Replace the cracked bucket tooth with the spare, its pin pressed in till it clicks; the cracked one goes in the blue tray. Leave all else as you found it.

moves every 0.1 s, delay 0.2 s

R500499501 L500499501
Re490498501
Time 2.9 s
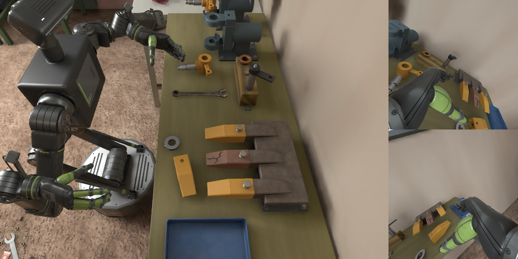C556 R432665321577535554562479425096t515488623i521606624m504606625r487607622l472604602e367729323 L476651429538532413410492458096t515512623i521394624m504394625r487393622l472396602e453675521

Re474495503
Re464491504
R499499501e461489504
Re462486505
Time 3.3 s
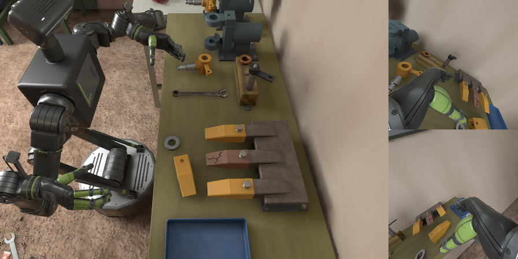C556 R432665321577535554562479425096t515488623i521606624m504606625r487607622l472604602e362728324 L476651429538532413410492458096t515512623i521394624m504394625r487393622l472396602e453674521

Re463484506
Re465482507
R499499501e466480507
R499499501e467478507
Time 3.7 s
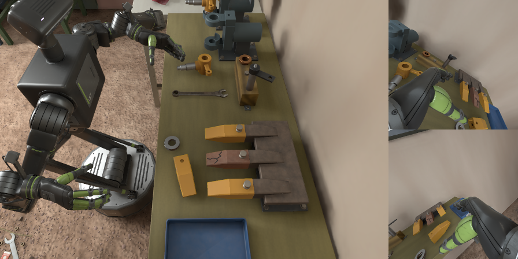C556 R432665321577535554563479425096t515488623i521606624m504606625r487607622l472604602e346722325 L476651429538532413410492458096t515512623i521394624m504394625r487393622l472396602e453674521

Re468476507
R500499501499501500500e470474507
Re473473507
Re475471507
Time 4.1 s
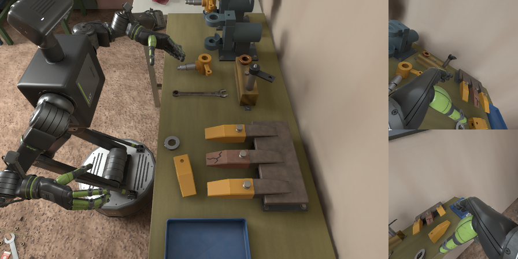C556 R432665321576535554563479425096t515488623i521606624m504606625r487607622l472604602e332712328 L476651429538532413410492458096t515512623i521394624m504394625r487393622l472396602e453675521

Re476470508
Re480472508
hold
hold
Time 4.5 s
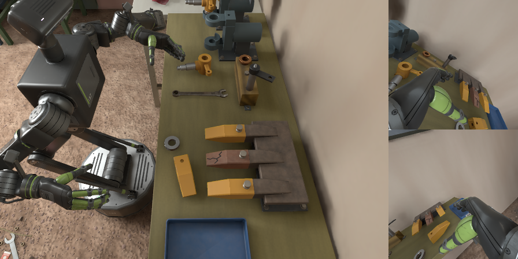C556 R432665321577535553562479425096t515488623i521606624m504606625r487607622l472604602e319697332 L476651429538532413410492458096t515512623i521394624m504394625r487393622l472396602e453674521

Re499499500
L501500501
R500499500
hold
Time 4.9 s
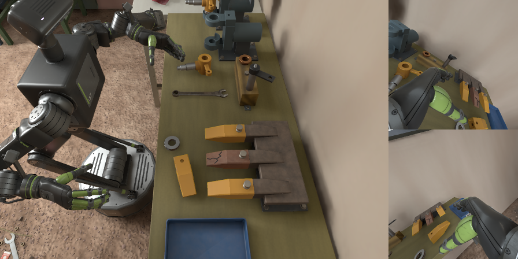C556 R432665321577535554562479425096t515488623i521606624m504606625r487607622l472604602e318696332 L476651429538532413410492458096t515512623i521394624m504394625r487393622l472396602e453675521

Li499500500m500508500r500503501
Li497500500m500530494r500525500l501510505
Li495500500m501553474r501555484l504540505
Li495500500m502552453r502560458l507562484
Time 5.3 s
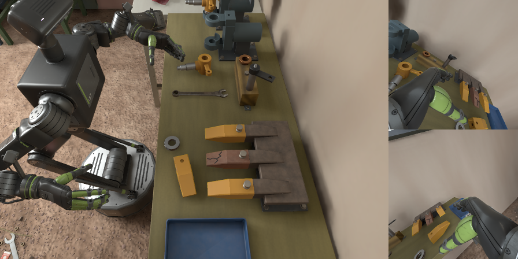C556 R432665321577535554562479425096t515488623i521606624m504606625r487607622l472604602e318696332 L476651429538532413410492458096t515512623i521394624m504398625r487395622l472396602e453675521

Lm502532456r503540445l506553457
Lr501514460l503527455
Lr501502483l500504471
Lr500500496l500500492
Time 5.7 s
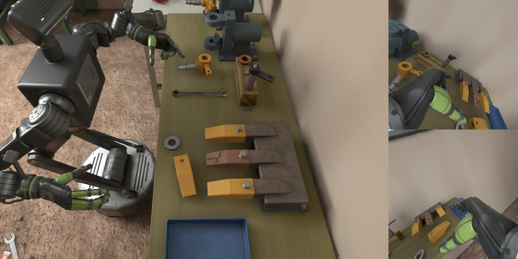C556 R432665321577535554562479425096t515488623i521606624m504606625r487607622l472604602e318696332 L476651429538532413410492458072t515512623i515395624m506456579r490460575l479461578e453675521

Ll501500498
Ll501500498 B500500499
Ll501500498 B501499492
B501497478
Ll500499499 B502495463
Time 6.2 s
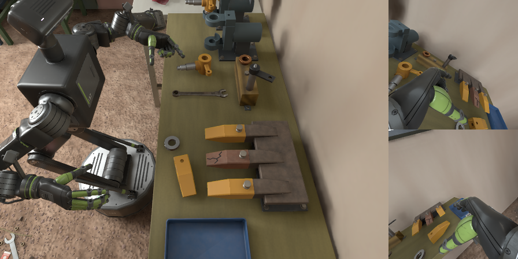C556 R432665321577535554562479424096t515488623i521606624m504606625r487607622l472604602e318696332 L476651429538532413410492458072t515512623i515395624m506457575r490460567l479462561e453675521

B503493449
B504492438
B504491431
B505490427
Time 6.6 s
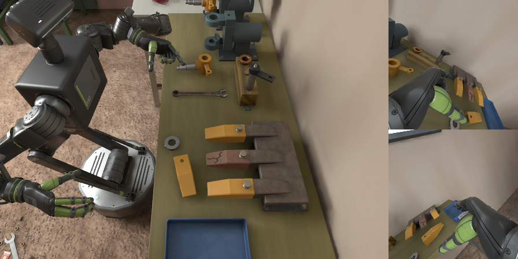C556 R421665314582535546554479419096t515488623i521606624m504606625r487607622l472604602e310696336 L476651417529532410406492467072t515512623i515395624m506457575r490460566l479461559e463675511

B505490427
B504491432
B503492440
B503493451
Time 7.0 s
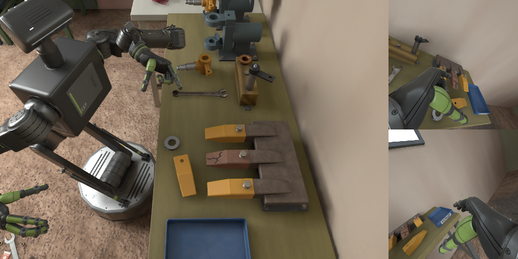C556 R398665302590535527536479409096t515488623i521606624m504606625r487607622l472604602e293696347 L473651391509532406401492487072t515512623i515395624m506457575r490460566l479461559e480675486

B503495464
B502497478
hold
hold
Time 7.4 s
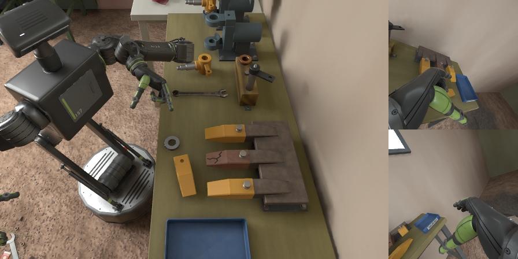C556 R379665296593535513522479405096t515488623i521606624m504606625r487607622l472604602e283696357 L468651373495532405400492503072t515512623i515395624m506457575r490460566l479461559e489675466

hold
hold
hold
hold
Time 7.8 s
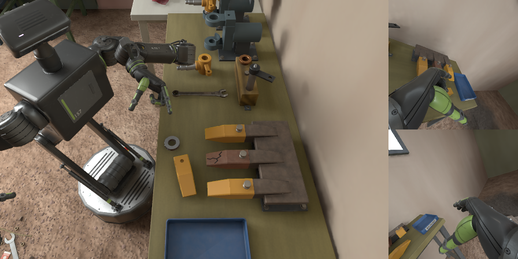C556 R378665296593535512520479404096t515488623i521606624m504606625r487607622l472604602e282696358 L467651372494532405400492504072t515512623i515395624m506457575r490460566l479461559e489675464

hold
hold
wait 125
R512502499501497499500t500505501i500495501m500494500r500494500l500496502e505505485 L506500498501500500500t500495502i500510502
R525504496503493498500t500512501i500488501m500488500r500488500l500491505e509512469 L512501494503500500500t500488502i500517502
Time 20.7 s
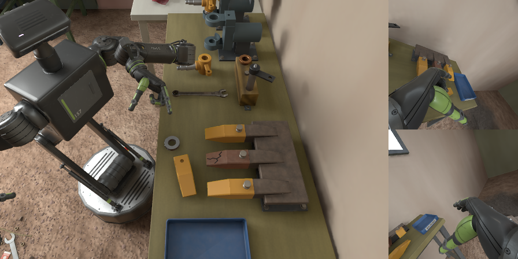C556 R378665296593535512520479404096t515488623i521606624m504606625r487607622l472604602e282696358 L467651371494532405400492504072t515512623i515395624m506457575r490460566l479461559e489675464

R538507493504489496500t500508501i500491501m500488500r500488500l500492504e517518454 L518502490504500500500t500489501i500516501
R547509492505487495500t500506500m500495500r500495500l500494503e525522447 L522502488504500500500t500488500i500511500
R552509494505488495500r500497500e530521448 L525502486505500500500t500491500i500511500
R553507496504489494500t500509501i500495500m500499500e526509455 L528502486506499499500t500489500i500512500
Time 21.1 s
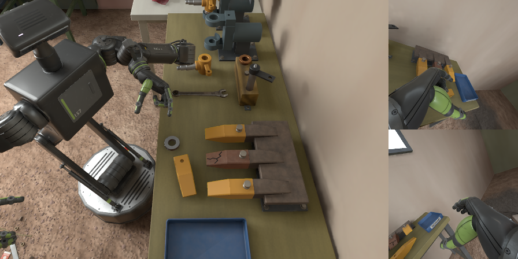C556 R387667295592531522529482406084t515497624i521595626m504596625r488596622l472597606e286700347 L471652369494535407400492504054t515502625i515410626m506457575r490460566l479461559e489675464

R553506498503492492500t500502500i500497500m500498500e519496462 L529502486506499499500t500488500i500511500
R551506500502497490500t500509501i500496501m500497500 L529503488506500499500t500490500i500505500
R548504503501501490500t500498500i500501500e518494470 L527504489506500499500t500490500i500505500
R545502506501503490500m500499500e528511475 L525505490505500500500t500496500i500501500
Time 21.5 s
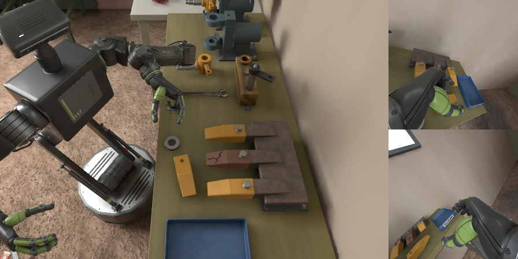C556 R409670293590520539542484411075t515503625i521592626m504594625r488593622l472595607e297704327 L483653363495543410400493502035t515490625i515423626m506457575r490460566l479461559e490674462

R544500509501503493500t500496499i500501499e541526478 L525505490505499500500t500492499i501513498m500500498r500500499l500500499
R545498512502503497500 L526505491505499499500t500496500i500502500m500500499r500500499l500500501
R546496515503502501500 L527506492505500499500t500492499i500508499l501500500
R546494518503501505500 L528507493505500499500t500499500i499496501m500500501r500500501l500500501
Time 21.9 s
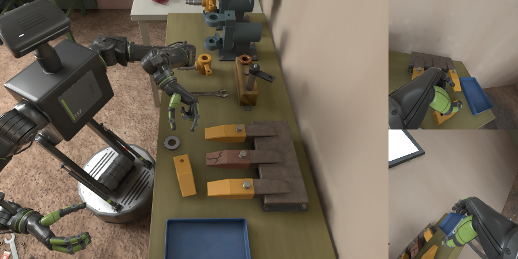C556 R428671295592508538539481410076t515502625i521593626m504593625r488593622l472595607e309708315 L494656358495551414400493502024t515481625i515428625m506457574r490460566l479461559e490673460

R545493519504500509500 L528508494505499499500
R542492519504500511500 L526507496504499499500
R539493518504499512500e558489477 L524507497504500498500i500498500
R541493522504498514500e570494485 L526508497505500498500
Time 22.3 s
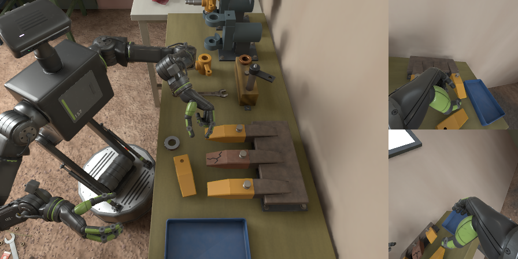C556 R448670302592512538539488409077t515501624i521593625m504593625r488593622l472595607e332712303 L506660354496558419400494501018t515477624i515430626m506457574r490460566l478461560e490673458

R545493525503498515500 L528510498505499499500
R547492527500498515500 L529510499505499499500
R546492528498497515500 L529512501505499498500e500497497
R544492529496497515500 L527510502505499498500
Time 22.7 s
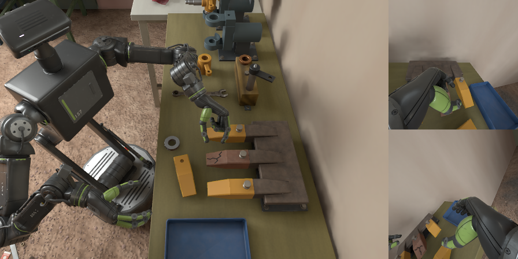C556 R466669310587528541542501409077t515501624i521593625m504593625r488593622l472595607e361708296 L518664352497564423400496500020t515478624i515428626m506457574r490460567l478461560e489672455

R543493529494498514500 L525510503505499498500
R543494530491498513500 L522509503504499498500
R541495529490497513500 L520508503504499499500
R536495526490497511500 L517506502503500499500
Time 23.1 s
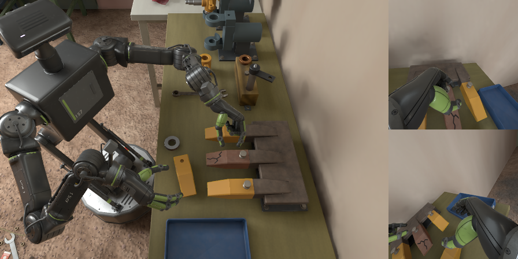C556 R488668323576551541545506411077t515501624i521593625m504593625r488593622l472595607e396694301 L531670353499570429400498499020t515478624i515428626m506457574r490460567l478461560e489671453

R530496522492498509500 L513505502503500499500
R523497517494499507500e524479515 L510504502502499499500
R516497512495499505500 L507502501501499499500
R508498506497499503500 L503501500
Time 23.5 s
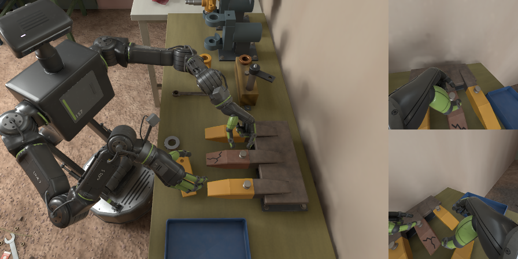C556 R502667332566566537548502412077t515501624i521593625m504593625r488593622l472595607e408686307 L538673354500573432400499499020t515478624i515428626m506457574r490460567l478461560e489671452

R503499503 L500500500
L499499500
hold
hold
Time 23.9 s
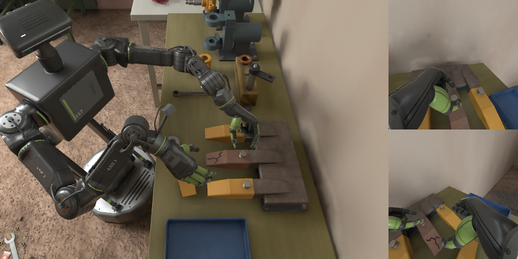C556 R507667335561571535549500413077t515501624i521593625m504593625r488593622l472595607e413681311 L541674354501574433400500498020t515478624i515428626m506457574r490460567l478461560e489671451

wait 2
R498498500 L498498500
L498497501
R498498500
hold
L498499500501500500500
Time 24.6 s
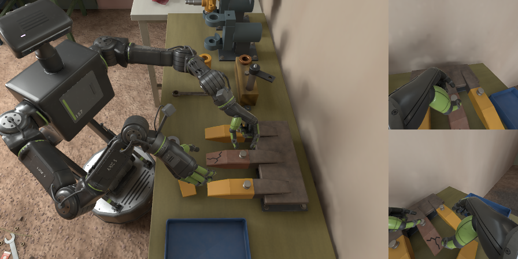C556 R507667335562571535549500413077t515501624i521593625m504593625r488593622l472595607e413681311 L541674354501574433400500498020t515478624i515428626m506457574r490460567l478461560e489671451

hold
L499503499
L501513499
L501520498
L501520499
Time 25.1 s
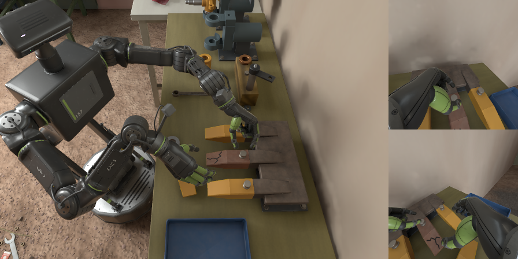C556 R507667335562571535549500413077t515501624i521593625m504593625r488593622l472595607e413681311 L540674354501575433400500498020t515478624i515428626m506457574r490460567l478461560e489671451

L500517499
L499514500
L498509500e500502502
L498504501e500500502
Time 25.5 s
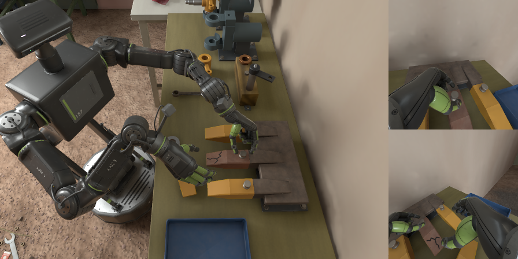C556 R507667335562571535549500413077t515501624i521593625m504593625r488593622l472595607e413681311 L541683353501575433400500498020t515478624i515428626m506457574r490460567l478461560e489676452

L499500501
hold
Lt500495500i500505500
hold
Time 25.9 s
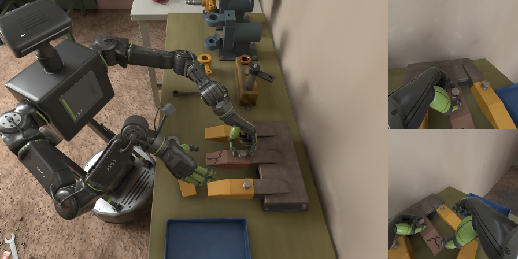C556 R507667335562571535549500413077t515501624i521593625m504593625r488593622l472595607e413681311 L541686353501575433400500498020t515478624i515428626m506457574r490460567l478461560e489677453

Li500506500
Lt500496500i500506500
Lt500497500i500506500
Lt500496500i500506500
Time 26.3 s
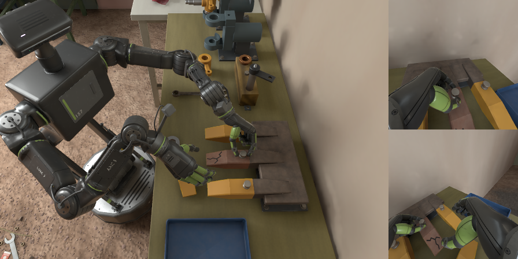C556 R507667335562571535549500413077t515501624i521593625m504593625r488593622l472595607e413681311 L541686353501575433400500498013t515473624i515434626m506457574r490460567l478461560e489677453

Lt500496500i500502499
Lt500499500i500501499
Lt501489497i502514496m500500499r500500498l501500499
Lt502476491i505528489m500500497r500500497l501500497
Lt504464483i508538480
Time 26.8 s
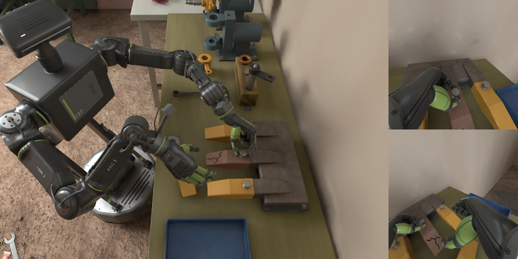C556 R507667335562571535549500413077t515501624i521593625m504593625r488593622l472595607e413681311 L541686353501575433400500498008t515470625i515437625m506457574r490460567l478461560e489677453

R498498501 Lt505465482m500500497r500500497
Lt504470487i506530485m500500497r500500497l501500497
Lt503479492i504522491m500500497
Lt503483494i503519493m500500497r500500497
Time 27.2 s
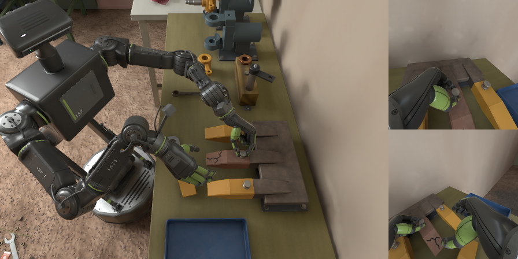C556 R507667335562571535549500413077t515501624i521593625m504593625r488593622l472595607e413681311 L542687353501575434400500498002t514467623i516442625m506457571r490460563l479461557e489677453

Lm500500497r500500497l500500498
Lm500500497l500500498
Lm500500497r500499497l500500498
hold
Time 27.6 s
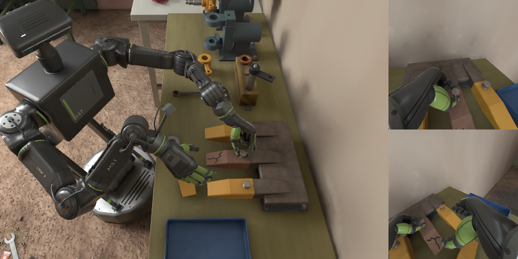C556 R507667335562571535549500413077t515501624i521593625m504593625r488593622l472595607e413681311 L541686353501575433400500498004t514467624i516440625m507456567r490460559l479461554e489677453

L498495500t504483494m500500497l500499499
hold
Lm500499498r499499499l500499499
L498495501t504478492i504523490l500499499
Lt505474489i505527487r500499499
Lt506468485i506532483r500498499l500499499
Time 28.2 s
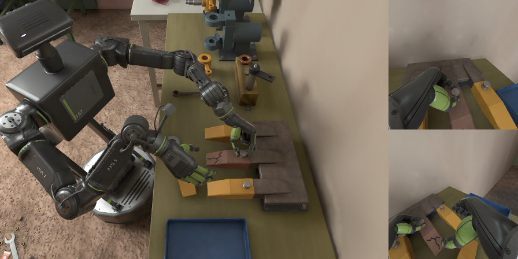C556 R507667335562571535549500413077t515501624i521593625m504593625r488593622l472595607e413681311 L541686353501575434400500498004t514467624i516441625m507455563r490459557l478459552e489677453

L498492501t507465483i504536480
L498489501t508462480i507538477
L498486501
L498484501
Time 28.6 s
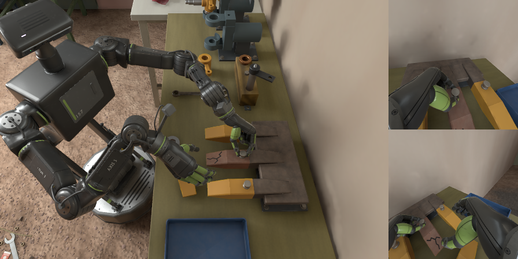C556 R507667335562571535549500413077t515501624i521593625m504593625r488593622l472595607e413681311 L541686353501575434400499498003t513466623i516441625m507455563r490457556l478458551e489676452

L498484502
L498481503
L498482503
L498484502
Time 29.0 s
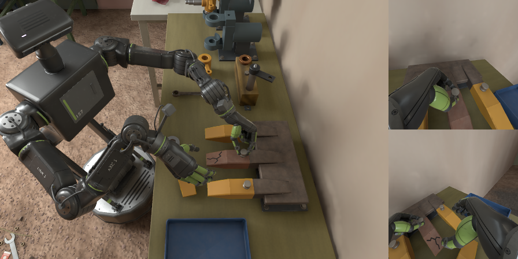C556 R507667335562571535549500413077t515501624i521593625m504593625r488593622l472595607e413681311 L541683353501575434400499498003t513466623i516441625m507455563r490457556l478458551e489675452

L498494502
L499497500
hold
hold
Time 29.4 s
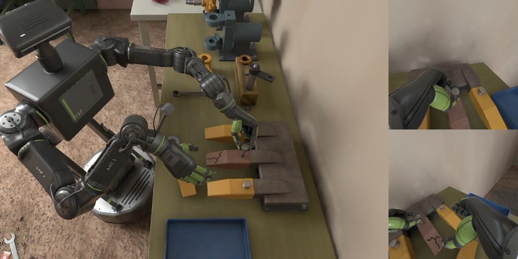C556 R506667335562571535549500413077t515501624i521593625m504593625r488593622l472595607e413681311 L541677354502574433400500498002t514466623i516441625m507455563r490457556l478458551e489672451

L498500501500500500500
hold
L498499501t509466482i508536479
L498494501t508471487i507531484
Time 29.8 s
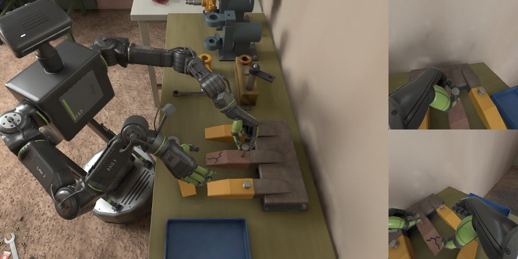C556 R506667335562571535549500413077t515501624i521593625m504593625r488593622l472595607e413681311 L541677354502574433400500498002t515466623i516441625m507455563r490457556l478458551e489672451

L498489501t507474489i505527487
L498485500t507477491i505525489
L498483500t503479492i504523490
L499479499t501480493i504522491
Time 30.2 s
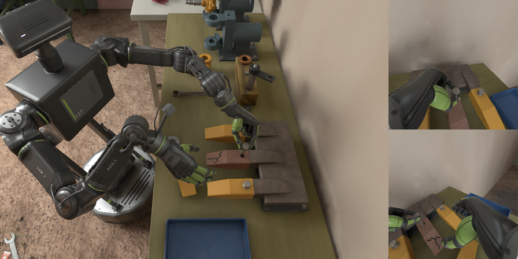C556 R506667335562571535549500413077t515501624i521593625m504593625r488593622l472595607e413681311 L541673354501574433400500498003t519466623i516441625m507455563r490457556l478458551e489670450

L499472501t500481493i504520491
L499465512e500479502
R499499501 L497463526t501481494i501520492
R503502506499504500500 L497468539t503482494
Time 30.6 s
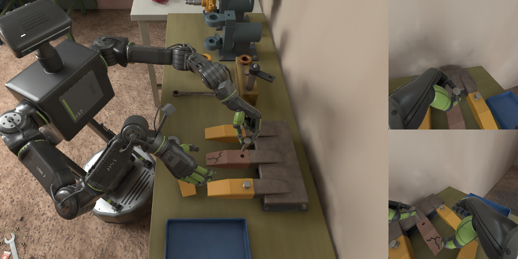C556 R507667335562571535549500413077t515501624i521593625m504593625r488593622l472595607e413681311 L541665354501574433400500498004t518467624i520442625m507455563r490457556l478458551e489666448

R508507511499508500500 L497476546
R514511517499512501500 L498480549i503518493
R518515521500516501500 L497482547500501500500i503517493
R520516524500518501500 L497484540
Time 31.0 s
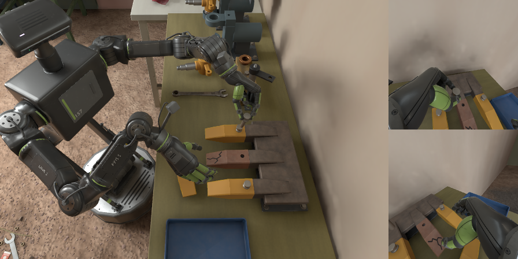C556 R509669338564571529542500409077t515501624i521593625m504593625r488593622l472595607e415680313 L540652370502574433400500498004t518468624i516442625m507455563r490457556l478458551e489661459

R520517524499518501500 L497487532
R519517522499517500500e521494536 L497490523
R518517519499515500500t500503500i500497500m500497500r500497500l501497501e518487532 L497492515e498496511
R515518513499511500500t500507501m500499500e513485524 L498495507t501482493
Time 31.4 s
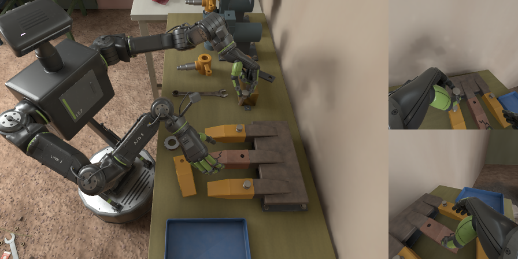C556 R518677347567573512518500402077t515501624i521593625m504593625r488593622l472595607e425679327 L540647387501574433400500498004t519467624i516442625m507455563r490457556l478458551e489661471

R513519508500508500500t500503500i500497500m500497500r500497500e508489518
R511522503e505497512 L498499499
R509522501500501500500e503499507
R506519500t500499500e502496503 Lt500482494
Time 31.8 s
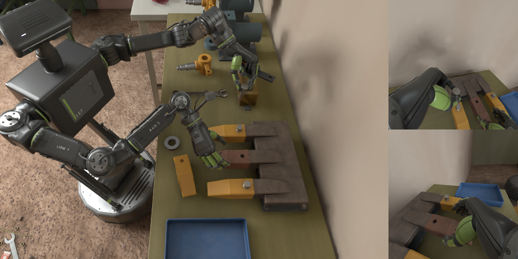C556 R526686352568573501502500400070t515506625i521590625m504590625r488590622l473592608e431675338 L540645390501574433400500499004t518467624i516442625m507455563r490457556l478458551e488660474

R504514500e501497502
R502507499e501498502
Re501499502
R498498500
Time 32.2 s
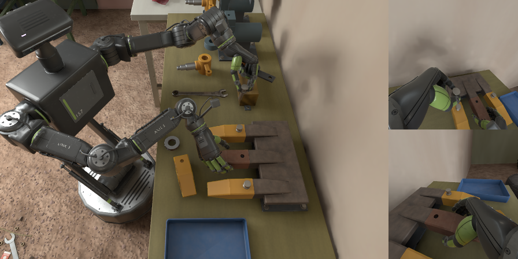C556 R529694353568573501502500400070t515504624i521589625m504589625r488590622l473591608e431674339 L539646390501574433400500499004t517467624i516442625m507455563r490457556l478458551e488660474

hold
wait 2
L498499500
L498500499
hold
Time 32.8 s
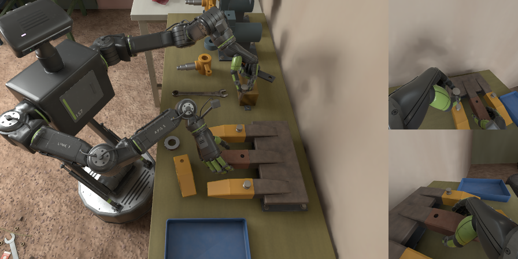C556 R529694353568573501502500400070t515504624i521589625m504589625r488590622l473591608e431673339 L539646390501574433400500499004t517467624i516442625m507455563r490457556l478458551e488660474

hold
hold
R499502500t500505500i500494500m500495500r500495500l500493501
R499504500e501497501
R499503500t500505500i500494500m500495500r500495500l500494500
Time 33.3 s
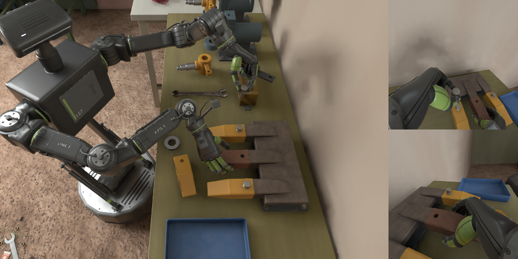C556 R529694353568573501502500400070t515504624i521589625m504589625r488590622l473591608e431673339 L539646390501574433400500499004t517467624i516442625m507455563r490457556l478458551e488660474

Rt500505500i500494500m500495500r500495500l500496500 Lt500482494
R498499499t500504500i500495500m500495500r500495500l500495500
R497499499t500504500i500495500m500495500r500495500l500495500
R495498500t500504500i500501500m500495500r500495500l500495500
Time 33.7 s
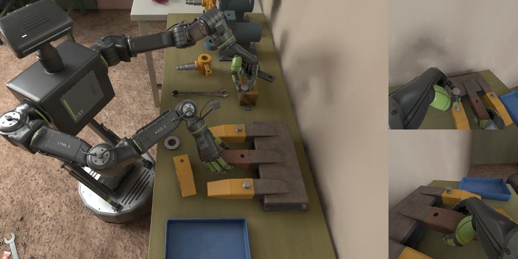C556 R529696353568573501502500400057t515511624i521581625m504583625r488583622l473583609e431673339 L539646390501574433400500499004t516467624i516442625m507455563r490457556l478458551e488660474

R492496500t500504500i500501500m500495500r500495500l500495500e498496495
R489496500t500504500m500500499r500495500l500495500e497493492
R487496500t500507499i500496500m500498499r500499500l500499500e496495491
R487497500t501524495i500487498m500493498r500497499l500499500e497494492
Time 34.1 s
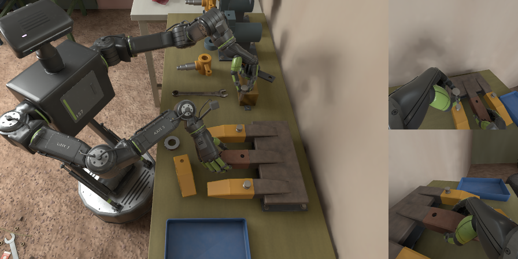C556 R528695352568573501502500400052t516514624i521581625m504579626r488578622l473577609e431672337 L540646389501574433400500499004t516467624i516442625m507455563r490457556l478458551e488660474

R487498500t502539488i499479496m500489497r500494499e497496493
R490498499t502542486i499477495m500487497l500497500e498497495
Rt502542485i499475494m500485496r500493499e499499499
Rt502542485i499475495l500497500
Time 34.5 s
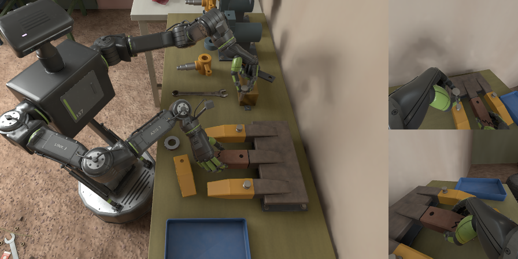C556 R524695353568573502503500400047t517517624i521579625m504578625r488577622l473576609e429669333 L540646390501574433400500499004t516467624i516442625m507455563r490457556l478458551e488660475

Rl500497500
Ri499476495m500486497r500493499
R497498500
R499498500500500500500t501534491i500482497m500490498r500495499e502495503
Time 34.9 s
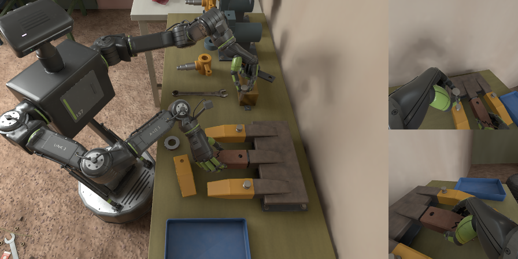C556 R524695353568573502503500400046t517517624i521578625m504577625r487576622l472575609e429670333 L540646390501574433400500499004t516467624i516442625m507455563r490457556l478458551e488660474

Rt500512498i500494499m500496499r500498500l500499500e501495502
Rt500499500i500501500m500501500r500501500l500501500
Rt500497500i500503500m500503500r500504500l500504500
Rt500496500i500505500m500505500r500506500l500506500
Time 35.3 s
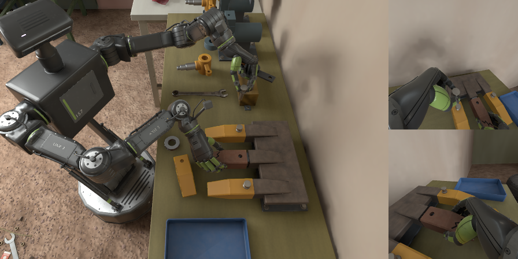C556 R524695353568573502504500400048t517516625i521579625m504578625r487577622l472575609e429669333 L539646390501574433400500499004t516467624i516442625m507455563r490457556l478458551e488660474

Rt499490500i500510500m500511500r500510500l501510500
Rt499492500i500507500m500507500r500506500
Rt499496500i500501500m500502500
R499500500t499501500l500503500
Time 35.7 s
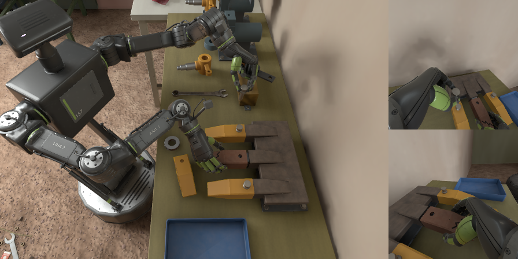C556 R524695353568573502503500400063t516509625i521586626m504586626r487585622l472583609e429668333 L539646390501574433400500499004t516467624i516442625m507455563r490457556l478458551e488660474

R503500500
R507501499500501500500
R508500499
R507500499
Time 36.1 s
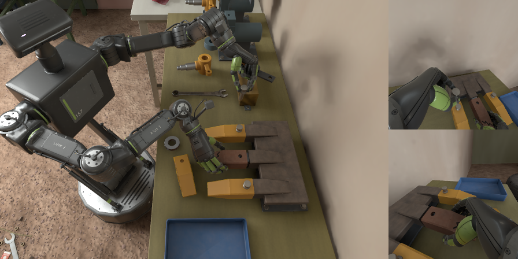C556 R525695353568574502503500400063t515508625i521585626m504586626r487586622l473588609e430669334 L539646390501574433400500499004t516467624i516442625m507455563r490457556l478458551e488660474

hold
hold
hold
Rt500504500i500495500m500495500r500495500l500496500
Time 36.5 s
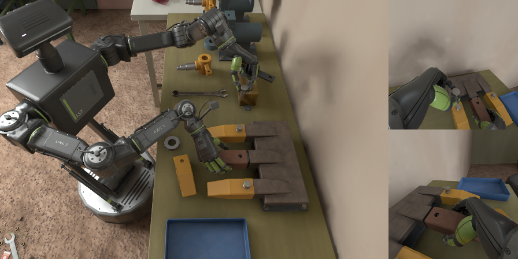C556 R528696353568574501502500400063t515508625i521585626m504585626r487586622l473588609e431669337 L539646390501574433400500499004t516467624i516442625m507455563r490457556l478458551e488660474

hold
Rm500495500l500496500
Rt500504500i500495500m500495500r500495500l500496500
Rt500504500i500495500m500494500r500495500l500496500
Rt500504500i500495500m500494500r500495500l500496500
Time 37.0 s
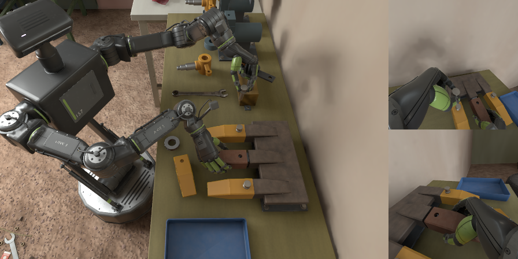C556 R528696353568574501502500400055t515511625i521581626m504581626r487581622l473584609e431669337 L539646390501574433400500499004t516467624i516442625m507455563r490457556l478458551e488660474

Rt500501500i500499500m500499500r500495500l500494500
Rt501517498i500492499m500496499
Rt502534492i499484497m500492497r501495499
Rt504544485i499477494m501488496r501493498
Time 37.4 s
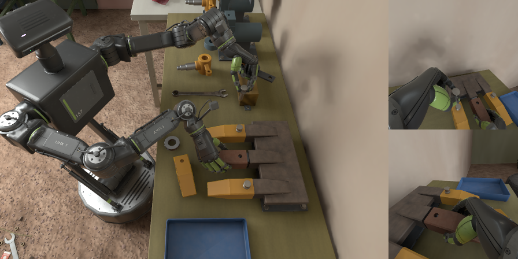C556 R528696352568574501502500400051t515513625i521578626m504577626r487577622l473578609e431669337 L539646389501574433400500499004t516467624i516442625m507455563r490457556l478458551e488660474

Rl500499500 Lt503481494
Rt504544485i500474494m501485496
R497498500l500498500
R494497500r500493499
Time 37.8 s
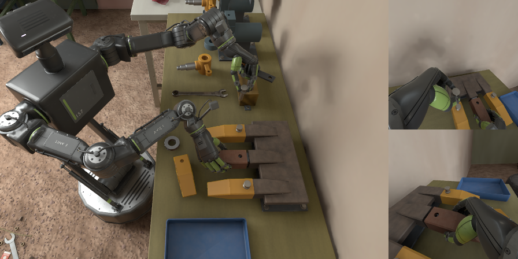C556 R528696353568574501502500400047t516516624i521578625m504578625r487577622l473576609e431669337 L539646390501574433400500499004t516467624i516442625m507455563r490457556l478458551e488660474

R490496500
R487495500e497494492 Le500501499
R484494500e497493492
R483494500e497496493
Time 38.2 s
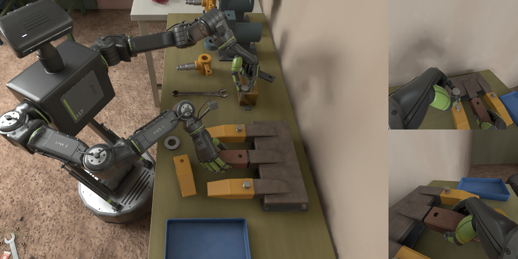C556 R527696353568573502503500400047t516516625i522577626m504577626r487576622l473575609e430669335 L540646389501574433400500499004t516467624i516442625m507455563r490457556l478458551e488660474

R486494500e498499495
Re499499499
hold
hold
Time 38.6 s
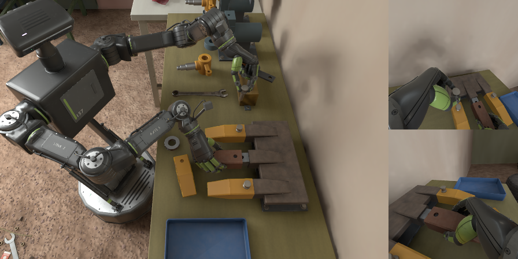C556 R523696353568574502503500400047t516516625i522577626m504577626r487576622l473575609e429668332 L540646389501574433400500499004t516467624i516442625m507455563r490457556l478458551e488660475

hold
R487492499
R478491499
R474491499t502544484l501498500
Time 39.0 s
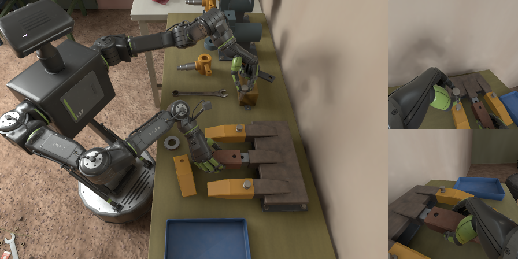C556 R523696353568574502503500400047t516516625i522577626m504577626r487576622l473575609e429667332 L540646390501574433400500499004t516467624i516442625m507455563r490457556l478458551e488660474

R474491499
R477491499
R481490499
R484489499e496493494
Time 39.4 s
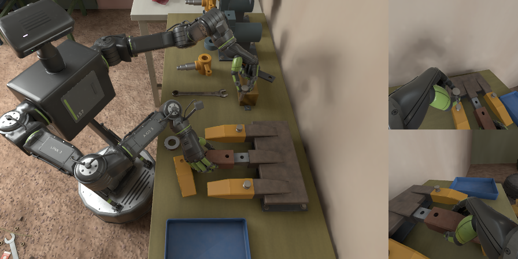C556 R515696353568574502503500400047t516515625i522577626m504577626r487576622l473575609e426668326 L540646389501574433400500499004t516467624i516442625m507455563r490457556l478458551e488660474

R485487499
R489483499
R492478498
R494477496 Lt501482493
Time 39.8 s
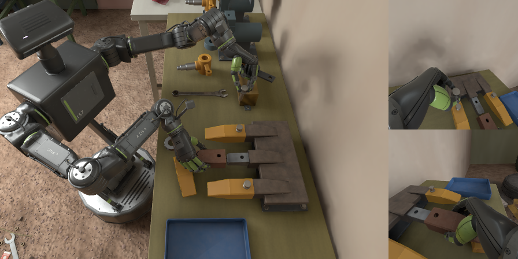C556 R508694352568574501502500400047t514515625i521577626m504577626r487576622l473575609e424666323 L539646390501574433400500499004t516467624i516442625m507455563r490457556l478458551e488660474

R494475493
R491470487
R490464479
R492466466500499500500e484484481
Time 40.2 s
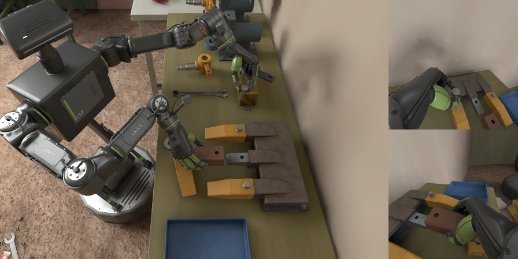C556 R507685350568574501502500400047t514515625i521577626m504577626r487576622l473575609e422662320 L540646390501574433400500499004t516467624i516441625m507455563r490457556l478458551e488661474

R495474456501498500500e480491476
R499483449501497500500e478497475
R502492448500496500500e478502477
R503494449500496500500e479503480
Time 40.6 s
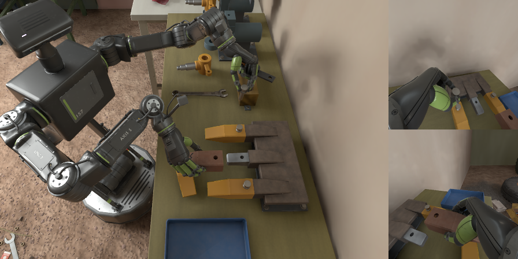C556 R505675338568574503504500400047t514515625i521576626m504577626r487576622l473575609e416658313 L539646390501574433400500499004t516467623i516441625m507455563r490457556l478458551e488660474

R502494449500496500500e480504482
R502495449500496499500e483504485
R502499449500496499500e484505487
R503507450500496500500t505545484i499476493m500486496r501493498l500499500e487507490
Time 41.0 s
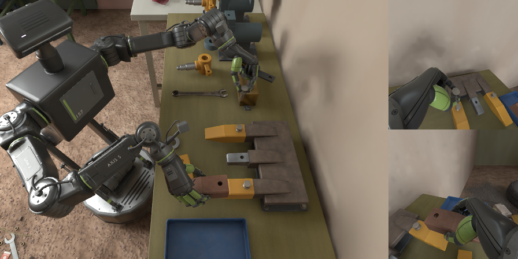C556 R507674315567574507510500400047t514515625i521576626m504577626r487576622l473575609e407660304 L540646389501574433400500499004t516467623i516441625m507455563r490457556l478458551e488660475

R502513455500496500500e490510492
R502518464500497500500e494512495
R501517473500497499500e495511496
R500514481e499510498
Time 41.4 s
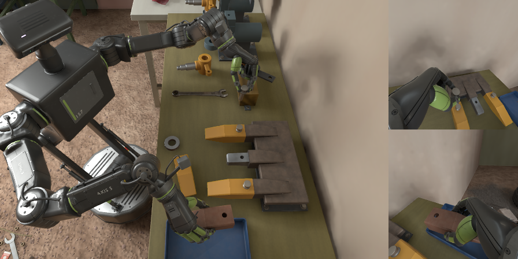C556 R510679292567574511516500401047t514515625i520577625m503577626r487576622l473575609e400664299 L539646389501574433400500499004t516467623i516441625m507455563r490457556l478458551e488660474

R499508486499499500500e498505499
R499503494500499500500e501502501
Re501499501
hold
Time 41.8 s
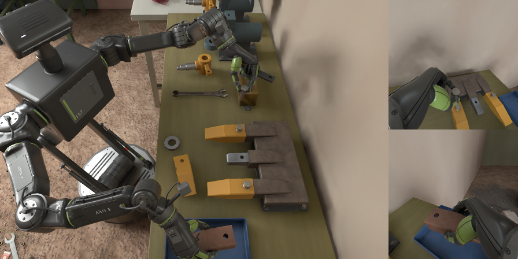C556 R510686284567573513519500402047t514515625i520577625m503577626r487576622l473575609e398667298 L539646389501574433400500499004t516467623i516441625m507455563r490457556l478458551e488660475

hold
hold
hold
R498496501t506545484i500476494r501494499
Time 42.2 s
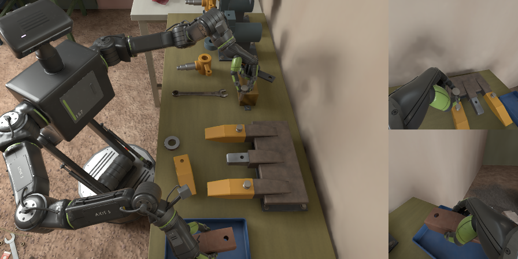C556 R511686283567573513519500402047t514515625i520577625m503577626r487576622l473575609e398667297 L539646389501574433400500499004t516467623i516441625m507455563r490457556l478458551e488660475

hold
hold
R498495502
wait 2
R497495501
hold
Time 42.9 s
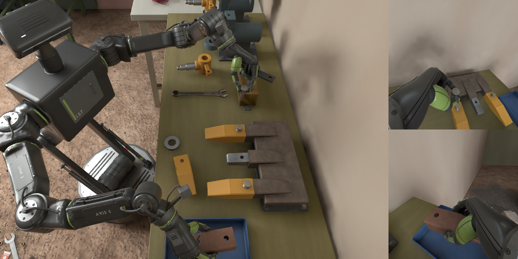C556 R511686284567573513519501402047t515515625i520577625m503577626r487576622l473575609e398667298 L539646389501574433400500499004t516467623i516441625m507455563r490457556l478458551e488660475

R498500501499499501500
R499509501498499502500
R499518501498498503500
R499522501498498502500
R499522500
R498519501
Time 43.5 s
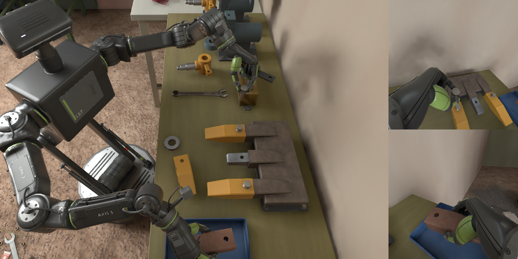C556 R511692284564575513521499402047t515515625i520577625m503577626r487576622l473575609e399669298 L539646389501574433400500499004t516467623i516441625m507455563r490457556l478458551e488660475

R498514501
R498508501
R497504501
R497502501
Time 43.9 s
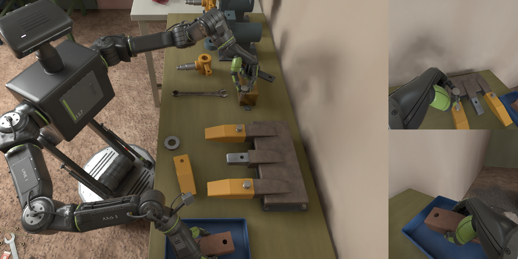C556 R511702284564576513522498402047t515515625i520577625m503577626r487576622l473575609e398674298 L539646389501574433400500499004t516467623i516441625m507455563r490457556l478458551e488660475

R498501501500500501500e504499502
Re503498502
R498498501
hold
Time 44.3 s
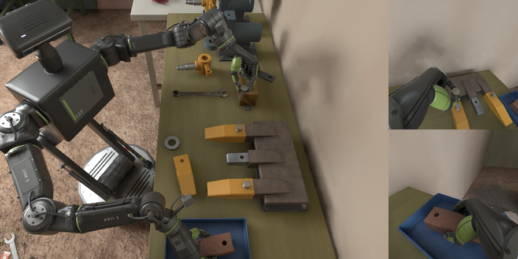C556 R511705284564576513522498402047t516515625i520577625m503577626r487576622l473575609e398675298 L539646389501574433400500499004t516467623i516441625m507455563r490457556l478458551e488660475

hold
R498496501
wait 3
R499499501t502528493i500485497m501492498r500496499l500499500
Rt500505500i500497500m500498500r500499500l500499500
R498498500500500500500t500498500i500502500m500502500r500502500l500502500
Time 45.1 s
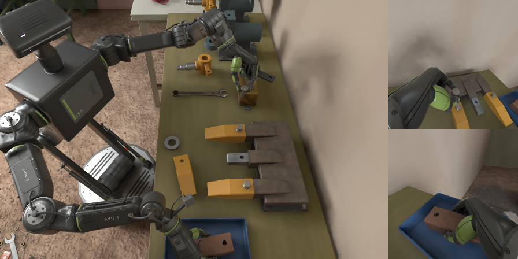C556 R511705284563576513522499402047t516515625i521577625m503577626r487576622l473575609e398675298 L539646389501574433400500499004t516467623i516441625m507455563r490457556l478458551e488660475

Rt500497500i500504500m500504500r500504500l500504500
R498499500t500492499i500508500m500508500r500508500l500509500
Rt500491499i500511500m500510500r500509500l501509500
Rt499495500i500505500m500505500
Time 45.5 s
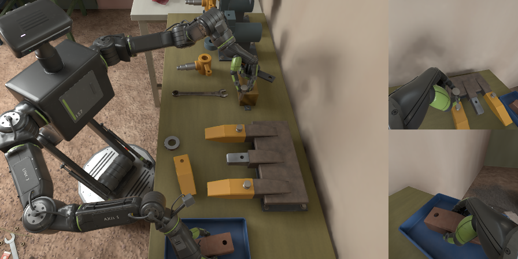C556 R511705284564576513522498402052t516512625i521579626m503579626r487577622l473576610e399675298 L539646389501574433400500499004t516467623i516441625m507455563r490457556l478458551e488660475

Rt499500500i501500500l500503500
R499496501t499503500l499503500
R499485501i500498500
R498471501t500494500i500507500m501507500r500507500l500506498
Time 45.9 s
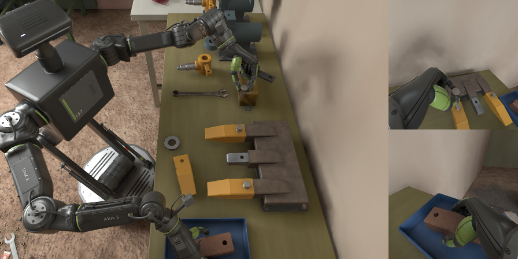C556 R511705284563576513522498402066t515505624i521587626m503586626r487586622l473585610e399675298 L539646389501574433400500499004t516467623i516441625m507455563r490457556l478458551e488660474

R498457501l500506498
R497451504500498500500e503476501 Le500501499
R495451511500493500500t500498500l500502500
R492459518500488500500l500501500
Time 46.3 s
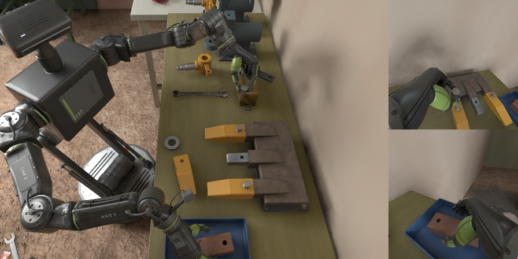C556 R511694284563576513522498402073t515503624i521591626m504591626r487591622l472591608e399671298 L539646389501574433400500499004t516467623i516441625m507455563r490457556l478458551e488660474

R490470523501484500500l500501500
R490481524501482500500
R491489523501481500500
R492494522501481500500
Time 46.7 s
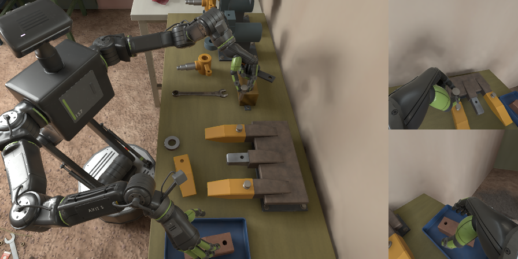C556 R509677291561576523537499407077t515501624i521593626m504593626r487593622l472594608e397664297 L539646390501574433400500499004t516467623i516441625m507455563r490457556l478458551e488660474

R492497520501481501500
R493498520501481500500
R493499519501481500500e495502498
R493499519501480500500
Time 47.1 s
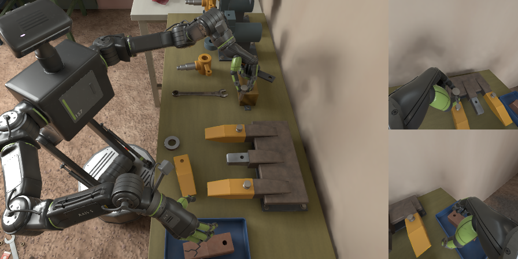C556 R505674302550576541564500423077t515501624i521593626m504593626r487593622l472594608e393665294 L539646389501574433400500499004t516467623i516441625m507455563r490457556l478458551e488660474

R493498518501481500500
R493499519501481500500
R493500520501481500500
R493500520501481500500
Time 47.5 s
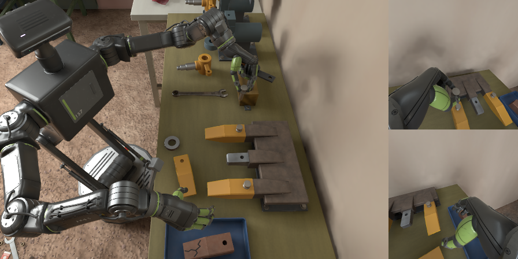C556 R502673309539575553581500441077t515501624i521593626m504593626r487593622l472594608e392666294 L539646389501574433400500499004t516467623i516441625m507455563r490457556l478458551e488660474

R493499519500481500500
R493499520500481500500
R494499520501481500500
R494500520501481500500
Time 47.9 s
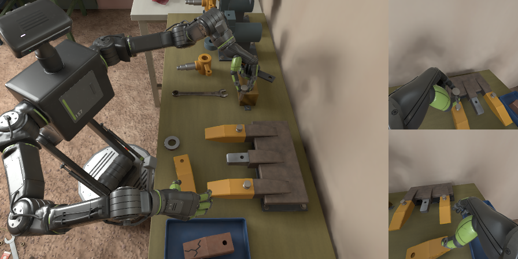C556 R499673318523575562594500465077t515501624i521593626m504593626r487593622l472594608e395668295 L539646389501574433400500499004t516467623i516441625m507455563r490457556l478458551e488660474

R493501521501481500500
R493505522501481500500
R492514523501481500500
R492522523500483500500
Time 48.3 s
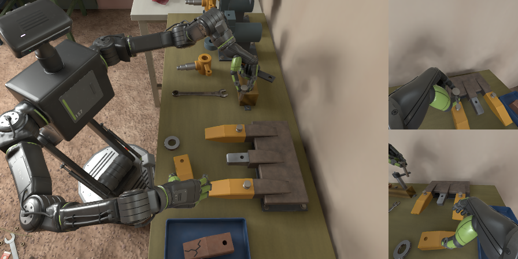C556 R496674327505574567600500493077t515501624i521593626m504593626r487593622l472594608e400670299 L539646389501574433400500499004t516467623i516441625m507455563r490457556l478458551e488660474

R493528520500486500500e507513506
R493529517500490500500
R495523512500493500500
R496516508500495500500
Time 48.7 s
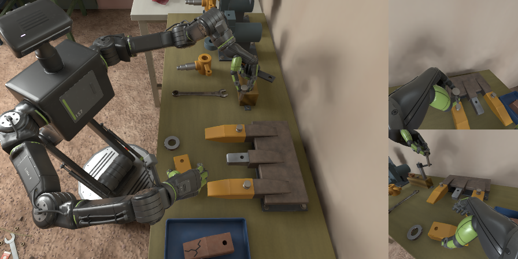C556 R493683336488574567598500518077t515501624i521593626m504593626r487593622l472594608e404674302 L539646389501574433400500499004t516467623i516441625m507455563r490457556l478458551e488660474

R497508505
hold
hold
hold
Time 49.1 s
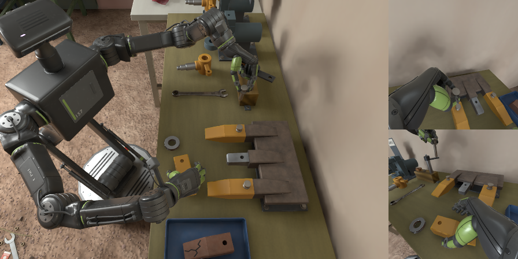C556 R491691340483574566597500525077t515501624i521593626m504593626r487593622l472594608e405679303 L539646389501574433400500499004t516467623i516441625m507455563r490457556l478458551e488660474

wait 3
R499499499
hold
hold
R499510502500501500500t500502500i500498500m500498500r500498500l500499500
R499520504500502500500t500506500m500499499r500497500l500498501
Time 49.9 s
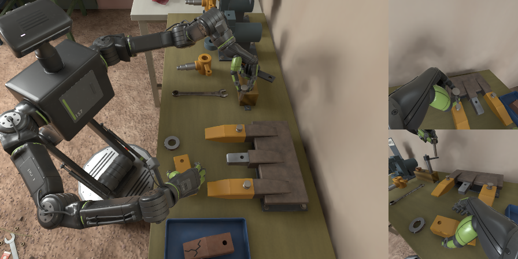C556 R491691340483574566597500525077t515501624i521593626m504593626r487593622l472594608e405679303 L539646389501574433400500499004t516467623i516441625m507455563r490457556l478458551e488660474

R499525504t500503500i500497500m500497500
R500523502500502500500t500511500i500495500m500497499
R501520501t500499500i500499500m500498500
R500515501t500499500
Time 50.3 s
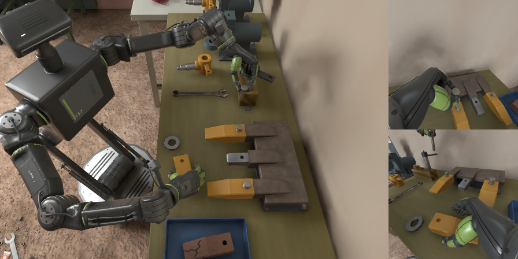C556 R491698341484573566597500523072t515505624i521591626m504591625r487590622l472591609e403683303 L539646389501574433400500499004t516467623i516441625m507455563r490457556l478458551e488660474

R499507501
Rt500498500
hold
Rt500505500i500496500m500495500r500495500l500495501
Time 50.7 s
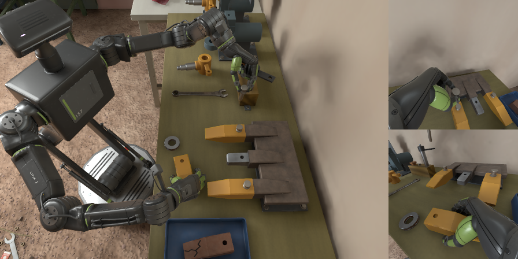C556 R492705341485573566598500522069t515505624i521589626m504589625r487590622l472592608e402687303 L539646389501574433400500499004t516467623i516441625m507455563r490457556l478458551e488660474

Rt500505500
Rm500495500l500495500
Rt500504500i500496500m500495500r500495500l500496500 Lt503482494i503517494
Rt500504500i500496500m500495500r500495500l500496500
Rt500504500i500496500m500495500r500495500l500495500
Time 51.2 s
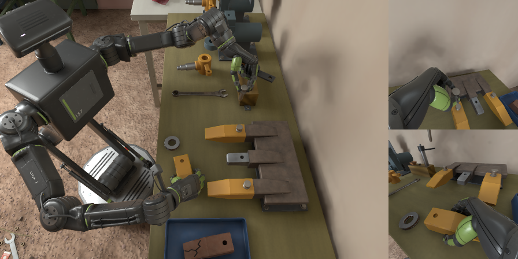C556 R492705341485574566598500522061t515509624i521586626m504584625r487585622l472586609e402687303 L539646389501574433400500499004t516467623i516441625m507455563r490457556l478458551e488660474

Rt500504500i500495500m500495500r500495500l500495500
Rt500504500i500495500m500495500r500495500l500496500
Rt500504500i500495500m499500500r500495500l500495500
Rt500499500i500495500r500500499l500495500
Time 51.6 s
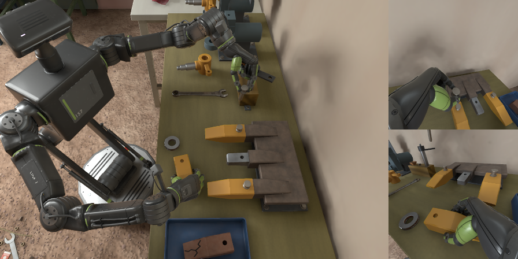C556 R492705341485574566598500522052t515513624i521580626m504580625r487579622l472580609e402687303 L539646389501574433400500499003t516467623i516441625m507455563r490457556l478458551e488660474

Rt501516498i500493499m500496499r500498499l500497500
Rt502532492i499485497m500490498r501496499
Rt504546485i499478495m501487497r501495499l501498500
Rt504544485i499478495r501495500
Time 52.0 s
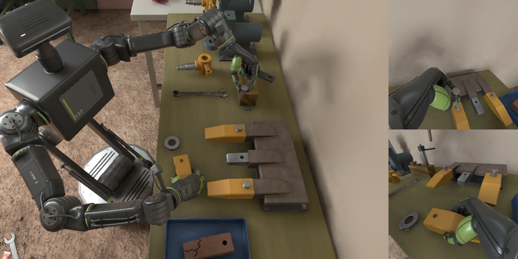C556 R492705341485574566598500522048t515514624i521577626m504578625r487577621l472576609e402687303 L539646389501574433400500499003t516467623i516441625m507455563r490457556l478458551e488660474

Rt504545485i499476494m500486497r500494499
hold
Rt503544484r500494499
Ri500476494l500498500
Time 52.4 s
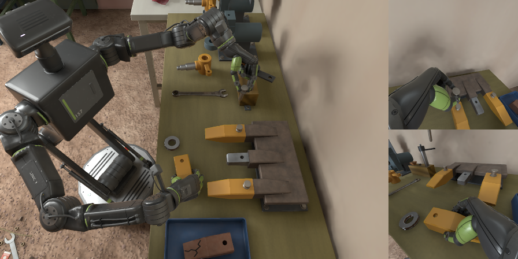C556 R492705341485574566598500522047t516516625i521577625m504577625r487577621l472575609e402687303 L539646389501574433400500499003t516467623i516441625m507455563r490457556l478458551e488660474

hold
R499497500
R499488500
R498477500
R498464501e505482499
R498455500e505478500
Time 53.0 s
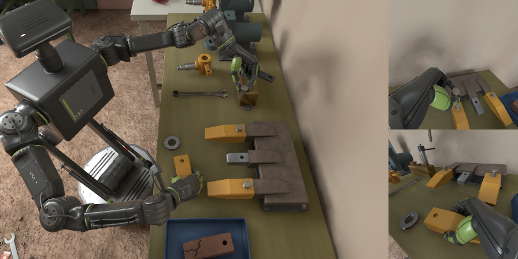C556 R492704341485574566598501522047t515516625i521577625m503577626r487577621l472575609e402686303 L539646389501574433400500499003t516467623i516441625m507455563r490457556l478458551e488660474

R499453501500505499500e502475497
R500457502500510499500
R500470502500515500500
R501483502500518500500
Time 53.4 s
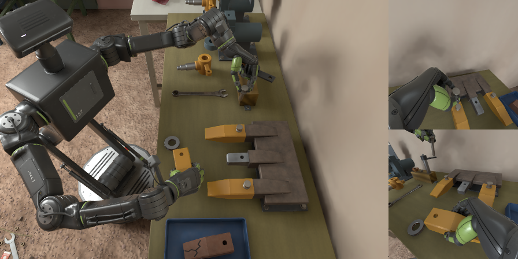C556 R492689341487574566598500519047t515516625i521577625m503577626r487577621l472575609e403679302 L539646389501574433400500499003t516467623i516441625m507455563r490457556l478458551e488660475

R500491502500519500500
R500491503500519499500
R500491503500519499500 Lt501482494i503518493
R499491504500519499500
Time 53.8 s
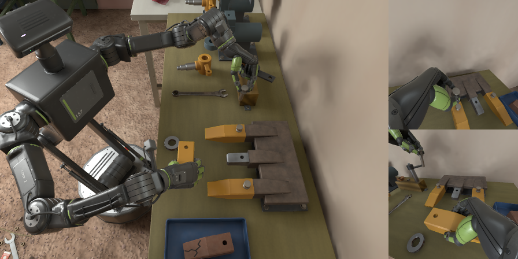C556 R493682343502574567600501495047t515516625i521577625m503577626r487577621l472575609e398675298 L539646389501574433400500499003t516467623i516441625m507455563r490457556l478458551e488660475

R499492504500520499500
R500491504501519499500
R500492504501519500500
R500491504500519500500e504489502
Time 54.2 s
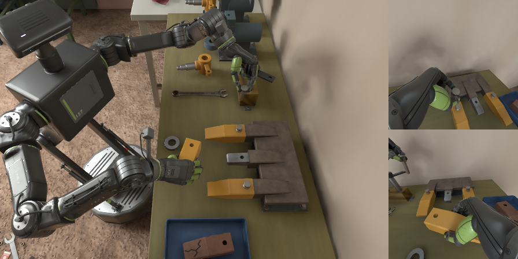C556 R494681344522574564595500468047t515516625i521577625m503577626r487577621l472575609e393672295 L539646389501574433400500499003t516467624i516441625m507455563r490457556l478458551e488660475

R500491504500519500500e506490502
R500491504500519499500e508490504
R499492505500520499500e512490507
R499491505500519499500e515492509
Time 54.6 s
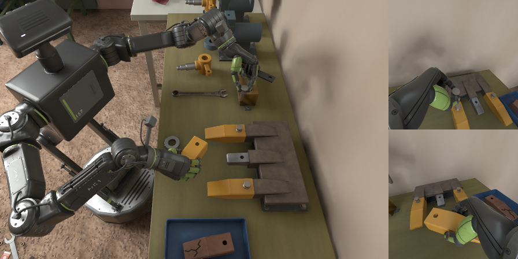C556 R496679346540574555581500441047t515516625i521577625m503577626r487577621l472575609e395668296 L539646389501574433400500499003t516467624i516441625m507455563r490457556l478458551e488660475

R500491505500519500500e517491511
R500490505500519499500e519490513
R499493505500519500500e520490515
R500491506500519499500e521489517
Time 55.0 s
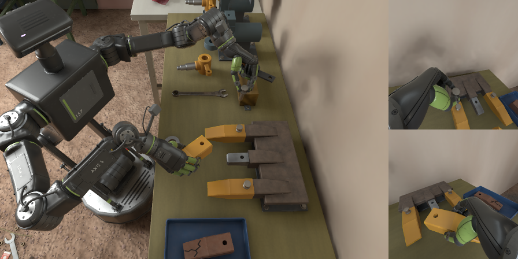C556 R497677348552574543564500423047t515516625i521577625m503577626r487577621l472575609e400665299 L539646389501574433400500499003t516467624i516441625m507455563r490457556l478458551e488660474

R500492505500519499500e522491519
R499491506500519499500e522492520
R499491505500519499500e521491521
R499493505500518500500e520489523
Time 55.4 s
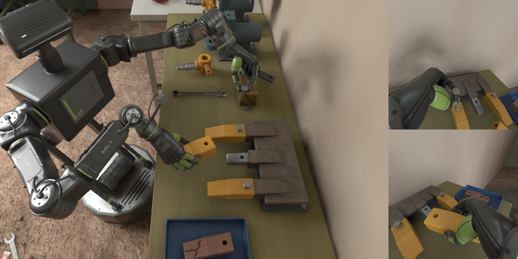C556 R499676350563573525536500407047t515516625i521577625m503577626r487577621l472575609e411660308 L540646389501574433400500499003t516467624i516441625m507455563r490457556l478458551e488660475

R499492505500516500500e517491521
R499492505500513500500e514492519
R498493503500510499500e510494514
R498494501500507499500e506492510
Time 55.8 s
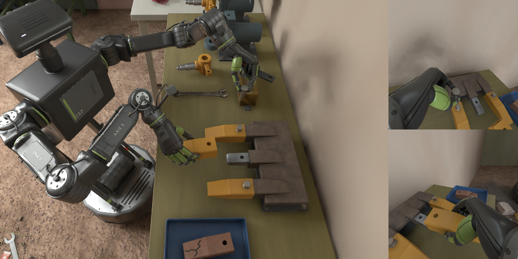C556 R500675352567574508512500401047t514516625i521577625m503577626r487577621l472575609e419657317 L540646390501574433400500499003t516467624i516441625m507455563r490457556l478458551e488660474

R498494500500504500500e503489507
R497495500500502500500e501490504
Re500494502
hold
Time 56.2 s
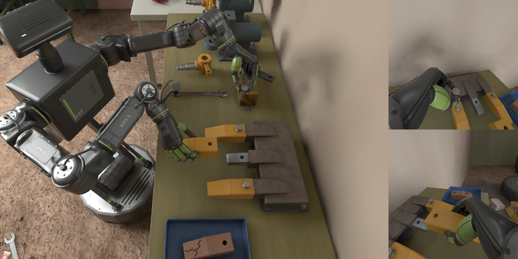C556 R500674352568573502503500400047t514516625i521577625m503577626r487577621l472575609e420654320 L540646389501574433400500499003t516467624i516441625m507455563r490457556l478458551e488660474

hold
hold
hold
hold
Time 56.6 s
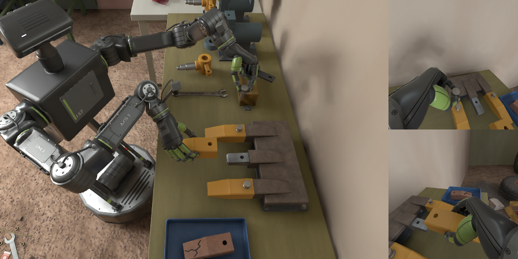C556 R500674352568573502502500400047t514516625i521577625m503577626r487577621l472575609e420653320 L540646390501574433400500499003t516467624i516441625m507455563r490457556l478458551e488660474

R497505500
R496516500500499500500
R497525501e500514496
R500526500501499499500e502515499
R505525501t504544484m502486496e503515501
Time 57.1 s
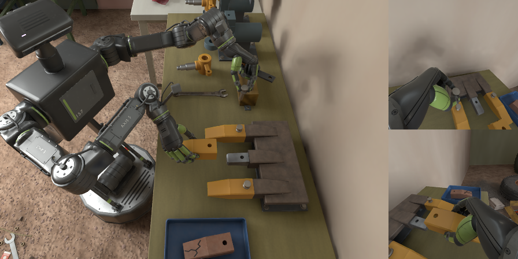C556 R500678352568574502503500400047t514516625i521577625m503577626r487577621l472575609e420656319 L539646390501574433400500499003t516467624i516441625m507455563r490457556l478458551e488660474

R508521501500499500500e504514503
R509514501e505508506
R507508500e504506505
R502502500e503503504
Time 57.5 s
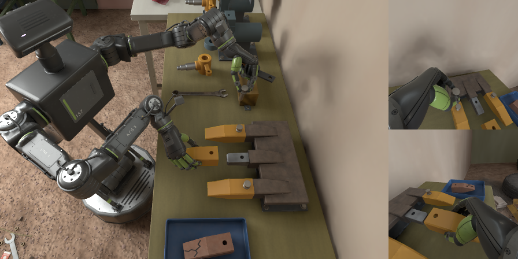C556 R503691353568574504504501400047t514516625i521577625m504577626r487577621l472575609e421662319 L540646389501574433400500499003t516467624i516441625m507455563r490457556l478458551e488660475

R499497500e500500500
Re500499500
hold
hold
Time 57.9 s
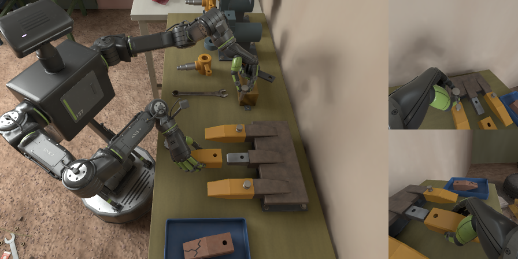C556 R505695353567574503504501400047t514516625i521577625m504577626r487577621l472576609e422664320 L540646390501574433400500499003t516467624i516441625m507455563r490457556l478458551e488660474

R497496500
hold
hold
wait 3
R497494499
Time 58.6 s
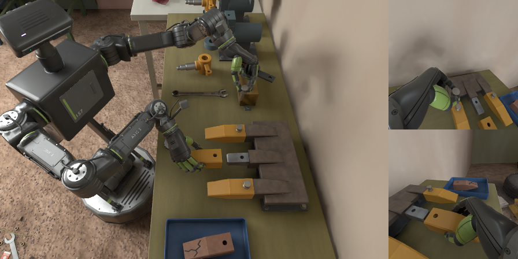C556 R505695353568574503504501400047t514516625i521577625m504577626r487577621l472576609e422664320 L540646390501574433400500499003t516467624i516441625m507455563r490457556l478458551e488660475

hold
R497495500
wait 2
R502496499500501500500
R508496499501501501500
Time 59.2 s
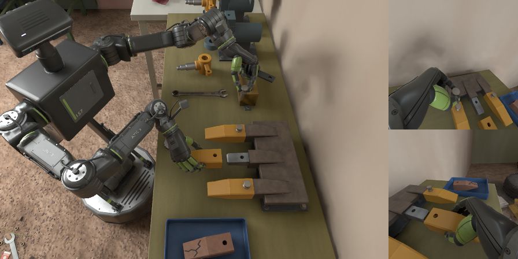C556 R505694353568574503504501400047t514516625i521577625m504577626r487577621l472576609e422664320 L540646389501574433400500499003t516467624i516441625m507455563r490457556l478458551e488660475

R511495499
R511495500
R510495500
R509495500
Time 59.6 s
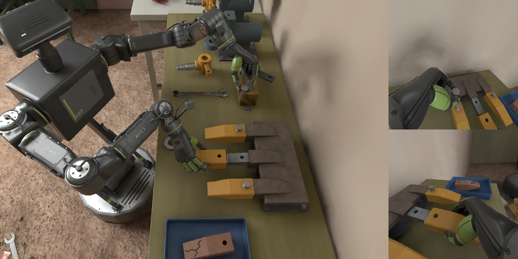C556 R510695352567574503503502400047t514516625i521577625m504577626r487577621l472576609e423664322 L540646390501574433400500499003t516467624i516441625m507455563r490457556l478458551e488660475

R504495500
hold
R497495500
hold
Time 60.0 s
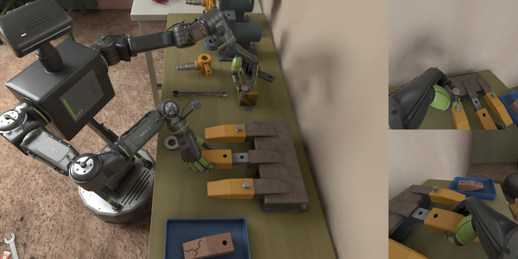C556 R514695352567574503503502400047t514516625i521577625m504577626r487577621l472576609e425664325 L540646389501574433400500499003t516467624i516441625m507455563r490457556l478458551e488660475

R498495500
R506495500
R514495501e507496513
R518495501e509496517
R518494501t505544484m500486495r500494499l502497500e509500517
R515494501e507500515
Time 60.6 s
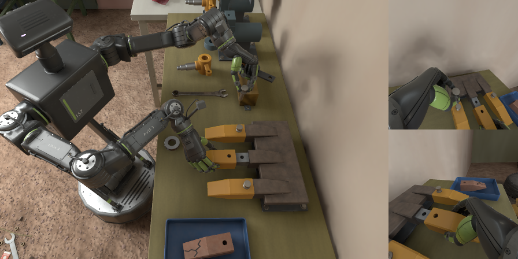C556 R519695352567574503503502400047t514516625i521577625m504577626r487577621l472576609e427664328 L540646389501574433400500499003t516467624i516441625m507455563r490457556l478458551e488660475

R511494500e506497513
R508495500e505499511
R507493500e504497510
R506495500
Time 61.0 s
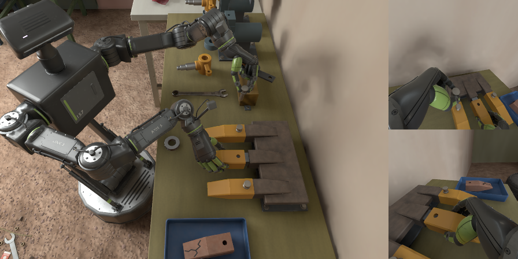C556 R526695353567575503503502400047t515516625i521577625m503577625r486577621l472575609e429664334 L540646390501574433400500499003t516467624i516441625m507455563r490457556l478458551e488661474

R505494501
R502494501
Rm501486496l501498500
hold
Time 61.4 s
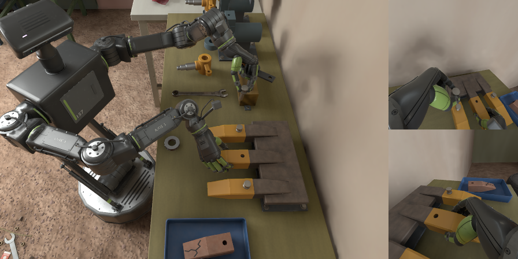C556 R529695353567575504503502400047t513516624i520577625m503577625r486577621l472576609e431663338 L539646389501574433400500499003t516467624i516441625m507455563r490457556l478458551e488660474

hold
R498494500t505539488i500479495m501488497r502495499l501499500
R498498500500500500500t503528493i500485497m501491498r501496500
R498498500t501510499i500495500m500497500r500499500l500499500
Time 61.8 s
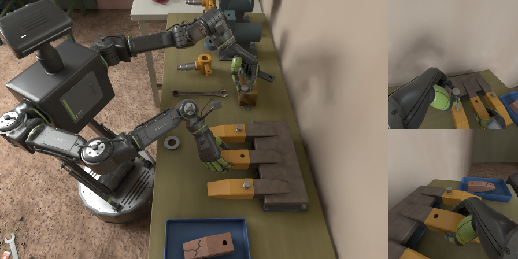C556 R529695353567575504503502400047t513516624i520577625m503577625r486577621l472576609e431663338 L539646389501574433400500499003t516467624i516441625m507455563r490457556l478458551e488660474

Rt500499500i500501500m500501500r499501500l500501500
R498497500t500497500i500503500m500503500r500503500l500503500
Rt500496500i500505500m500505500r500505500l500505500
Rt502488499i501512499m501513499r501512500l501509500
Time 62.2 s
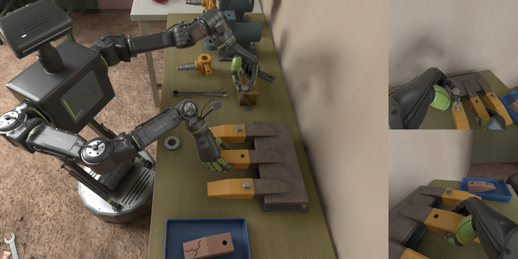C556 R530694353567574503503502400052t513513624i520579626m502579626r486579622l471577609e431663338 L539646390501574433400500499003t516467624i516441625m507455563r490457556l478458551e488660474

R497502499t502491500i501511500m501509500r501508500l502508500
Rt502496500i501504500m501503500r501504500
R497499499t501495500i501504500m501504500r501506500l501507499
R493490499t500497500
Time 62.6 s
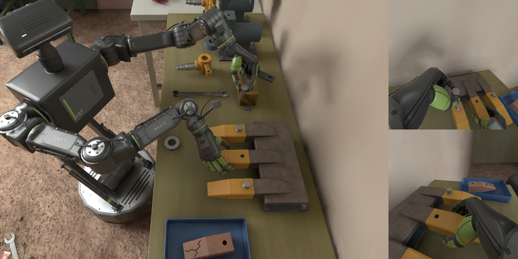C556 R529694353567574503503502400071t515504624i521590625m503589625r487588622l473587609e431663337 L539646390501574433400500499003t516467624i516441625m507455563r490457556l478458551e488660474

R487479499500499500500i500503500
R481469494500496500500l500504499
R476466488500492499500 L498499498
R475471481501487499500e476488459 L497504489
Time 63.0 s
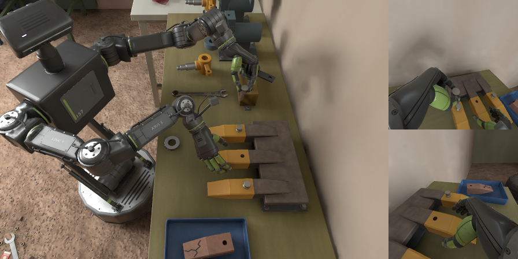C556 R526689352567575504505502400077t515501624i521593625m504593625r488593622l473592608e430661335 L540646390501574433400500499003t516467624i516441625m507455563r490457556l478458551e488660474

R476478478501484499500e470491456 L497510478499500500500
R477481476500483498500e468496458 L497515466498500500500
R478482477500483498500 L497520459497500500500
R481484480500485498500 L496520457497500500500
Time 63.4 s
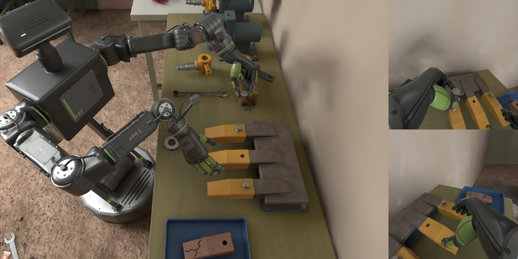C556 R516677345566573517524502403077t515501624i521593625m504593625r488594622l473593608e420656319 L539649383501573432400500499003t516467624i516441625m507455563r490457556l478458551e489661472

R484487484500487499500 L496521459497500500500
R487489488500490499500 L497520465497500500500
R490491491500493499500 L497520473
R494495496 L498520481499499499500
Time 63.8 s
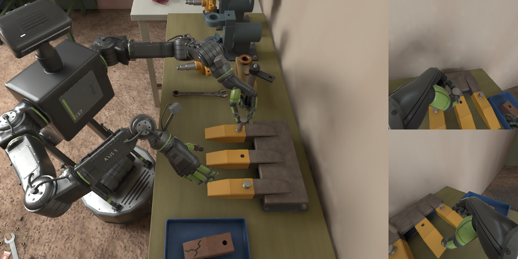C556 R508670337563571532545500411077t515501624i521593625m504593625r488594622l473593608e405657303 L538660363500570429400499499003t516467624i516441625m507455563r490457556l478458551e490667459

R497498499500499500500 L499522487
R499499500 L499520491499500500500t503482494e500508496
L499517494
R499498500500500500500 L499509498
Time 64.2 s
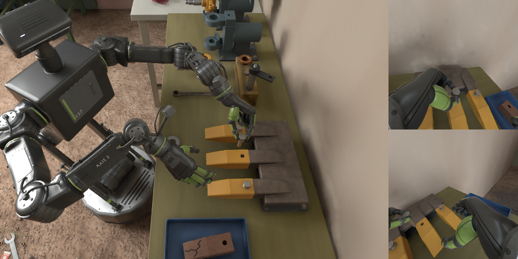C556 R507669335562571534548500412077t515501624i521593625m504593625r488594622l473593608e403657302 L538669356501570428400500499003t516467624i516441625m507455563r490457556l478458551e489671455

L498502499
hold
hold
L499499501
hold
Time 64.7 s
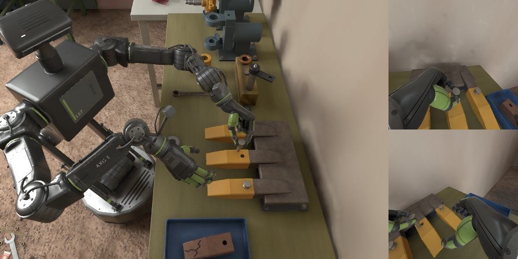C556 R507669335562571534548500412077t515501624i521593625m504593625r488594622l473593608e403657302 L538672356501569428400500499003t516467624i516441625m507455563r490457556l478458551e489672455

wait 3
R499499501
L499498501
hold
hold
R499499501
hold
hold
R499499500 L501500500499500499500
L502501499498500499500
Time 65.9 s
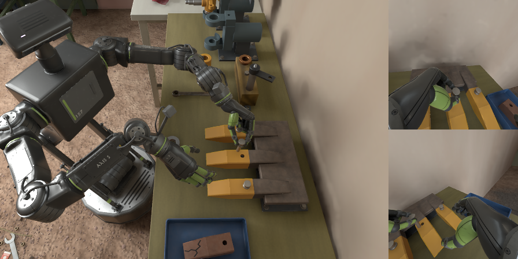C556 R507669336562571534548500412077t515501624i521593625m504593625r488594622l473593608e403657302 L538672356501570428400500499003t516467624i516441625m507455563r490457556l478458551e489672456

L503501499498500499500
L503500498498500498500
L503501498498500498500
L503501498498500498500
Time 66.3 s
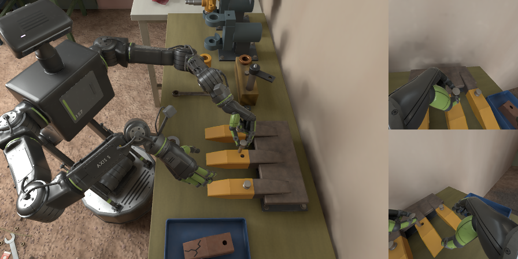C556 R507669336562571534548500412077t515501624i521593625m504593625r488594622l473593608e403657302 L540673355502568426400502499003t516467624i516441625m507455563r490457556l478458551e489674456

L502501498498500499500
L501502499498500499500
L501503499
L500504500
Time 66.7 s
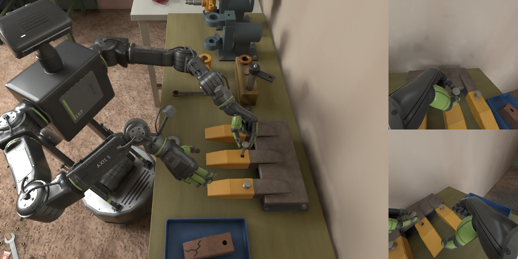C556 R507669336562571534548500412077t515501624i521593625m504593625r488594622l473593608e403657302 L541674354503566425400503499003t516467624i516441625m507455563r490457556l478458551e489675455

L499504500
L498504501
L498504501
L499504501t501483494
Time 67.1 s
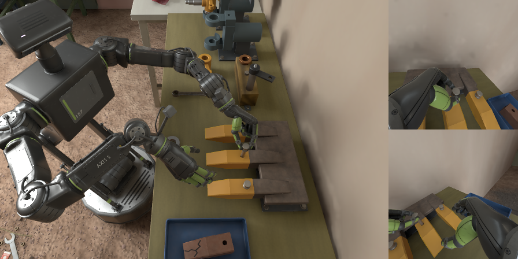C556 R507669336562571534548500412077t515501624i521593625m504593625r488594622l473593608e403657302 L542676354504565424400504499003t516467624i516441625m507455563r490457556l478458551e489677456

L499504500
L499504500
L499504500
L499504501
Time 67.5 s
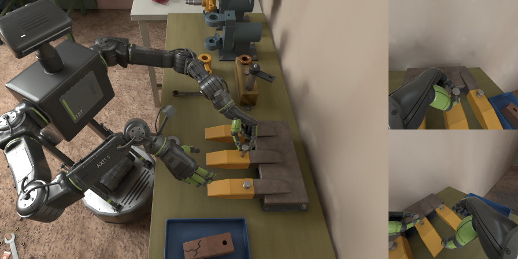C556 R507669336562571534548500412077t515501624i521593625m504593625r488594622l473593608e403657302 L542678354504565424400504498003t516467624i516441625m507455563r490457556l478458551e489678456

hold
hold
hold
Lt501491497i502509497
Lt499500500i500501500
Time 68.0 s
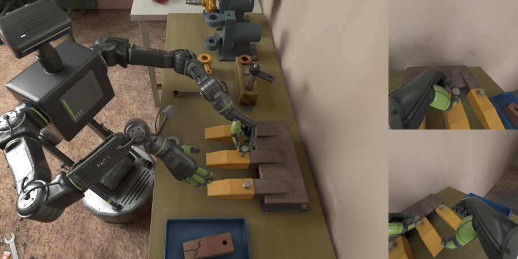C556 R507669336562571534548500412077t515501624i521593625m504593625r488594622l473593608e403657302 L542680354504565424400504499004t516467624i516441626m507455563r490457556l478458551e489679457

Lt500502500i500498500
Lt500504500i499496500
Lt500508500i499490499m500500502r500501502l500501501
Lt499509500i499490499m500503504r500503503l501503503
L498499500t500505501i500494500m500501507r500502506l501502505
Lt500501500r500501504
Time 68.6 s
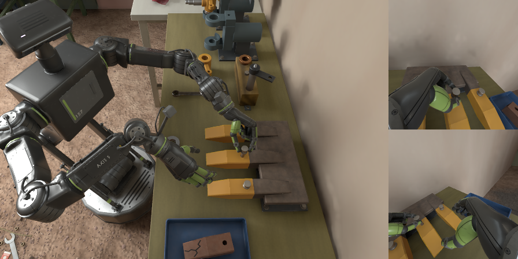C556 R507669336562571534548500412077t515501624i521593625m504593625r488594622l473593608e403657302 L542680354504565424400504498016t515475624i515432625m507456564r490458557l478460552e489679457

L498494500m500500506r500500503
L499485500t500499500i500501500m500500502r500500502l500499503
L495481501502500500500m500500502r500500502
L487484501505500500500m499500502r500500502l500500503
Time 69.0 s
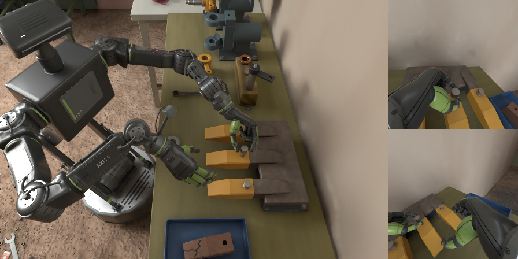C556 R507669336562571534548500412077t515501624i521593625m504593625r488594622l473593608e403657302 L542677354504565424400504499017t515476624i515430625m507457571r490459562l479461556e489678456

L483493500506500500500r500500502
L487502500504500500500m500500502r500500502
L492508501502500500500r500500502
L497511501m500499501e500502503
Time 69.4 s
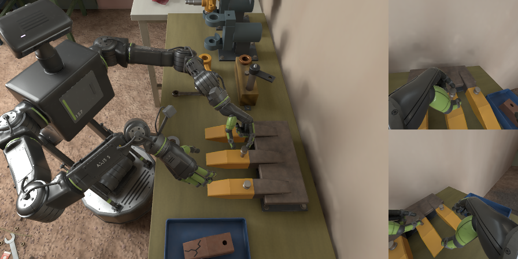C556 R507669336562571534548500412077t515501624i521593625m504593625r488594622l473593608e403657302 L536674354503570429400504499017t515476624i515430625m506457573r490460565l478461559e489675455

L499514501
L500517501
L500518499
L500521499i498499501
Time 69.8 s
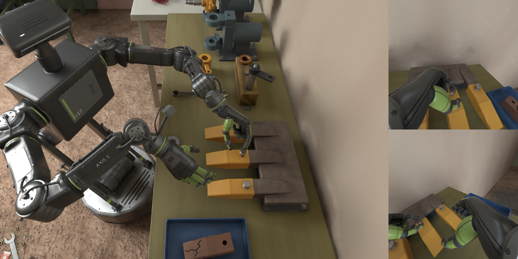C556 R507669336562571534548500412077t515501624i521593625m504593625r488594622l473593608e403657302 L536677354504570429400505499017t515476624i516432625m506457574r490460566l478461559e489675456

L500525500i498498501
L500529500
L500525499i497499500
L500517500
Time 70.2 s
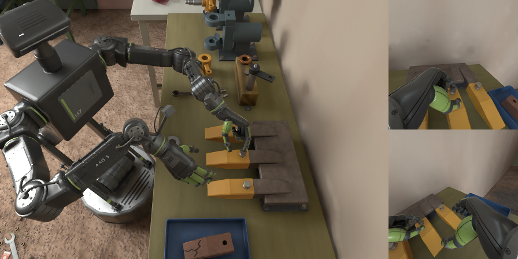C556 R506669336562571534548500412077t515501624i521593625m504593625r488594622l473593608e403657302 L536681354505569428400506499018t515476624i517430626m506456574r490460566l478461559e489678457

Li496500500
hold
Li496501500
L500507501i495502499
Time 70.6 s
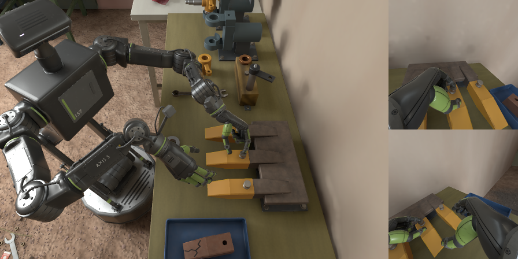C556 R507669336562571534548500412077t515501624i521593625m504593625r488594622l473593608e404657302 L536683354505569428400506499018t515476624i517429626m506456574r490460566l478461559e489680457

L500497501
L500485502i495503499
L499473504
L496465508t500507500i499493500
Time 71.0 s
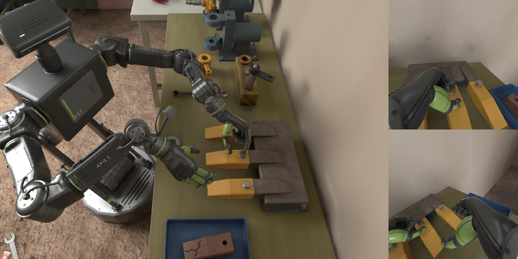C556 R507670335562571534548500412077t515501624i521593625m504593625r488594622l473593608e403657302 L536681354504571429400504499017t515476624i514430625m506457574r490460566l478461559e489678456

L494465515i500493500e502480506
L494467519i501494500
L495471521t500503500
L496477518
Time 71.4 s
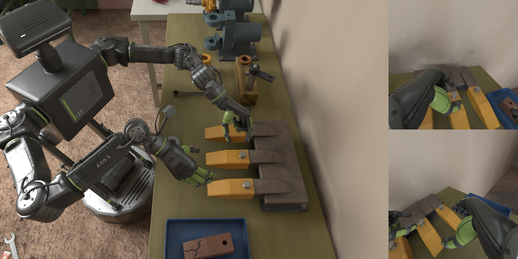C556 R507669336562571534548500412077t515501624i521593625m504593625r488594622l473593608e403657302 L534667359504570429400504499027t515482624i514424626m506456574r490460566l478461559e490670459

L496483513
L497489508
hold
hold
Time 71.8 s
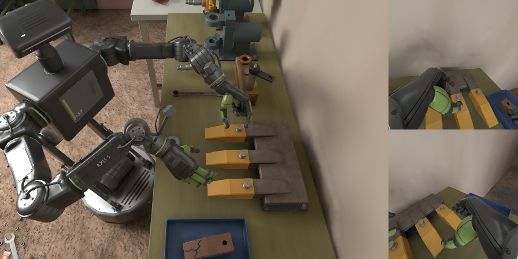C556 R507669336562571534548500412077t515501624i521593625m504593625r488594622l473593608e403657302 L533660365503570429400504499028t515483624i515424626m506456574r490460566l478461559e490668462

hold
hold
hold
hold
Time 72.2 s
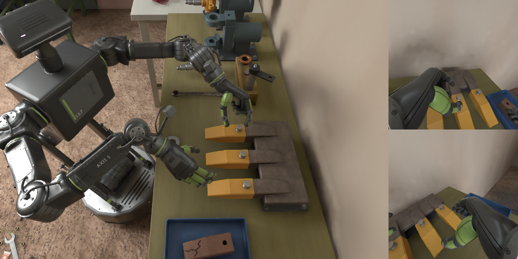C556 R507669336562571534548500412077t515501624i521593625m504593625r488594622l473593608e403657302 L533659365503570429400504499028t515483624i515424626m506456574r490460566l478461559e490667463

hold
hold
hold
hold
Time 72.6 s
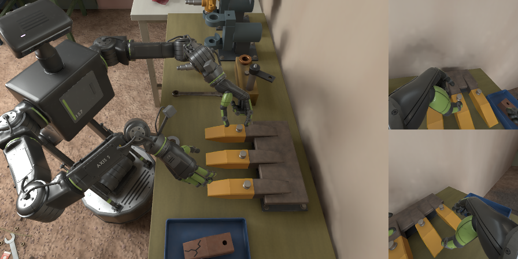C556 R507669336562571534548500412077t515501624i521593625m504593625r488594622l473593608e403657302 L533659365503570429400504499028t515483624i515424626m506456574r490460566l478461559e490667462

hold
L499499500
done
